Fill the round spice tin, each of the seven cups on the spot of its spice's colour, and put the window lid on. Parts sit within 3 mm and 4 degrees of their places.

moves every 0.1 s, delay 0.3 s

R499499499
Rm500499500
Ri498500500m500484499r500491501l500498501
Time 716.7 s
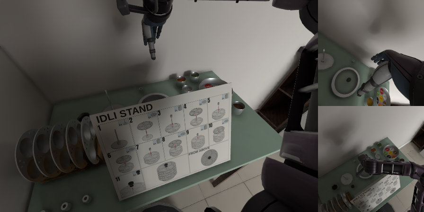C547 R492548356500600500476500597081t513490603i518589604m503590605r489590602l476588586e560505304

Ri496500500m500463488r500464495l502480506
Ri496500500m501452468r502446473l505455497
Ri497500500m502463463r502455456l506448474
Rm502482472l504465460
hold
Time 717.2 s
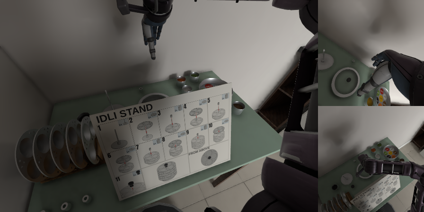C547 R492548356500600500476500597074t513490603i515589604m503564600r489568602l477577590e560505304

Rm500498494l500499486
Rm500500496r500500498l501500498
R498501498m500500496r500501497l500500498
R494503495497501503500r500501497l501500498
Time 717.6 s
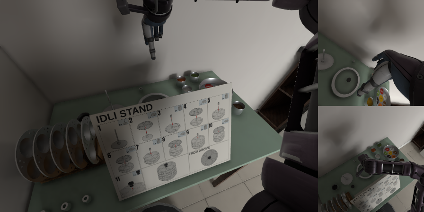C547 R492548356500600500476500597061t513490603i513589604m505536567r491533560l482532553e560505304

R487507491493501508500m500500499
R479511485488502514500l500500499
R471514479482504519500r500500499
R464515472475507524500
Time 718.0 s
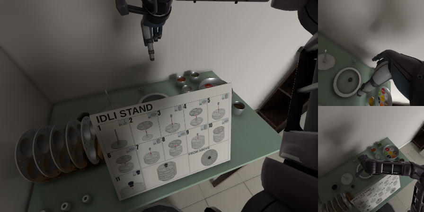C547 R491549355497600497476502597061t513489603i513589604m505536562r491534557l482532551e559505304

R460512466468509528500
R457506462462512531500e503532518
R457497460454515533500e504539519
R460486463446517534500e504543518
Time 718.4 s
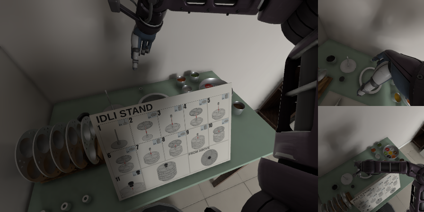C547 R480553347474593476479519596061t513489603i513589604m505536562r491534556l482532550e559510308

R466475469438519533500e506546515
R475465479430521532500e507550513
R486458494423521529500e510553509
R498453512417520528500
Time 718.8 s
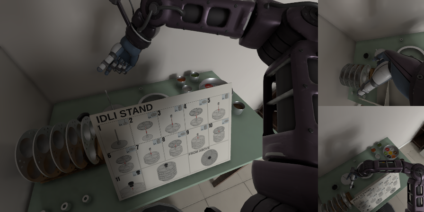C547 R460550329429536439477569568061t513489603i513589604m505536562r491534556l482532550e560524315

R509453531415519526500
R517457547414519524500
R522466558415519522500
R524477563418519520500
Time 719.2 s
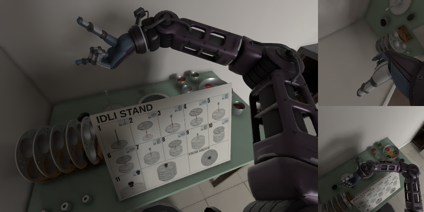C547 R456530331417450474452587486061t513489603i513589604m505536562r491534556l482532550e563543319

R525490561422520517500
R524503553428521514500
R525515542433521511500e508486496
R525525529437520509500e507486496
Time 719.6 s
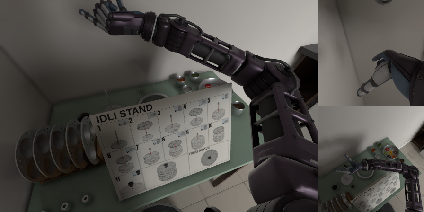C547 R465518357439450562424516437061t513489603i513589604m505536562r491534556l482532550e567552318

R526533517440520506500e508485495
R526538506443521505500e506482495
R526542496445521503500e506484495
R526545488447522502500e506486495
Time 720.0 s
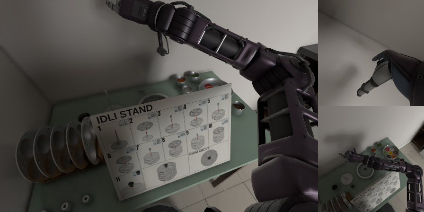C547 R476528374464519592412459474061t513489603i513589604m505536562r491534556l482532550e570547316

R528550482449523500500e506488495
R528552480453524499500e507488494
R527550482458524499500e505489495
R523543486467522499500e503493497
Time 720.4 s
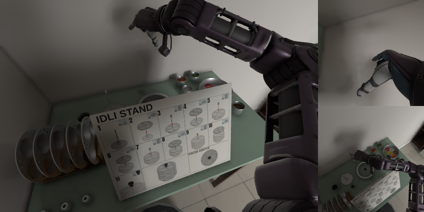C547 R488547372486578561416458534061t513489603i513589604m505536562r491534556l482532550e573541314

R518535490475519499500e502496498
R513526493483514499500e501498499
R509517495489510499500e501499499
R505508497494505500500e501499499
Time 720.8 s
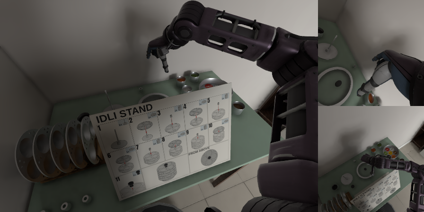C547 R498565364497598518431485571061t513489603i513589604m505536562r491534556l482532550e575537312

R501502498498502500500
hold
hold
hold
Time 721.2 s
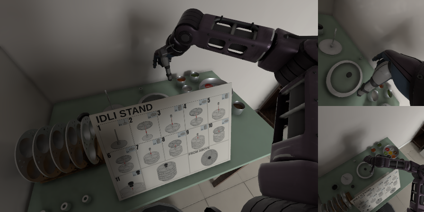C547 R502573362499600500443500582061t513489603i513589604m505536562r491534556l482532550e575536312

hold
hold
R499499498
hold
R499499498
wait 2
B500499501
B501493504
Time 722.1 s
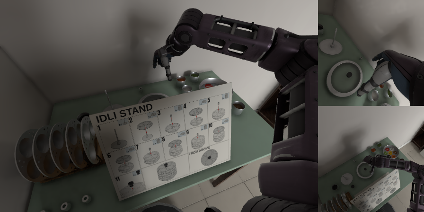C547 R502573362500600500443500582061t513489603i513589604m505536562r491534556l482532550e575536312

B504482509
B506470514
B508460519
B510452523
B512446527
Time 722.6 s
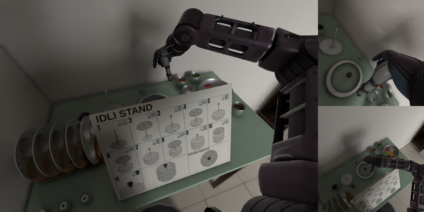C547 R502572362500600500443500582061t513489603i513589604m505536562r491534556l482532550e577536313

B512443529
B512442529
B512443528
B512446527
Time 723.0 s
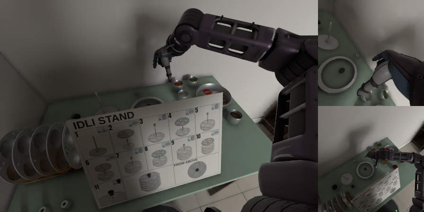C547 R502573362500600500443500582061t513489603i513589604m505536562r491534556l482532550e576536312

B510452524
B509459521
B507467516
B504479511
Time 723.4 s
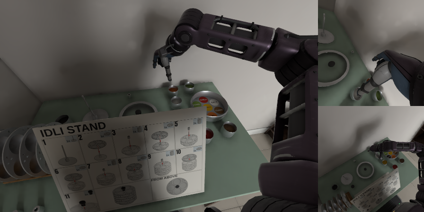C547 R502573362499600500443500582061t513489603i513589604m505536562r491534556l482532550e575536312

B501490505
hold
hold
hold
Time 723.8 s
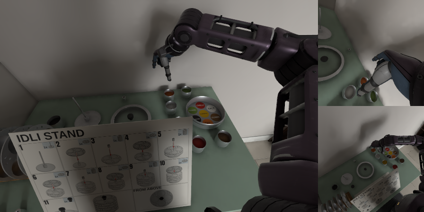C548 R501573361499600500443500582061t513489603i513589604m505536562r491534556l482532550e574536311

hold
hold
hold
R498499498
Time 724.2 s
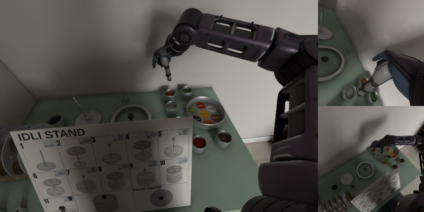C547 R502573362500600500443500582061t513489603i513589604m505536562r491534556l482532550e576536312

hold
hold
hold
R502509505500498500500t500505501i500496501
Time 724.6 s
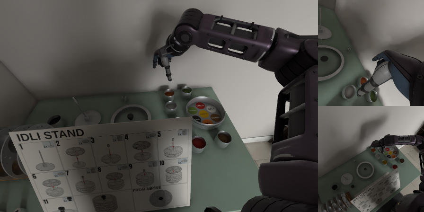C547 R502573362499600500443500582061t513489603i513589604m505536562r491534556l482532550e575536312

R506521512500495500500
R510535520500492500500i500495501
R512544525500491500500t500506502i500493502
R513550527500491499500t500519502i500481502m500500498r500500498l500501498
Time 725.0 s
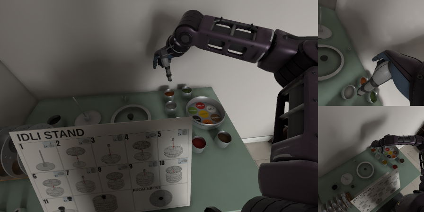C547 R503575363500600500441500581057t513492604i513587605m505536562r491534556l482532550e575537312

R514551527501491499500t500507501i500493501m500501500r500500499l500501500
R514550525501492500500t500518500i500482500m500500498r500500498l501501499e493525505
R513548524501494500500t502528496i502473496m500500497r500500498l501500498e490524505
R511539519501496500500t500491498i500510498m500500501r500500501l500500501e490521504
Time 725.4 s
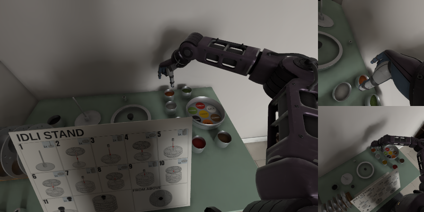C547 R507593373500600499432501573039t513503606i513573607m505536561r491534555l482533549e575546314

R507528513501497500500e491516504
R503514506m500500502l500500502e496508501
Rm500500501
hold
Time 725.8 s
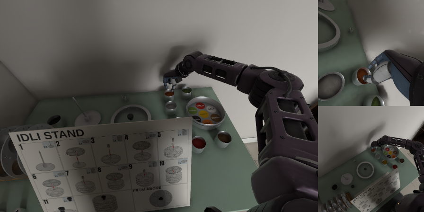C547 R513611382500600499426500568022t513515606i514564607m505536560r492534554l482533549e571557315

hold
hold
R499507500
R499516500
R498519500
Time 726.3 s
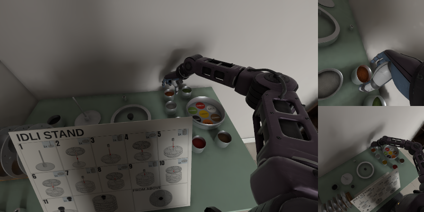C547 R513613383500600500426500567048t513498604i513581605m505537562r492534555l482533550e570558316

R499515499
R499508499
hold
hold
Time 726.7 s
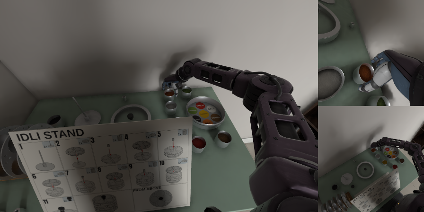C547 R513618384500600500426500567049t513497604i513581605m505537562r492534555l482533550e569561316

hold
Rt500513500i500487500
Rt500508501i500492501
Rt500505500i500495500
Rt500504500i500496500
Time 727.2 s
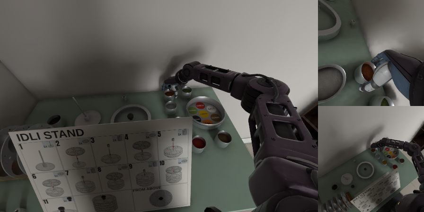C547 R513620384500600500426500567049t513497604i513581605m505537562r492534555l482533550e568562316

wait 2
Rt500503500i500496500
Rt501513499i501486499m500500498r500500498l500500498
Rt501522497i502478496m500500497
Rt501524496i502476495r500500497l501500498
R499493499500500499500t501525496i502475495m500500497l501500498
R499481499t501522496i501479496m500500497r500500498
R506469493500497500500t501519498i501482498r500500498l500500498
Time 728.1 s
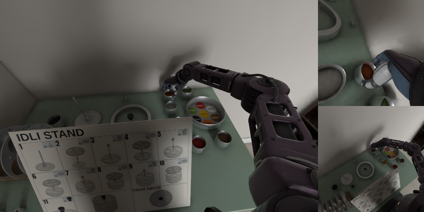C547 R513620384500600500426500567032t513508604i513569605m505537561r492534555l482533549e569562316

R520461483500492500500t501515499i501486499m500500497r500500498l500500498
R532463473500488500500t501511499i501489499r500500498
R539468466500485500500t501508499i501491499m500500498r500500498l500501498
R541479462500483500500i501492499m500501498r500501498e540491472
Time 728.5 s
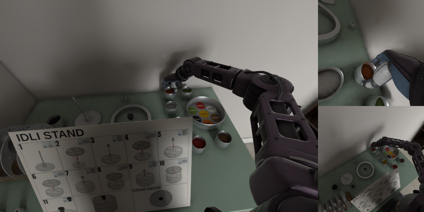C547 R513616384501600500425501567032t513508604i512568605m505537558r492534552l482533547e570559316

R542487459500481500500t500510499i501490499
R541495456499481500500t500514499i501488499r500501499l500501499
R541501455499482500500i501487499m500500499r500501499l500501499
R541506455499482500500
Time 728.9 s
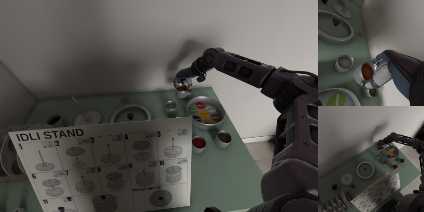C547 R528602371501600501414500551033t513508604i513569605m505537555r492534549l482534545e586554307

R540509456499482500500t501513499r500501499l500500499
R535510461499484500500
R526509470499488500500
R516506481499492499500
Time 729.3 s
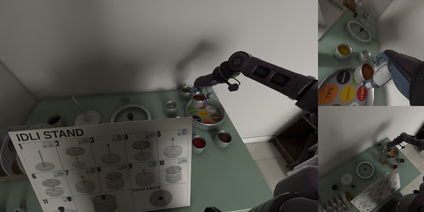C547 R544602355500600501404500528033t512508604i513569605m505537553r492535548l482535544e599554293

hold
R501500497
hold
hold
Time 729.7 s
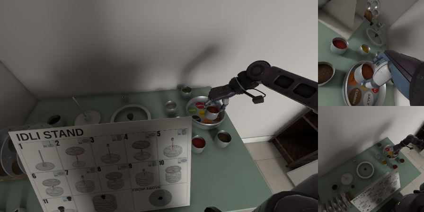C547 R556605343500600500401500511033t513508604i513569605m505537553r492536547l481535543e605555283

R499504501500500501500
R498511502
R498524501
R498532500
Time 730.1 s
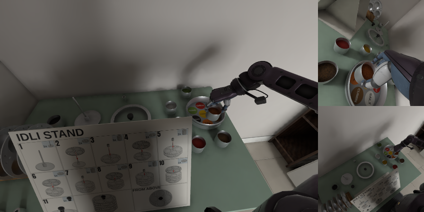C547 R556605342501600500400501510033t513508604i513569605m505537553r492536547l481535543e606555282

R499531499
R499521499
R499510499
hold
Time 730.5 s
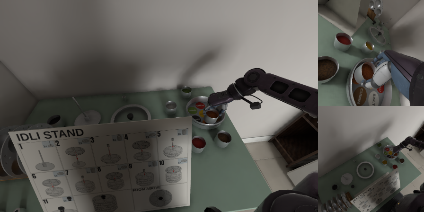C547 R556614342500600500400500510033t513508604i513569605m505537553r492536547l481535543e605557284

hold
Rt500509499i501490499
Rt500503500i500497500
Rt500499500i500501500
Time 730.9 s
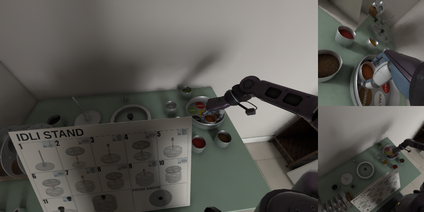C547 R556619342500600500400500510033t513508604i513569605m505537553r492536547l481535543e604558285

Rt500497500i500503500
R499498500t500495500i500505500
R499494499t500492500i500509500m500499504r500500501l500499503
R497486497t500495500i500506500m500500505r500498506
R494480492m500500506l501498505
R487478480m500500505r500499503l500500503
R479480468m500500504r500500502l500500502
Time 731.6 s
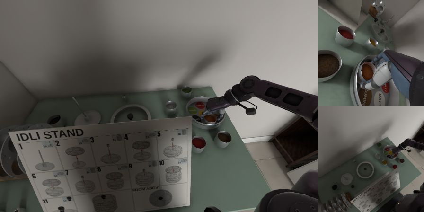C547 R556619342500600500400500510041t512503604i513575605m505537554r492536548l481535543e604558284

R473487460m500500503r500500502l500500501
R472495457l500500501
R473503458r500500502l501499502
R476508461500501501500l501500501
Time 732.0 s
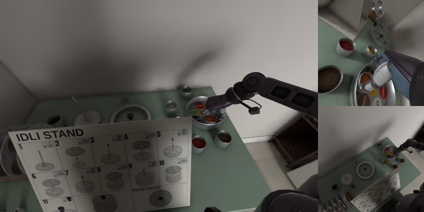C547 R551611335500600500400500510045t512500604i513578605m505537560r492534553l481534548e607555279

R481509469
R486507479l500500501
R492504489
hold
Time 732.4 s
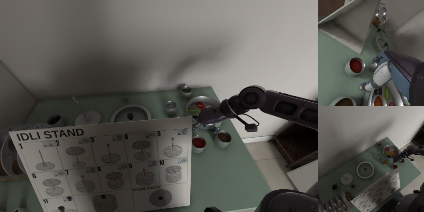C547 R541611319500600501401500510045t512500604i513578605m505537562r492534555l482533549e610554273

hold
hold
hold
hold
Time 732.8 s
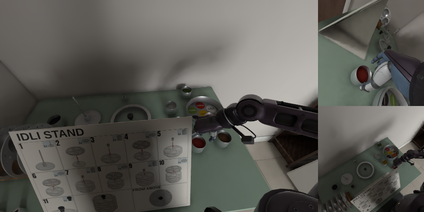C547 R538613313500600501401500511045t512500604i513578605m505537562r492534555l482533550e610554272

R499501501
hold
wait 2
R498507499500499499500
R498515499
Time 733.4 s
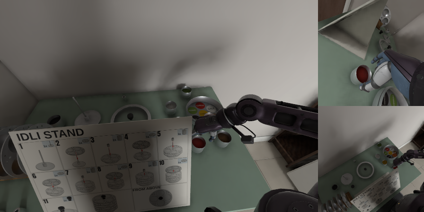C547 R538613314500600501401499511045t512500604i513578605m505537562r492534555l482533550e610554272

R499518499
R499515500
R499509499
hold
hold
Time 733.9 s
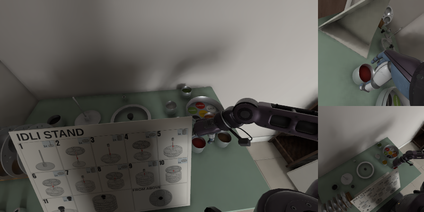C547 R538618313500600500400500510045t512500604i513578605m505537562r492534555l482533550e610555274

hold
Rt500506500i500495500
hold
R499500500i500495500
Rt500504500i500495500
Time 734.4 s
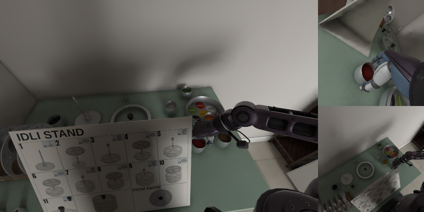C547 R538620313500600500400500510045t512500604i513578605m505537562r492534555l482533550e610556274

Rt500504500i500495500
Rt500500501i500499500
Rt501507500i501493500r500500499l500500499
Rt501517499i501484499m500500497r500500497l500500498
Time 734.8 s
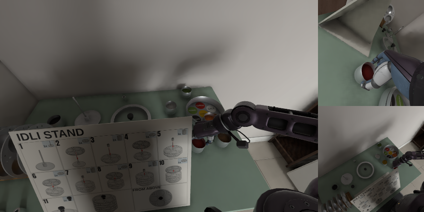C547 R538620313500600501400500510036t512506604i513572605m505537562r492534555l482533550e609556274

Rt502525496i502476496l501500498
Rl501500498
R499493500t501526495i502475495m500500497r500500498l501501498
R499482500t501523496i502477496r500500498
R500471509t501520497i502480497m500500497r500500498l500500498
R503465525500502500500t500516498i502484498m500500497r500500498l500500498
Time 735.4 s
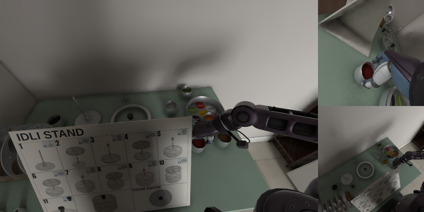C547 R538620313500600501400500510031t513509605i513569605m505537559r492534553l482533548e609556274

R506466540t500512499i502487499r500500498
R508471549499502500500t500510499i501490499m500500498r500500498l500500498
R510479553t500509499i501491499m500500498r500501498e487498529
R512488555500501500500t500512499i500488499m500501498l500501498e484498531
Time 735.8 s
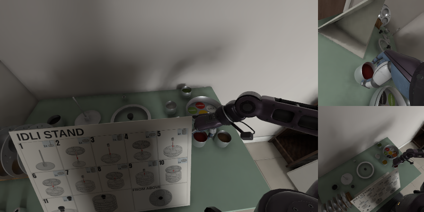C547 R538611318500600501401500511032t513509605i512569605m505537556r492534551l482533546e610554274

R514495555t501515498i501485498e482499532
R516499556501503499500t501518498i501482498r499501499
R517503555501504499500l500501499
R518508554500505499500t501516498i502484498
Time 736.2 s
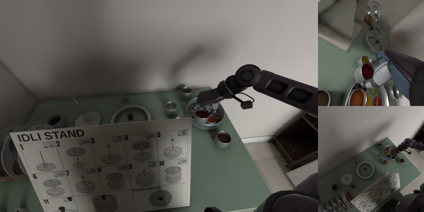C547 R543603338500600499401500512033t512508604i513569605m505537553r492535548l482534544e604555285

R516511545500505499500t501515498i502486498r500501499
R513511535501504499500t501514499
R508508521t501513499i501487499
Ri500488499
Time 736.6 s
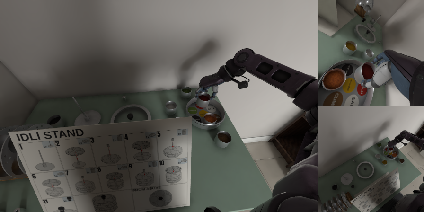C547 R548602358500600499401500516032t512509604i512569605m505538553r491535547l482535543e595556297

R501501501t501513499
hold
Rt501514499i501486499
hold
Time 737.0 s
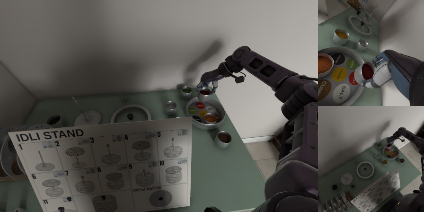C547 R553606370500600499402500520033t512508604i513569605m505538553r492536547l482535542e588558304

hold
Rt501515498i501485498
R499498498t501518498i501483497
Ri501482497
Rt501517498i502483498
Rt501515498i502486498
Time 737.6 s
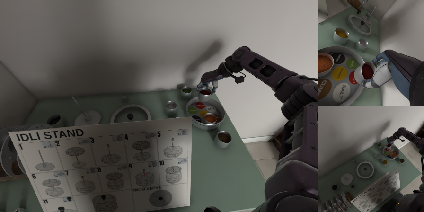C547 R553606371500600500402500520033t512508605i513569606m505538553r492536547l482535542e589558304

Rt501513499i502488499
R499500499t501511499i501489499
R498503499
R497509499
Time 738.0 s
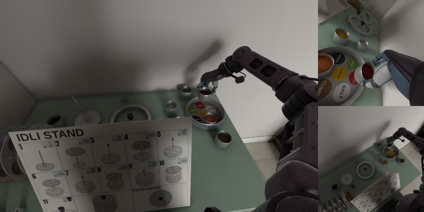C547 R553606370500600500402500520033t512508604i513569605m505538553r492536547l482535542e589558304

R498521499t501513499i501488499
R499531499
R500530498
R499521498
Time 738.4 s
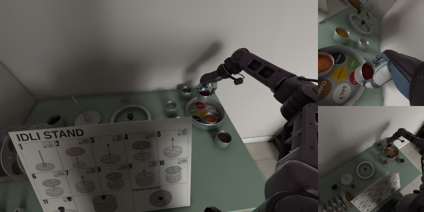C547 R553608370500600500402500520033t513508604i513569605m505538553r492536547l482535542e588558304

R499510499
R499503499
hold
hold
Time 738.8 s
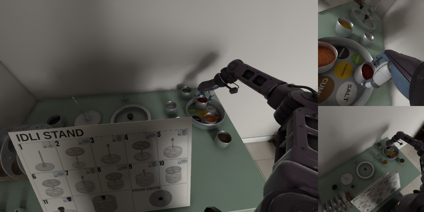C547 R553619370500600500402500520033t513508604i513569605m505538553r492536547l482535542e587563304

hold
R499500499500501500500t500507500i500494500
Rt500499500i500499500
Rt500498500i500502500
Rt500496500i500504500
R500497499t500494500i500507500m500499502r500500501l500500501
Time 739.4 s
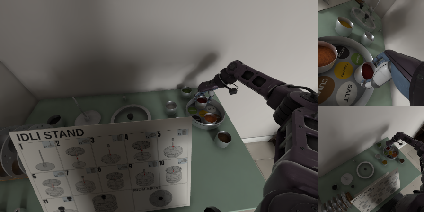C547 R553620370500600500402500521033t513508604i513570605m505538553r492536547l482535542e587564304

R499493499t500495500m500500505r500497503l500498504e501494500
R497485497t500498500i500503500m500500505r500498505l500499503
R492479493m500500505r500499503l501498505
R481475483500501500500m500499504r500500502
R471476473500502500500m500499504r500501503l500500502
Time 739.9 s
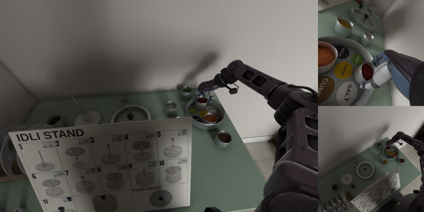C547 R553619370500600500402500521042t512502605i513576605m505537555r492535548l482535543e587563304

R464480465500503500500l500500501
R463486463500504501500m500500502r500501503l500500502
R463495462500504501500r500500502
R463502461500505501500e509495490
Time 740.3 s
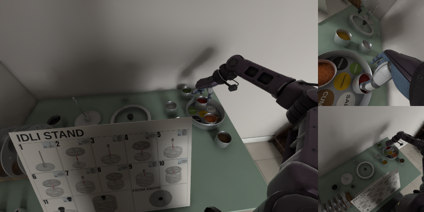C547 R546610364500600500403500522042t512502605i513577605m505537561r492534552l482533548e592559300

R465509461500504500500r500499501
R468513463499503500500
R475513471
R483510480499501501500
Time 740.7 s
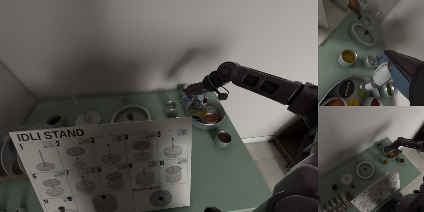C547 R532608350500600501404500528042t513502605i513577605m505537562r492535555l482533550e597557295

R491506489
hold
hold
hold
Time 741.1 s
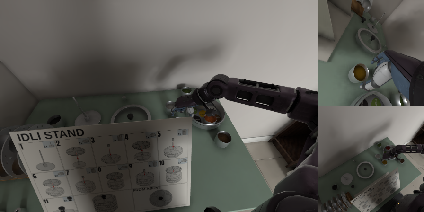C547 R522612338500600500405500531042t513502605i513577605m505537562r492534555l482533550e598557295

hold
hold
R499508500501500499500t500498500i500502500
R500517500
R500520499t500498500i500502500
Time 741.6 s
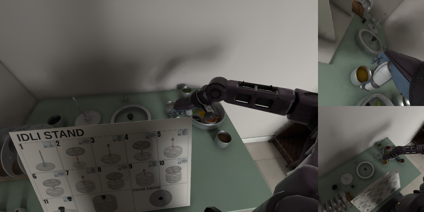C547 R521613337500600500405500531042t513502605i513577605m505537562r492534555l482533550e597558295

R500516499
R499509499
hold
hold
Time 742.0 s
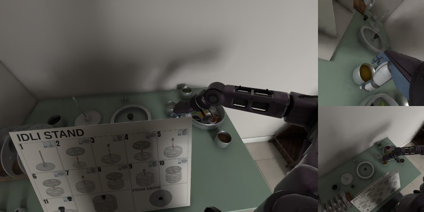C547 R522619337500600500405500531045t512500605i513579605m505537562r492534555l482533550e597559295

hold
Rt500510500i500490500
Rt500506501i500495501
Rt500503500i500497500
Rt500502500i500497500
Rt500501499i500500499
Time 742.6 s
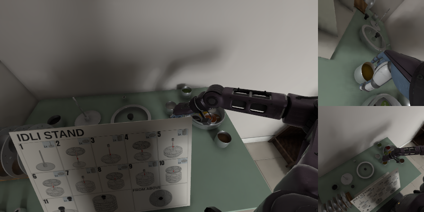C547 R522621337500600500405500531045t512500605i513579605m505537562r492534555l482533550e597560295

Ri500498500
Rt500503500i500497500
Rt500505500i500494500
Rt501514499i501485498m500500498r500500498l500500498
Rt502523497i502477496m500500497l501500498
R499495500t502525496i502477496r500500497
R499485500t502526495i502476495m500500497l501500498
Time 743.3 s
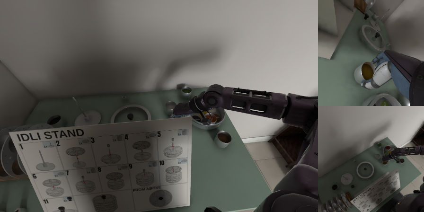C547 R522621337500600500405500531033t512508604i513570606m505537562r492534555l482533550e597560295

R504473502500501500500t501522496i502479496m500500497r500500498
R512463506500504500500t501519497i502481497r500500498l500500498
R522462512500507500500t501515498i502485498m500500497r500500498l500500498
R531467517500510500500t501512499i501489499r500500498
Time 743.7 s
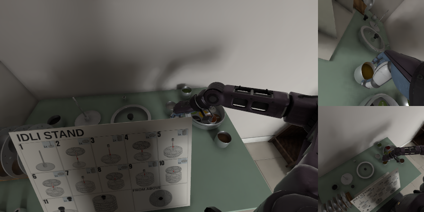C547 R521618337500600500405500531031t512509604i513569605m505537559r492534553l483533548e597559295

R538478521500511500500t500509500i500492500m500500498r500500498l500500498
R542488524500511500500t500507500i500493500m500501498r500501498l500501499
R543499525500511500500i500494500m500500499
R542507524500511500500t501511499i501489499
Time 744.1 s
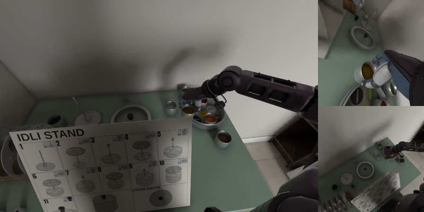C547 R532603343500600500409500541032t512509604i513569605m505537556r492534550l482533545e601555291

R535510520500509500500t501519497i502481497r499501500
R526510515500506500500t502526495i503475495r499501499l500501499
R516507509500504499500t501525495i502476495m500501499
Rt501521497i501479497
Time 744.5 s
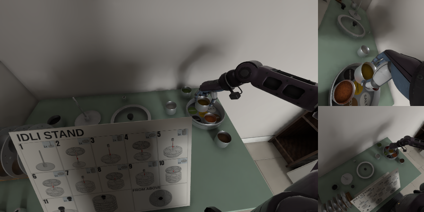C547 R549604353500600500416500554032t512508605i513570605m505537554r492535549l482534544e604555286

Rt501517498i501483498r500501499
Rt501513499i501487499m500500499l500500499
R499499499501500500500t501510499i501490499
Rt501508499i500492499
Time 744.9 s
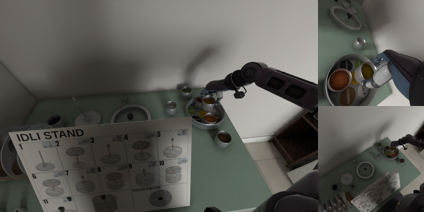C547 R555606356500600500419500558032t512509604i512569605m505538554r491535548l482535544e604555286

Ri500491499m500500501
R499500499t501512499i501487499
R499503500t501514499m500500501
R499509500i502486499m500500499
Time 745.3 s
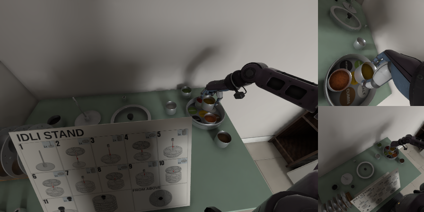C547 R555606356500600500419500558033t512508604i513570605m505538553r491536547l482535543e604555286

R499522500i501486499e498502504
R499532499
R499530499
R499522499t501515498i501485498
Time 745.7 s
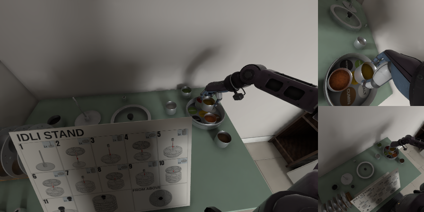C547 R555609357500600500419500558032t513509604i513570605m505538553r491536547l482535543e604556286

R499510499t501516498
Ri501484498
Rt501515498i501486498
R499500499t501514499i501487499
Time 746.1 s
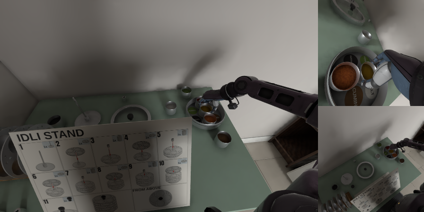C547 R555619357500600500419500558032t512509604i513569605m505538553r491536547l482535543e603558287

Rt501513499i501488499
Rt500506500i500494500
Rt500499500i500499500
Rt500498500i500502500
Rt500496500i500504500
R499499500t500492500i500508500m500499502r500500501l500500501
R499496500m500499506r500498505l501498502
R499489497t500496500m500498506r500499503l501498504
R501481493499501499500i500501500m500499506r500498505l500499503
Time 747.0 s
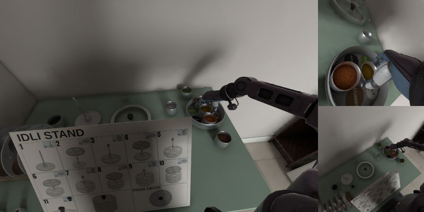C547 R555620357500600500419500558037t512506604i512573605m505538553r491536547l482535543e603558287

R504476481499504499500m500500504r500499504l500500502
R508476466500508500500m500501503r500499504l500501503
R512481452500511500500m500501502r500500502
R514489446500512500500r500500501
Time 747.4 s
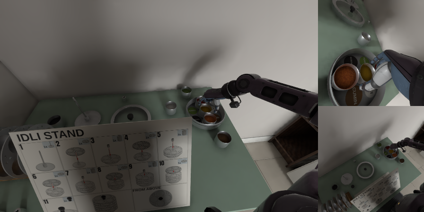C547 R555615355501600500419501559044t512500604i512579605m505536559r491534552l482533546e603557286

R513498446500513500500r500500501l500500501
R512506448500514501500e512493446
R509510456499512501500e507497455
R506511466499508501500e503497466
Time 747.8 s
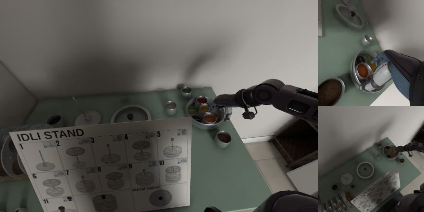C547 R560609339501600500428501569045t512500604i512578605m505537562r491534555l482534549e611553269

R503508480499504500500
R501505491
hold
hold
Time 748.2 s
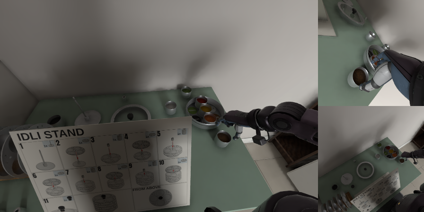C547 R564612322500600500440500580045t512500604i512578605m505537562r491534556l482534549e614550251

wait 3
R499500501
R499500502
hold
hold
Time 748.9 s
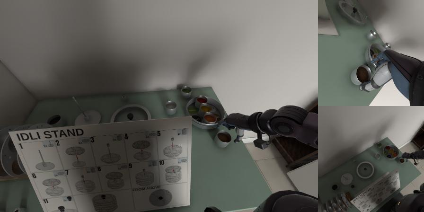C547 R565613319500600500441500581045t512500604i512578605m505537562r491534556l482534549e615549249

hold
R498509499
R498517499501501500500
R498520499
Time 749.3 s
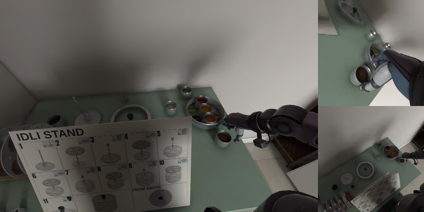C547 R565613320500600500441500580045t512500604i512578605m505537562r491534556l482534549e615549249

R499516500
R499509500
hold
hold
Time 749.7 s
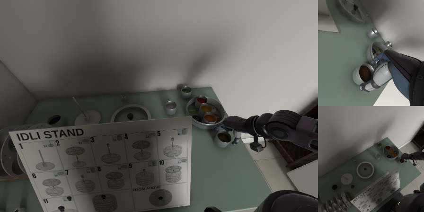C547 R564618319500600500441500581045t512500604i512578605m505537562r491534556l482534549e614550251

hold
Rt500505500i500490500l501499501
hold
Ri500496500
Rt500504500i500497500
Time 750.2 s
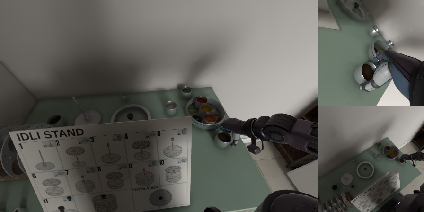C547 R564620319500600500441500581045t512500604i512578605m505537562r491534556l482534549e614550252

Rt500504500
Rt500504500
Rt501504500i501496500
Rt501513500i501487499m500500498r500500498l500500498
Rt501522497i502478496m500500497
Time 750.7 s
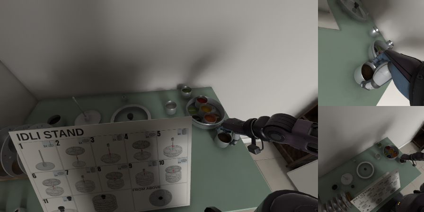C547 R564620319500600500441500581035t512506604i512570606m505537562r491534556l482533550e614550252

Rt501524496i502476495r500500497
R498495500t502526495i503475494m500500497l501500498
R498485500t501524496i503477495m500500497r500500498
R499473503499503499500t501520498i502480497r500500498l501501498
R501464508499510499500t500515498i501485498m500500497r500500498l500500498
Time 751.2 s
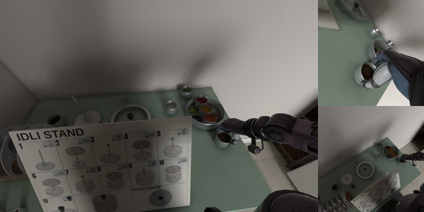C547 R564620319500600500441500581032t513508605i512569605m505537560r492534554l482533548e614550252

R502464514500515500500t500512499i500489499r500500498
R502472518501518500500t500509499i501492499m500500498r500500498l500500498
R502481521500519500500t500507500i500493500m500501498r500501498
R502487524500519500500t500508500m500501499l500501499
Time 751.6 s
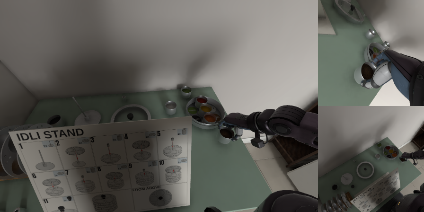C547 R564613320501600500444501583032t513508605i513568605m505537557r492534552l483533546e614549250

R502492526500519500500t500511499i501488499
R501496527501519500500t501518498i502482497r500501499
R501500527501519500500t501525496i503475495l500501499
R501503528500519499500t501524496i502476495m500500499r500501499
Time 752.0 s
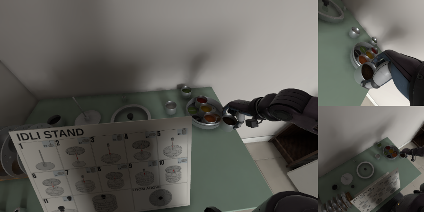C547 R566603327500600500466501594034t512507604i512569605m505537554r492534549l482533544e614550254

R501506528500519499500t501522497i502479496r500501499
R500508528500518500500t501519498i501482497
R499509524501516500500t501516498i502485498r500501499
R499508519501513499500t501512499i501488499
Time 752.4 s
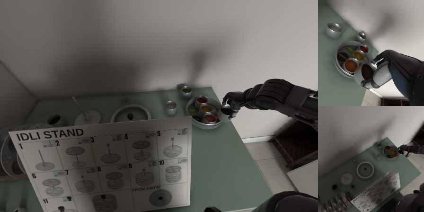C547 R567602340500600500495500600033t512508604i513568605m505538554r492535548l482535543e612551265

R500505512500508499500t500510499i501490499
Rt501509499i501491499
Rt500512499i501488499
R499499499501500500500t500514499i501487498
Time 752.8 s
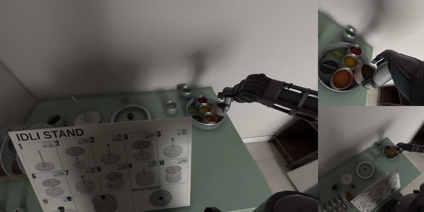C547 R567605349500600500516500599033t512508604i512568605m505538553r492536548l482535543e609554276

Rt501514499
hold
Rt501513499i501488499
hold
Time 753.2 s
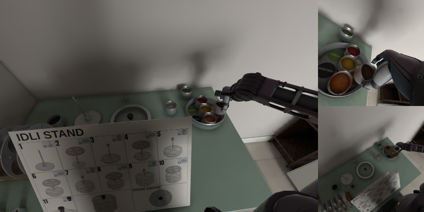C547 R567606351501600500520500598033t512507604i513569605m505538553r492536547l482535543e608554278

R499499499t500511499i501490499
R499499498
hold
Ri501489499
hold
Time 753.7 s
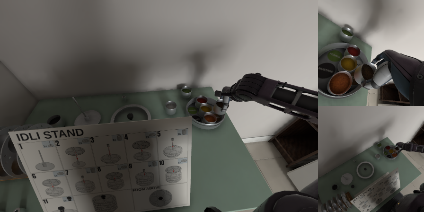C547 R567606351500600500520500598033t512507604i512569605m505538553r492536547l482535543e608554278

hold
R500502501
R501508502499500500500
R500521501
R499532500
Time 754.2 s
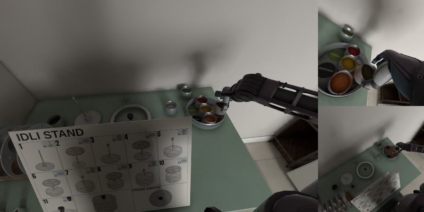C547 R567606351500600500520500598033t512507604i512569605m505538553r492536547l482535543e608554277

R499531500
R499521500
R499510499
R499503499
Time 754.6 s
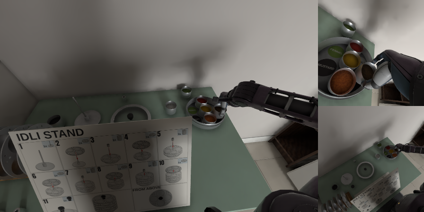C547 R568615351500600499520501598033t512507604i513569605m505538553r492536547l482535543e607555279

hold
hold
Rt500505500i500495500
Rt500501500i500500501e501496501
Rt500498500i500502500
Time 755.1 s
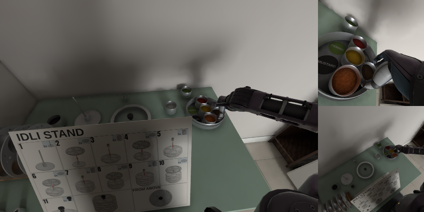C547 R568619351500600499520501598033t512507604i513569605m505538553r492536547l482535543e607557280

Rt500496500i500504500
R499498499t500492500i500508499m500499502r500500501l500500501
R499494500501500500500i500508500m500500505r500499504l500499503
R497485504t500497500i500505500m500500505r500499503
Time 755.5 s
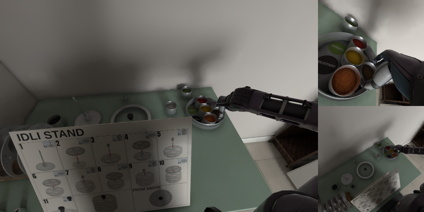C547 R568619351500600499520501598036t512506604i512571606m505538553r492536547l482535543e607556280

R494477510m500500505r500498505l500499504
R487474524500499500500m500500504r500500503
R479476537m500499504l500500502
R472480546500500500500r500500502l500500501
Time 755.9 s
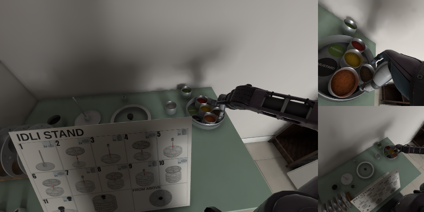C547 R567616352500600500520500598046t512499604i512579605m505537558r492535550l482534546e607556280

R468486547500502499500r500499502l501499502
R464494545500505499500
R462502541501507500500e459502541
R460509538501507500500e454504540
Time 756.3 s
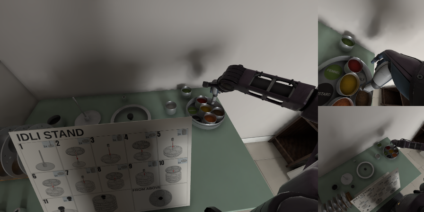C547 R560608365500600500520500598045t512500604i512579605m505536562r492535553l482534548e601555291

R461514534501505500500e455508533
R469515526501503500500e463509524
R479513518501503500500
R490508508
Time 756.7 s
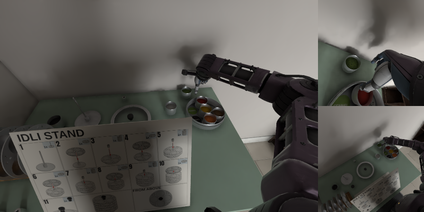C547 R544608384500600499528501596045t512500604i512579605m505536562r492534555l482533550e584556308

R496503501
hold
hold
hold
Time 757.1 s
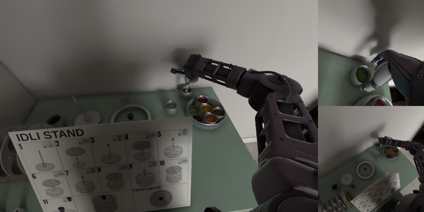C547 R537613390500600500531500595045t512500604i512579605m505536562r492534555l482533550e572559315

R500508499
R500516499
R500519499500499500500
R499515499
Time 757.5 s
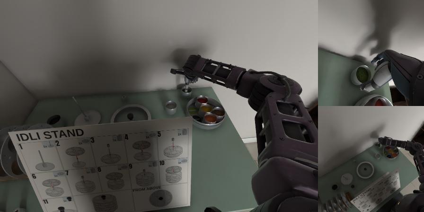C547 R537613390500600500531500595045t512500604i512579605m505536562r492534555l482533550e572559315

R499508499
R499502499
hold
hold
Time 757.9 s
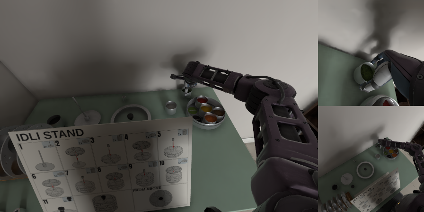C547 R537620390500600500530500595045t512500604i512579605m505536562r492534555l482533550e571562315

Rt500506500i500490500
hold
Ri500496500
Rt500505500i500497500
Rt500505500
Rt501500500i501500500
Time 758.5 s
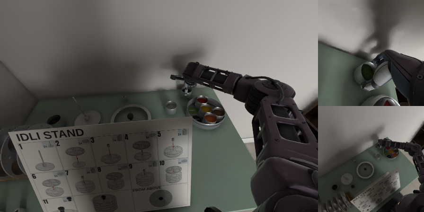C547 R537620390500600500530500595036t512505604i512570605m505536562r492534555l482533550e571563315

Rt501508500i501491499m500500499l500500499
Rt501518499i502482498m500500497r500500498l500500498
Rt501525497i502476496
Rm500500497r500500497l501500498
R499494499i502477496m500500497l501500498
R499485499t502521497i502479497r500500498
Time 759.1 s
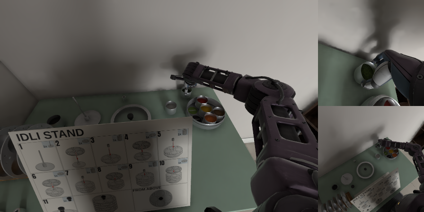C547 R537620390500600500530500595033t513508604i513569605m505536561r492534555l482533549e571563315

R500473493501498500500t501520497i501481497m500500497r500500498l500500498
R502463483501495500500t501518497i501482497r500500498l500500498
R505462470500491500500t501517498i501483498m500500497r499500498
R507468460500488500500r499500498l500501498e537482477
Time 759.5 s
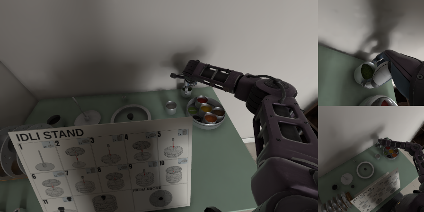C547 R537617390500600500530500595032t512508605i513569605m505536557r492534552l483533546e572562315

R508481454500488500500t501514498i502486498m500501498r500501498
R508495451499490500500t500512499i501487499r500501498
R506504456499494500500t500511499i501488499m500501499l500501499
R504508467i501489499r500501499
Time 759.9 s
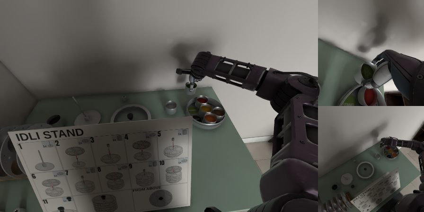C547 R539603378500600501518499598032t512508604i512569605m505536554r492534549l482533544e583555309

R502507480t501511499
R501504491t501512499l500501500
hold
R499500499t501513499i501487498r499501499
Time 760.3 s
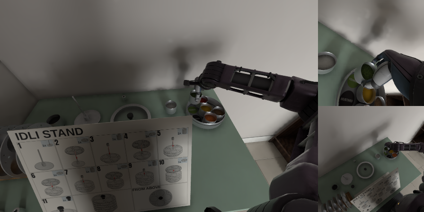C547 R541604363500600501511499599033t512508604i513569605m505538553r492535548l482534543e593554300

Rt501514499
hold
R499503500t501513499
R500508501i501488499
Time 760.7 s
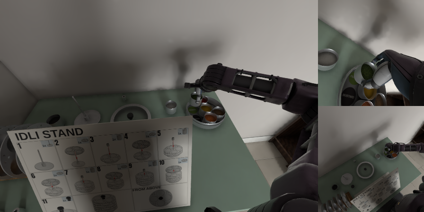C547 R542605362500600500511500599033t512508604i513569605m505538553r492535547l482535543e595555298

R500521500t501512499
R499532499i501489499
R499531499
R499521499
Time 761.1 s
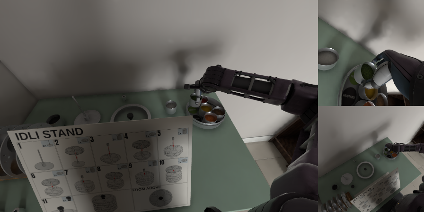C547 R542607362500600500511500599033t513508604i513569605m505538553r491536547l482535543e594555299

R500510499500500500500
hold
hold
Rt500509500i500491500
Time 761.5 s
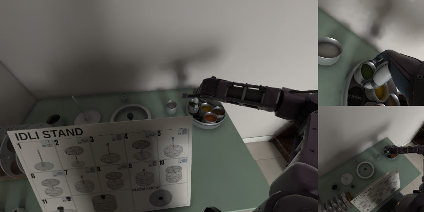C547 R542618362500600500511500599033t513508604i513569605m505538553r491536547l482535543e593559299

Rt500503500i500497500
Rt500499500i500501500
Rt500497500i500503500
R499497500t500495500i500505500
R498494500t500494500i500506500m500499504r500499504l501498502
R496486499500499500500t500496500m500498506r500499503l500499502
R492480499500496500500t500499500i500502500m500499506r500498506l500498505
R480477500500491500500m500500505r500500503l500499504
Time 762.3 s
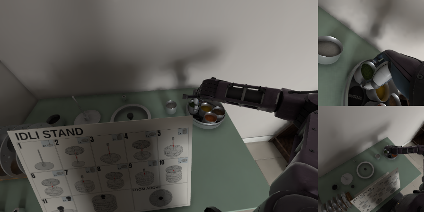C547 R542618362500600500511500599037t513505604i513572605m505538553r491536547l482535543e593560299

R467480500500486500500m500501504r500500503l500500502
R460487500500484500500r500500502l501500501e485495515
R459494499500483500500l501500501e483495516
R462502499500483500500r500500502
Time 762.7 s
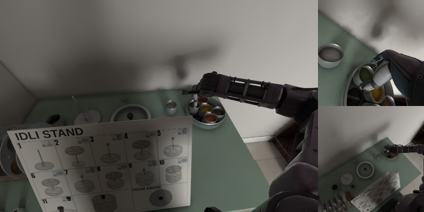C547 R540613362500600500507500600042t513502604i513577605m505536559r491534551l482533546e593558300

R465507498500484500500l500500501
R472508498500488500500r500500501l500500501
R480507498500491500500l500500501
R489504498
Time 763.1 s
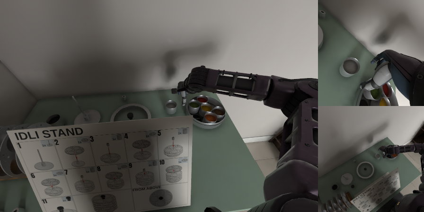C547 R523608362500600500482500598042t513502604i513577605m505537562r491534554l482533549e586556306

R496502499
R499500499
hold
hold
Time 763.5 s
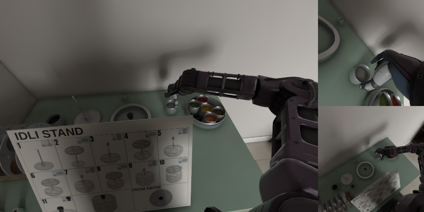C547 R515611362501600500469501595042t513502604i513577605m505537562r491534555l482533550e582558309

R500507499t500497500i500502500e500501499
R500515500e498505500
R500519500t500498500i500502500e498506500
R499517499
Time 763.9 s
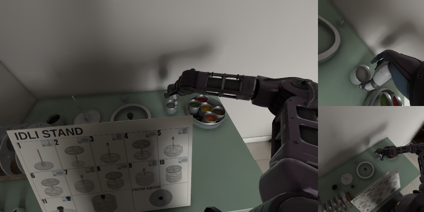C547 R515612362500600500469500595042t513502604i513577605m505537562r491534555l482533550e582558309

R499509499
hold
hold
hold
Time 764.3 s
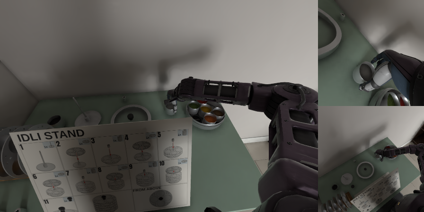C547 R515620362500600500469500595046t513500604i513579605m505537562r491534555l482533550e581562309

Rt500511500i500490500
Rt500507501i500494501
Rt500504500i500497500
Rt500502500i500497500
Rt500501499i500499499
Rt500502500i500497500
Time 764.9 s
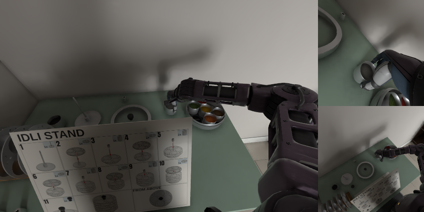C547 R515621362500600500469500595036t513506605i513572606m505537562r491534555l482533550e581562309

Rt500501500i500499500
Rt501510500i501489500m500500499r500500499l501500499
Rt501520498i501480498m500500497r500500498l501500498
Rt502524496i502476496
R499494499i502478496m500500497r500500498l501500498
R499484499501500500500t501525495i502476495m500500497r500500498l501500498
R506471500501498500500r500500498
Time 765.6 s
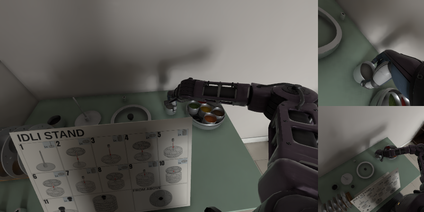C547 R515621362500600500469500595033t513508605i513569606m505537561r491534554l482533549e581562309

R517462501501494500500t501522496i502478495m500500497r500500498l500500498
R531461503500492500500t500518498i502481497r500500498l500500498
R540466503500490500500t500513499i502486499m500500498r500500498
R547474504500490500500t500510499i502490499m500500498r500500498l500500498
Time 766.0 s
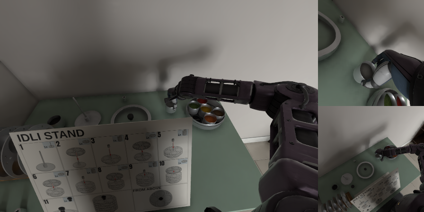C547 R515617362500600500469500595031t513509605i512569606m505537558r491534552l483533547e582560309

R551484503500490500500t500508500i501493500r500501498l500501499
R554494502500491500500t500506500i501494500
R555500501500491500500t500511499i501490499
R553505500500492500500t500517498i501484498r500501499l500501500
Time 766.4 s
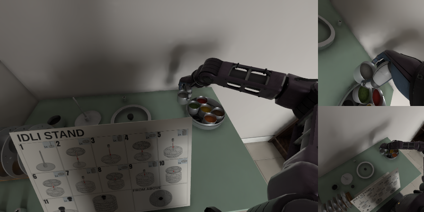C547 R530602364500600501457499590032t513508605i513569606m505537555r492534550l482533545e593554300

R550510500500493499500t501525495i502476495
R544512500500494499500m500501499l500501499
R533511500t502523496i502477496
R520507500500498499500t502518497i501482497r500501499
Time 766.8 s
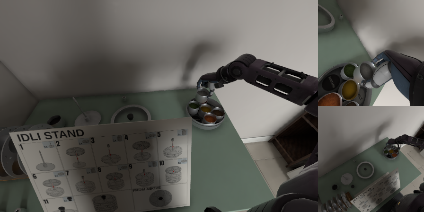C547 R552602365499600500446499584032t512509605i513569606m505537554r492535548l482534544e601554290

R508503499t502513499i501486499
R501500499t501510499i500490499
Rt501508500i501492500
Rt500506500i501493500m500499501r500499501l500500501
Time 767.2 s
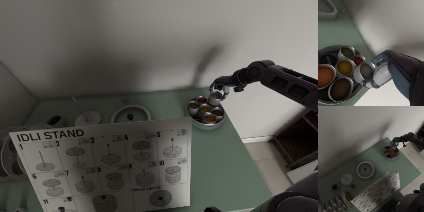C547 R566606365500600500441500581032t512509604i513569605m505538553r492536548l482535543e604555285

R499500500t500508499i501492499m500499502
R499503501499500502500t500514499i501487499
R499510502498500504500t501521497i501480497
R500522502498500503500t502523496i502478496m500501499
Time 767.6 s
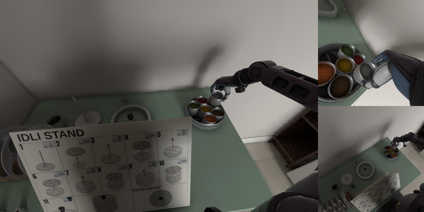C547 R567606365500600500441500581033t513508605i513570606m505538553r492536547l482535543e604555285

R500532500t501520497i501480497r500501499l500500499e497505505
R499530499t501517498i502483498
R499520499t501514499i501486499m500500499
R499510499t500511499i501489499
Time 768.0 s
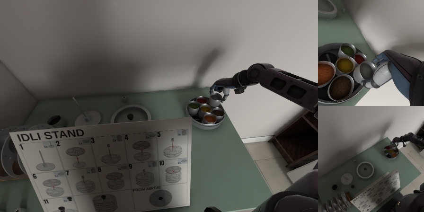C547 R567611366497600498441500581031t513509604i513569605m505537555r492535548l482535544e603556287

Rt500509499i500491499
Rt501511499i501488499
Rt501513499i501487499
Ri502486499
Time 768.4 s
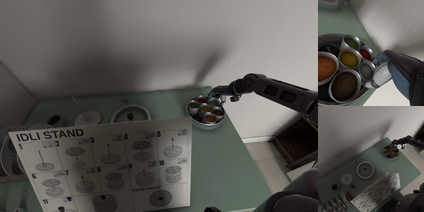C547 R567619366497600498441500581032t513509604i513569606m505538553r492536547l481535543e602557288

R499500499t500507500i500493500
Rt500499500i499500500
Rt500498500i500502500
Rt500496500i500504500
R499499499t500496500i500504500
R499496499
R497489499500499500500i500501500m500499504r500500503l500500501
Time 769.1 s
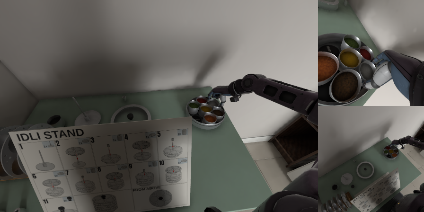C547 R567620366497600498441500581035t512507604i512571605m505538553r492536547l481535543e602557288

R493482499500498500500m500500505r500498505l501498504
R481477497500496500500m500500505r500499503l500499503
R466476494500492500500t500501500m500500505r500498504l501499505
R453478492500489500500m500500504r500499504
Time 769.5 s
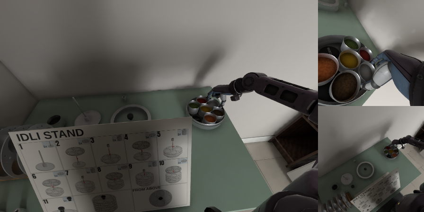C547 R566617366497600498440500580040t512503604i512575606m505537555r492536549l481535543e602557288

R448479492500487500500m500499504l501499503
R447481491500487500500l500500501
R446482491500487500500l500500501e486494519
R448486491500488500500l500500501e484493520
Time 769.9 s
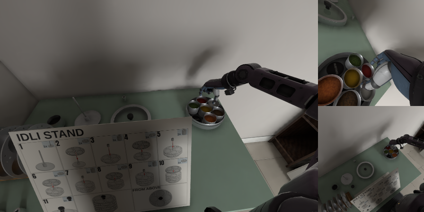C547 R555609364497600498433500574039t512504604i512575606m505537560r492534553l482533548e601555290

R448488491500488500500
R455492491500489500500
R466496493500492500500
R479499495500495500500
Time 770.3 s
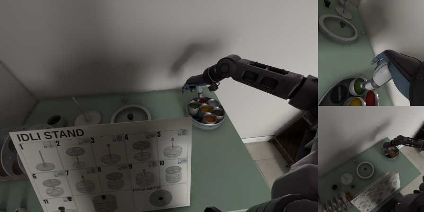C547 R534603361498600497421500562039t512504604i512575606m505536562r492534555l482533550e596553297

R490500497
hold
hold
B500500501
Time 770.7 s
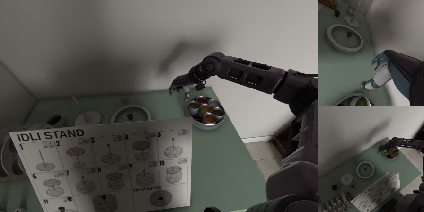C547 R520601358499600497414500551039t512504604i512575606m505536562r492534555l482533550e590553303

B504501509
B511504524
B519507542
B525509555
B530511564
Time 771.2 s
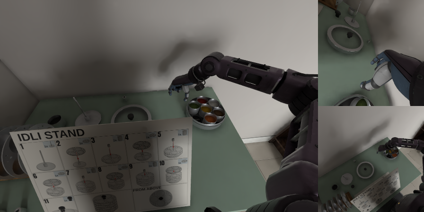C547 R520601358498600497414500551039t512504604i512575606m505536562r492534555l482533550e589553304

B531512567
B531512567
B527510560
B522508549
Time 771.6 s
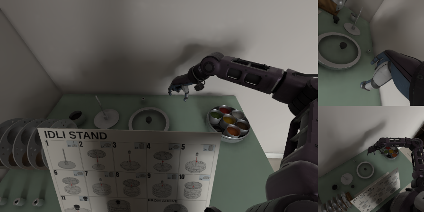C547 R519601358498600497414500551039t512504604i512575606m505536562r492534555l482533550e589553303

B514505533
B507503516
hold
hold
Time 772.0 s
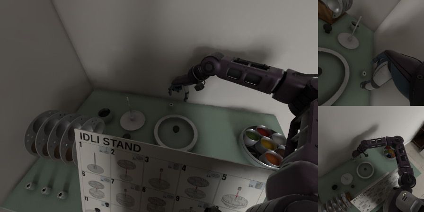C548 R520601357499600497414501551039t512504604i512575606m505536562r492534555l482533550e590553302

hold
hold
hold
hold
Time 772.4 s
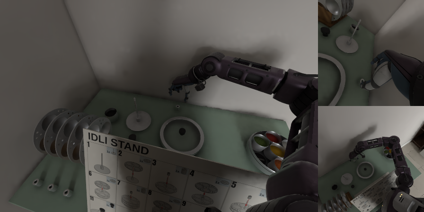C547 R520601358498600497414500551039t512504604i512575606m505536562r492534555l482533550e590553303

hold
R488499501500497500500t500496500i500504500
R474499504500494500500
R457500506501491500500
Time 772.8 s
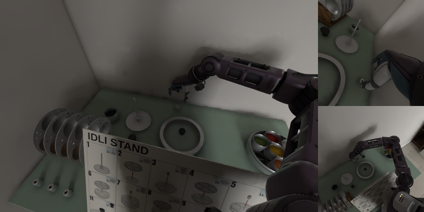C547 R520601358498600497414500551039t512504604i512575606m505536562r492534555l482533550e590553303

R446500508501489500500
R440500508501487500500
R439500507501487499500e448501527
R440500505501487499500e449500521
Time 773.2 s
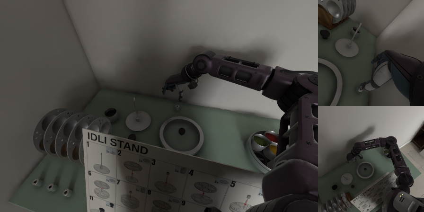C547 R511601359498600497411500545044t512501604i512578606m505536562r492534555l482533550e583554309

R440500504501488500500e446502518
R440502500501488500500e446505513
R439504496502488500500e445506509
R441507489502488500500e449506504
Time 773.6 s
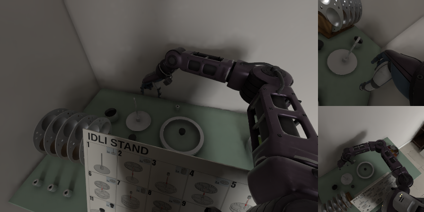C547 R487601362500600497404501528044t512500604i512578606m505536562r492534555l482533550e563555319

R444511482502489500500e453507501
R449516476501489500500e458510498
R456521474501489501500
R467520477501491501500
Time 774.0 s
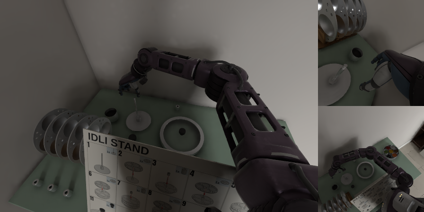C547 R467602362500600498401501514044t512500604i512578606m505536562r492534555l482533550e541557323

R478518483501494500500
R488511490500497500500
hold
hold
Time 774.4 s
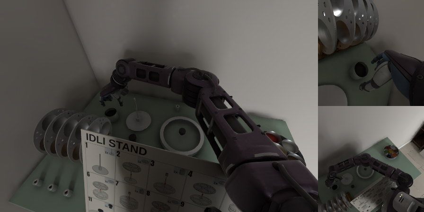C547 R446610352500600500400500497044t512500604i512578606m505536562r492534555l482533550e526561322

hold
R497509497
R496518497
R497521497500499499500
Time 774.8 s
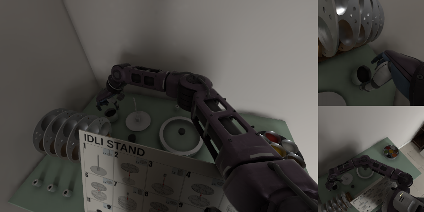C547 R443613350500600500400500495044t512500604i512578606m505536562r492534555l482533550e523563321

R498496499500500500500
hold
hold
hold
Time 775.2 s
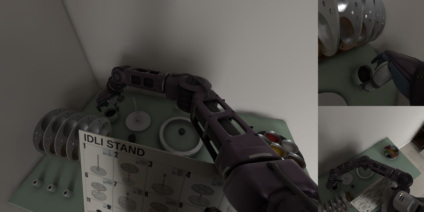C547 R443615350500600500400500495044t512500604i512578606m505536562r492534555l482533550e522564321

hold
R498501499
Re500499500
Re500497499
Re500494498
Re499493497
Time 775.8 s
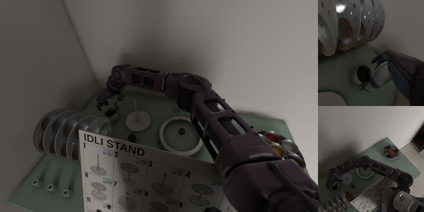C547 R443614351500600500400500495044t512500604i512578606m505536562r492534555l482533550e522564321

Re498491497
Re497491497
Re497492496
Re496493496
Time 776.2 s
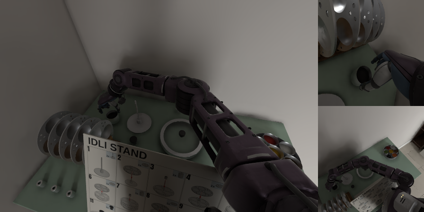C547 R443618350500600500400500494044t512500604i512578606m505536562r492534555l482533550e523566321

R499500498e496493496
Re497494497
R500499499
hold
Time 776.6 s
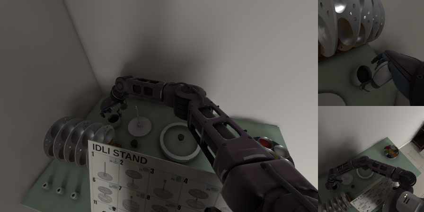C547 R443626350500600500400500495044t512500604i512578606m505536562r492534555l482533550e521571319

hold
hold
hold
hold
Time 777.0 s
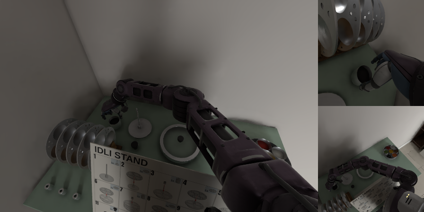C547 R443630350500600500400500495044t512500604i512578606m505536562r492534555l482533550e521573319

R500507498501500500500
R500514497
R500518497
R500515498
R499509499
R499503499
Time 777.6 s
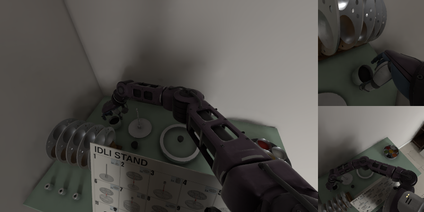C547 R443631350500600500400500495044t512500604i512578606m505536562r492534555l482533550e521574318

hold
hold
hold
Rt501505500i501490500
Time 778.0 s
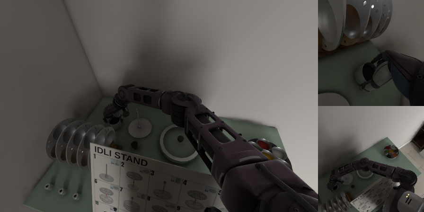C547 R443636350500600500400500495044t512500604i512578606m505536562r492534555l482533550e519576317

hold
Rt500505500
Rt500504500
Rt500504500
Ri500496499
Rt501512500i501486499m500500498r500500498l500500498
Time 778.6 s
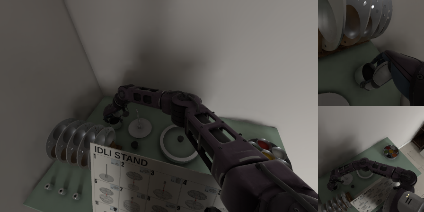C547 R443636350500600500400500495036t513505604i513570606m505536562r492534555l482533550e519576317

Rt501521498i502477496m500500497
R500493499t501524497i502476495r500500497l501500498
R500482499t501526496i502476494m500500497l501500498
R505469504500503500500t501524496i502478495m500500497r500500498
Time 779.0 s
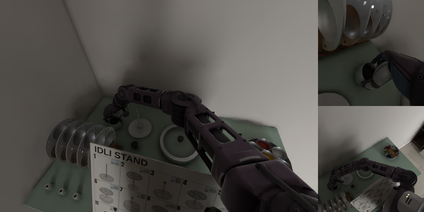C547 R443636350500600500400500495034t513506604i513568605m505536562r492534555l482533550e519576317

R515461512500507500500t501521497i502481496r500500498l500500498
R528459521500512500500t501518498i502483497m500500497r500500498l500500498e530471512
R537464526500514500500t500515499i501486498r500500498
R544470525500515500500t500512500i501489499m500500497r500500498l500500498
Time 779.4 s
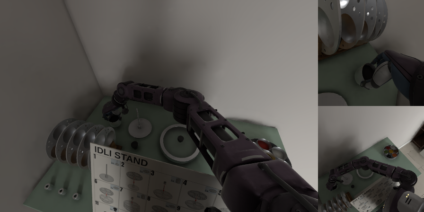C547 R444630350500600500400500496032t513507605i512567605m505536558r492534552l483533547e522573319

R549475521500515500500t501510500i501490499r499500498
R552478514500516500500t501510500i501491499m500501498r499501498l500501499
R555481506500516500500t501514499i501487498l500501499
R556484498500515500500t501520498i502482497e556484490
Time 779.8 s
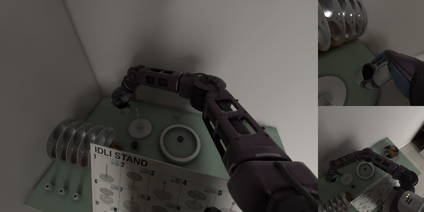C547 R458617360500600501401500514033t512506605i513567605m505536555r492534550l482533545e536564323

R556487491500514499500t501521497i502480496r500501499l500501499e555484486
R556490484499513499500i502481497e556487480
R554492479499512500500t501519498i501482497r500501499e554490476
R553493476500512500500t501517498i501484497r500501499e551494472
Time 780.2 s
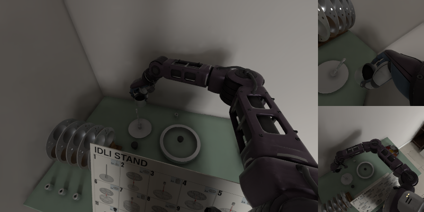C547 R479609364500600501406499535033t513506605i513567605m505537553r491534548l482534544e557558321

R553495474500511499500t501514499i501486498e549496468
R552496472499511499500t500512499i501488498
R551497470499510500500t500511500i501489499
R551497469499510500500t500510500
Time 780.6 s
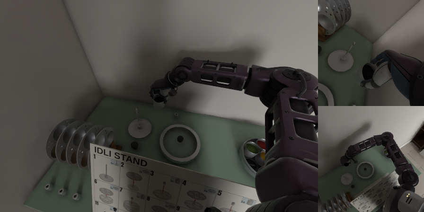C547 R499606358500600501413499549033t513507605i513567605m505537553r491535547l482535543e579553312

R551498469500510500500
R551499469500510499500t501515499i501486498
R550499469500510499500t501521498i501481497
R550500469499510499500t502522497i502480496
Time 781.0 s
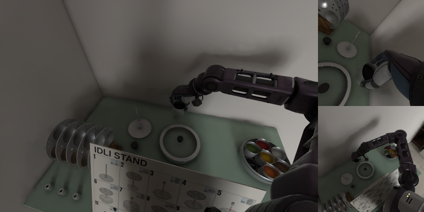C547 R520604347500600501421499562034t513506605i513568605m505537553r492536547l482535543e597553296

R550501469499510500500t501521497
R550503469499511500500t501520498i502481497
R549504469500511500500t501517498i502483497e511499437
R549507469500511499500t501515499i501485498e506500438
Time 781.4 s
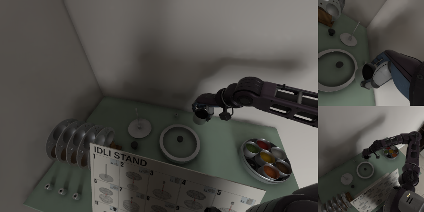C547 R543604334500600501432499574033t513507605i512567605m505537553r492536547l482535543e610553274

R549511469499512499500t500513499i501487498e501500440
R547514470499513500500i501488498e497498445
R546519470499513500500t501512499e494498449
R544522471500513500500e491498456
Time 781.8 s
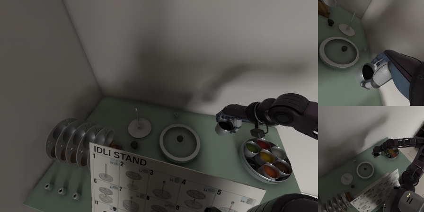C547 R563605322500600501444499583033t513507605i513567605m505537553r492536547l482535543e615552248

R543526472500513499500t501514499i501487498e491499462
R536525476500512499500e492500471
R527521482499509499500t501516499i501486498e495501483
R516514489499506500500
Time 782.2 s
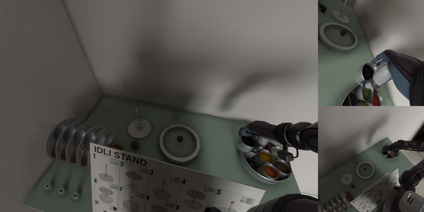C547 R582613310499600501460499592033t513506604i513567605m505537553r492536547l482535543e612552228

R506506496
hold
R498499501500500499500
hold
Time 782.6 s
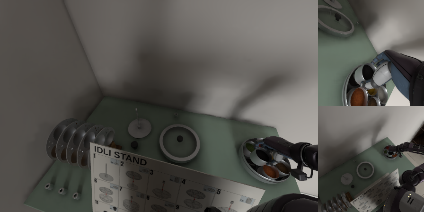C547 R595622302500600500473500596033t513507605i513567605m505537553r492536547l482535543e609552219

hold
R498504502
R498511504500499500500
R498524504
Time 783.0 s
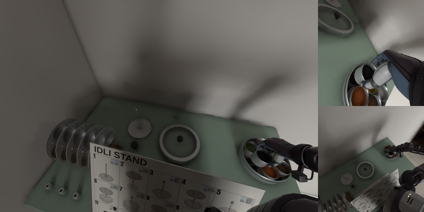C547 R595622301500600500473500596033t513507605i513567605m505537553r492536547l482535543e609552219

R498533502
R498531501e503514512
R499521500e501512506
R499510501e501506504
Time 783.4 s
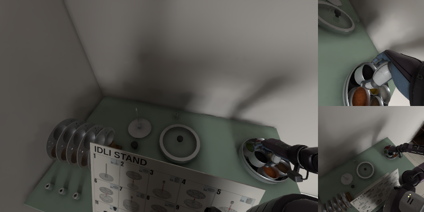C547 R595625302500600500473500596033t513507605i513567605m505537553r492536547l482535543e610553221

R498503500
hold
hold
hold
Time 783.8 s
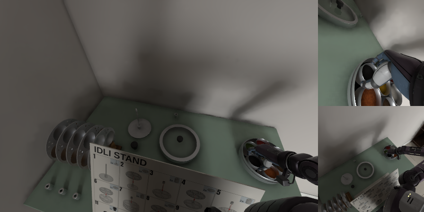C547 R595636302500600501472500596033t513507605i513567605m505537553r492536547l482535543e611558224

Rt500507500i500493500
Rt499500500i500499500
Rt500498500i500502500
R499500501t500496500i500504500
R499498501t500496500
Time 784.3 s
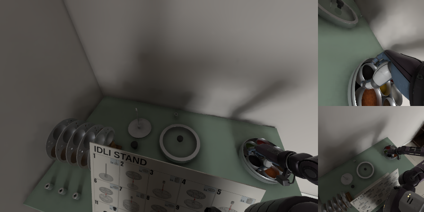C547 R595636302500600500472500596033t513507605i513568605m505537553r492536547l482535543e611557224

R498494501t500497500
R494485503499499500500t500498500
R488478507499497500500
R473475514500491500500t500502500i500502500m500499504r500500503l500500502
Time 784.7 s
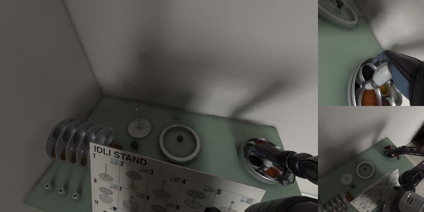C547 R595635302500600500472500596039t512503605i513572605m505537553r492536547l482535543e611557224

R459477522500486500500m500499506r500499503l500499503e506501522
R451480526500483500500i500502500m500499506r500498506l501498505
R449484527500482500500m500500505r500499503l500499503
R446489525500481500500m500500504l500500503
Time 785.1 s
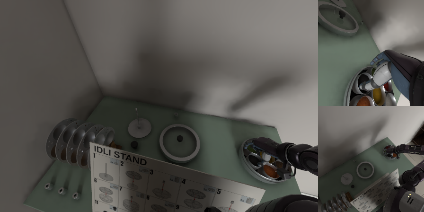C547 R588627306500600500465500594040t512502605i513573605m505537555r492536548l482535544e612554226

R444493523500481500500r500500502l500500501
R443499520500481500500l500500501
R443503518500482500500l501500501
R442506515500482501500r500500502
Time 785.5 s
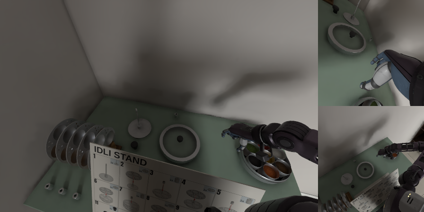C547 R568622316501600500443501582039t512504605i513574605m505536562r492534552l482533548e614555242

R442508512500482501500
R444511510500483501500l500500501
R446512508500484500500e473499558
R456511506500487500500
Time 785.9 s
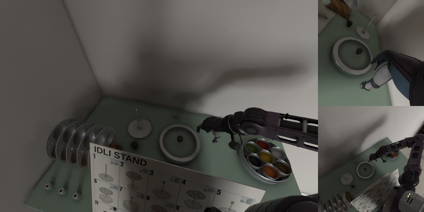C547 R545623323500600500424501565039t512504605i513574605m505536562r492534554l482533549e612555266

R468508504500490500500
R483505501
hold
hold
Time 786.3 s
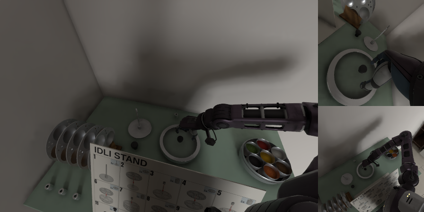C547 R526628326501600499412501548039t512504605i513574605m505536562r492534555l482533550e602555289

hold
hold
R498505499501500500500t500504500i500495500
R498511498
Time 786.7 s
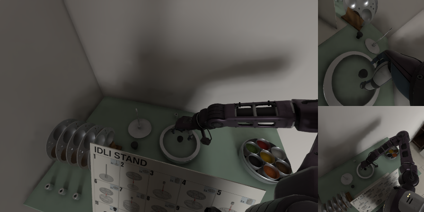C547 R523628326500600499411501545039t512504605i513574605m505536562r492534555l482533550e599555293

R499515498501499500500t500504500
R499514499t500504500i500496500
R499509499
Rt500503500
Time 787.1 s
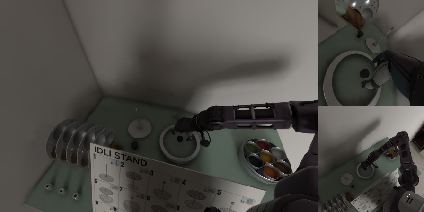C547 R523630326500600500411500545035t512506605i513571605m505536562r492534555l482533550e599556293

Ri500497500
Rt501510499i501490499m500500499r500500499l500500499
Rt500504500i500496500m500501500r500499500l500499500
Rt500503500i500496500r500500501
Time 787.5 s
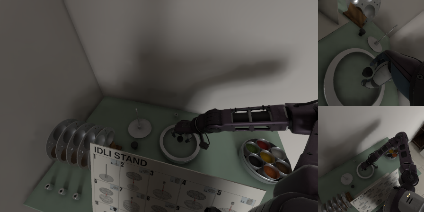C547 R523634326500600500410500544029t512510605i513567605m505536562r492534555l482533550e598558294

Rt500509500i500497500m500500501r500500501
Rt500509500i500495500
Rt500504500
Rt500499500i500496500
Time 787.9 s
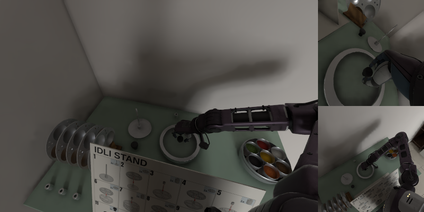C547 R523634326500600500410500544021t513515604i513561605m505537562r492534555l482533550e598558294

Rt500505499i500495499m500500499r500500499
Rt501513497i501489497m500500497r500500498l501501498
Rt501519495i502484495
R499494499m500500497r500500497
R499484500t502518495i503483495m500500497l501500498
R508475498500502500500r500500498
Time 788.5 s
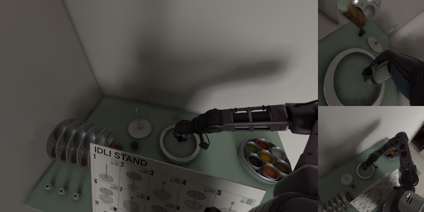C547 R523634326500600500410500544013t513521604i513557605m505536562r492534555l482532550e598558294

R524469494500505500500m500500497r500500498l500500498
R538469490500507500500i502483494r500500498l500500498
R545471488500507500500
R548475488500507500500m500500498r500500498l500500498
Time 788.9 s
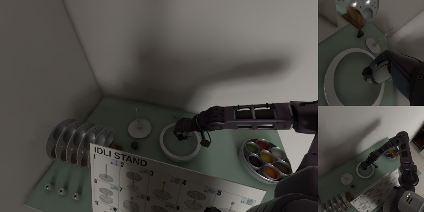C547 R524629325500600500411500545011t512523604i514556605m506537558r492534552l483533547e600556291

R549480488500507500500
R551486488500507500500e512510440
R552491488500507500500i501483494m500501498r500501498l500501499
R553496488499507500500
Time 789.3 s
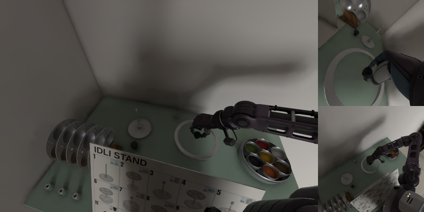C547 R541618322500600501416500554011t512523605i514556605m506537556r492534550l482533545e611554271

R553500487499507499500
R553502487500508499500e497507460
R552502487500508499500e496507463
R552502487500508499500t502518494r499501499l500501499e495507469
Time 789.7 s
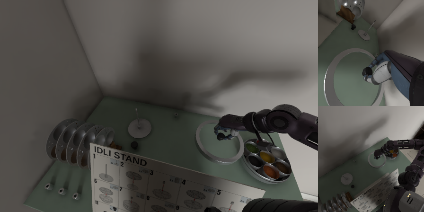C547 R562614317499600501421499562011t513523605i513556605m506537553r492534548l482534544e614558248

R552502487500508499500e494507474
R551504487500508500500
R549507487499507500500
R543509488499505499500
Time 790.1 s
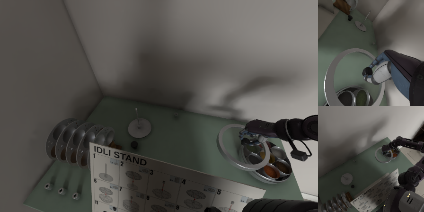C547 R584614312500600501428499570011t513523605i512555605m506538553r492535547l482534543e613560233

R532508491500504499500
R519506494
hold
R501500500
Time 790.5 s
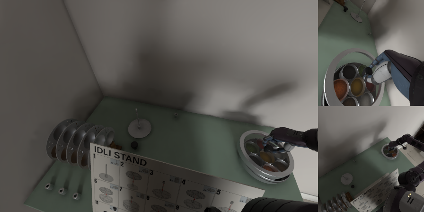C547 R602617307499600500435499576011t513523604i512556605m506538553r491535547l482535542e611563226

hold
hold
hold
hold
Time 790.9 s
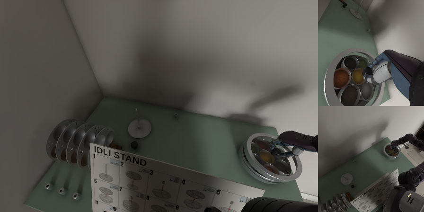C547 R609620305500600501437499577011t513523604i512556605m506538553r491535547l482535542e610564225

R498499501
R498499502
hold
Rt500518494r500501500
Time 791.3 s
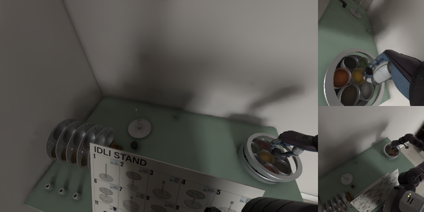C547 R609620305500600501437499577011t513523604i512556605m506538553r491535547l482535542e610564225

hold
hold
R498505501
R498511502499500500500
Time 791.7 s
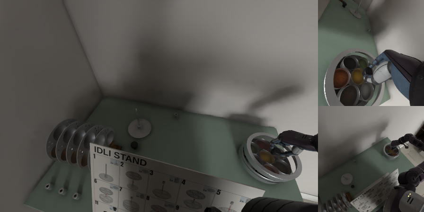C547 R609620305500600501437500577011t513523604i512556605m506538553r491535547l482535542e611564226

R498514502
R498514501
R498511500
R499508500
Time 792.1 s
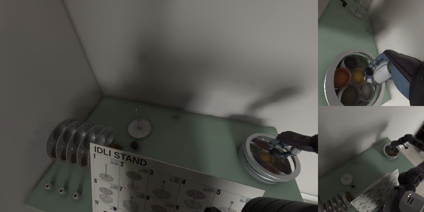C547 R609622306500600500437500577011t512523604i512556605m506538553r491536547l482535542e611564226

hold
hold
hold
Rt501514496i502487496
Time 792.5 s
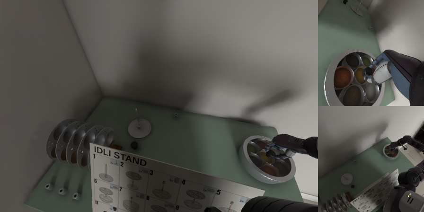C547 R609627306500600500437500577011t512523604i512556605m506538553r491536547l482535542e611565228

R499501500500501500500t501505499i501496499
Rt500499500i500501500
Rt500497500i500503500
R498498501t500495500i500504500
R498494501t501482500i500517500m500499504r500499504l500499503
R496484498500499499500t501473500i500527500m500500505r500499503e499498495
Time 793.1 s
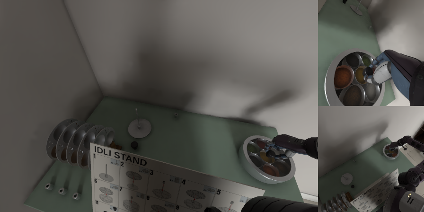C547 R609627306500600500437500578012t512522604i512557605m506538553r491536547l482535542e611565227

R493475495i500523500m500500506r500498506l501498505e498496490
R485465489m500500505r500500503l500499502
R478458485t500496499m500499504r500500503l501498503
R474457481r500500502
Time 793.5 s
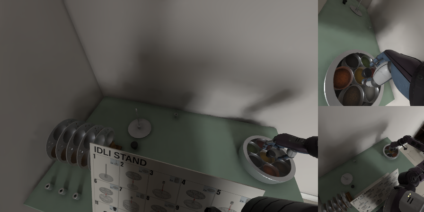C547 R608624305500600500437500578036t512507605i512573606m506537556r491535549l481534545e611565226

R475461481m500500502l501499502
R479469484r500500502
R484479489
R491489495r500500501l500501501
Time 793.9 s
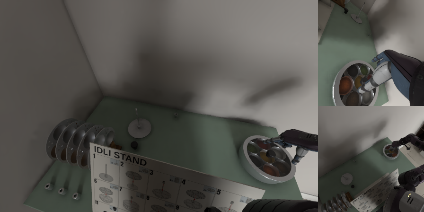C547 R601609300501600500437501578055t512493604i512585605m506536561r491535553l482532548e609560218

Rr500499501
hold
hold
hold
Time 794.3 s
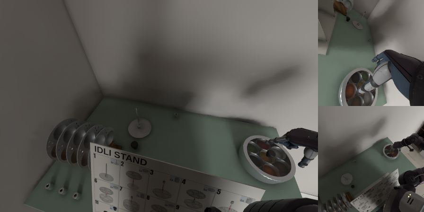C547 R596600295501600500437501578055t512493604i512585605m506537562r492534555l482532549e607557213

hold
hold
hold
hold
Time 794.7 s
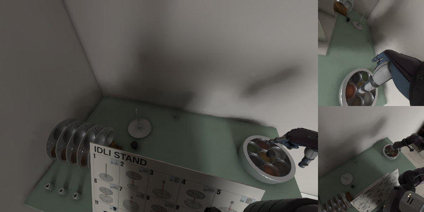C547 R595600295501600500437500577055t512493604i512585605m506537562r492534556l482533550e607557213

hold
hold
hold
hold
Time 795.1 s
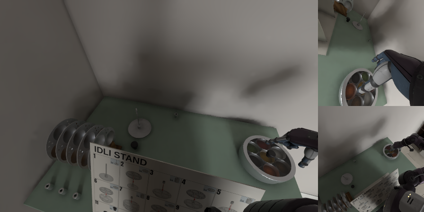C547 R595600295501600500437500577055t512493604i512585605m506537562r492534556l482533550e607557213

done
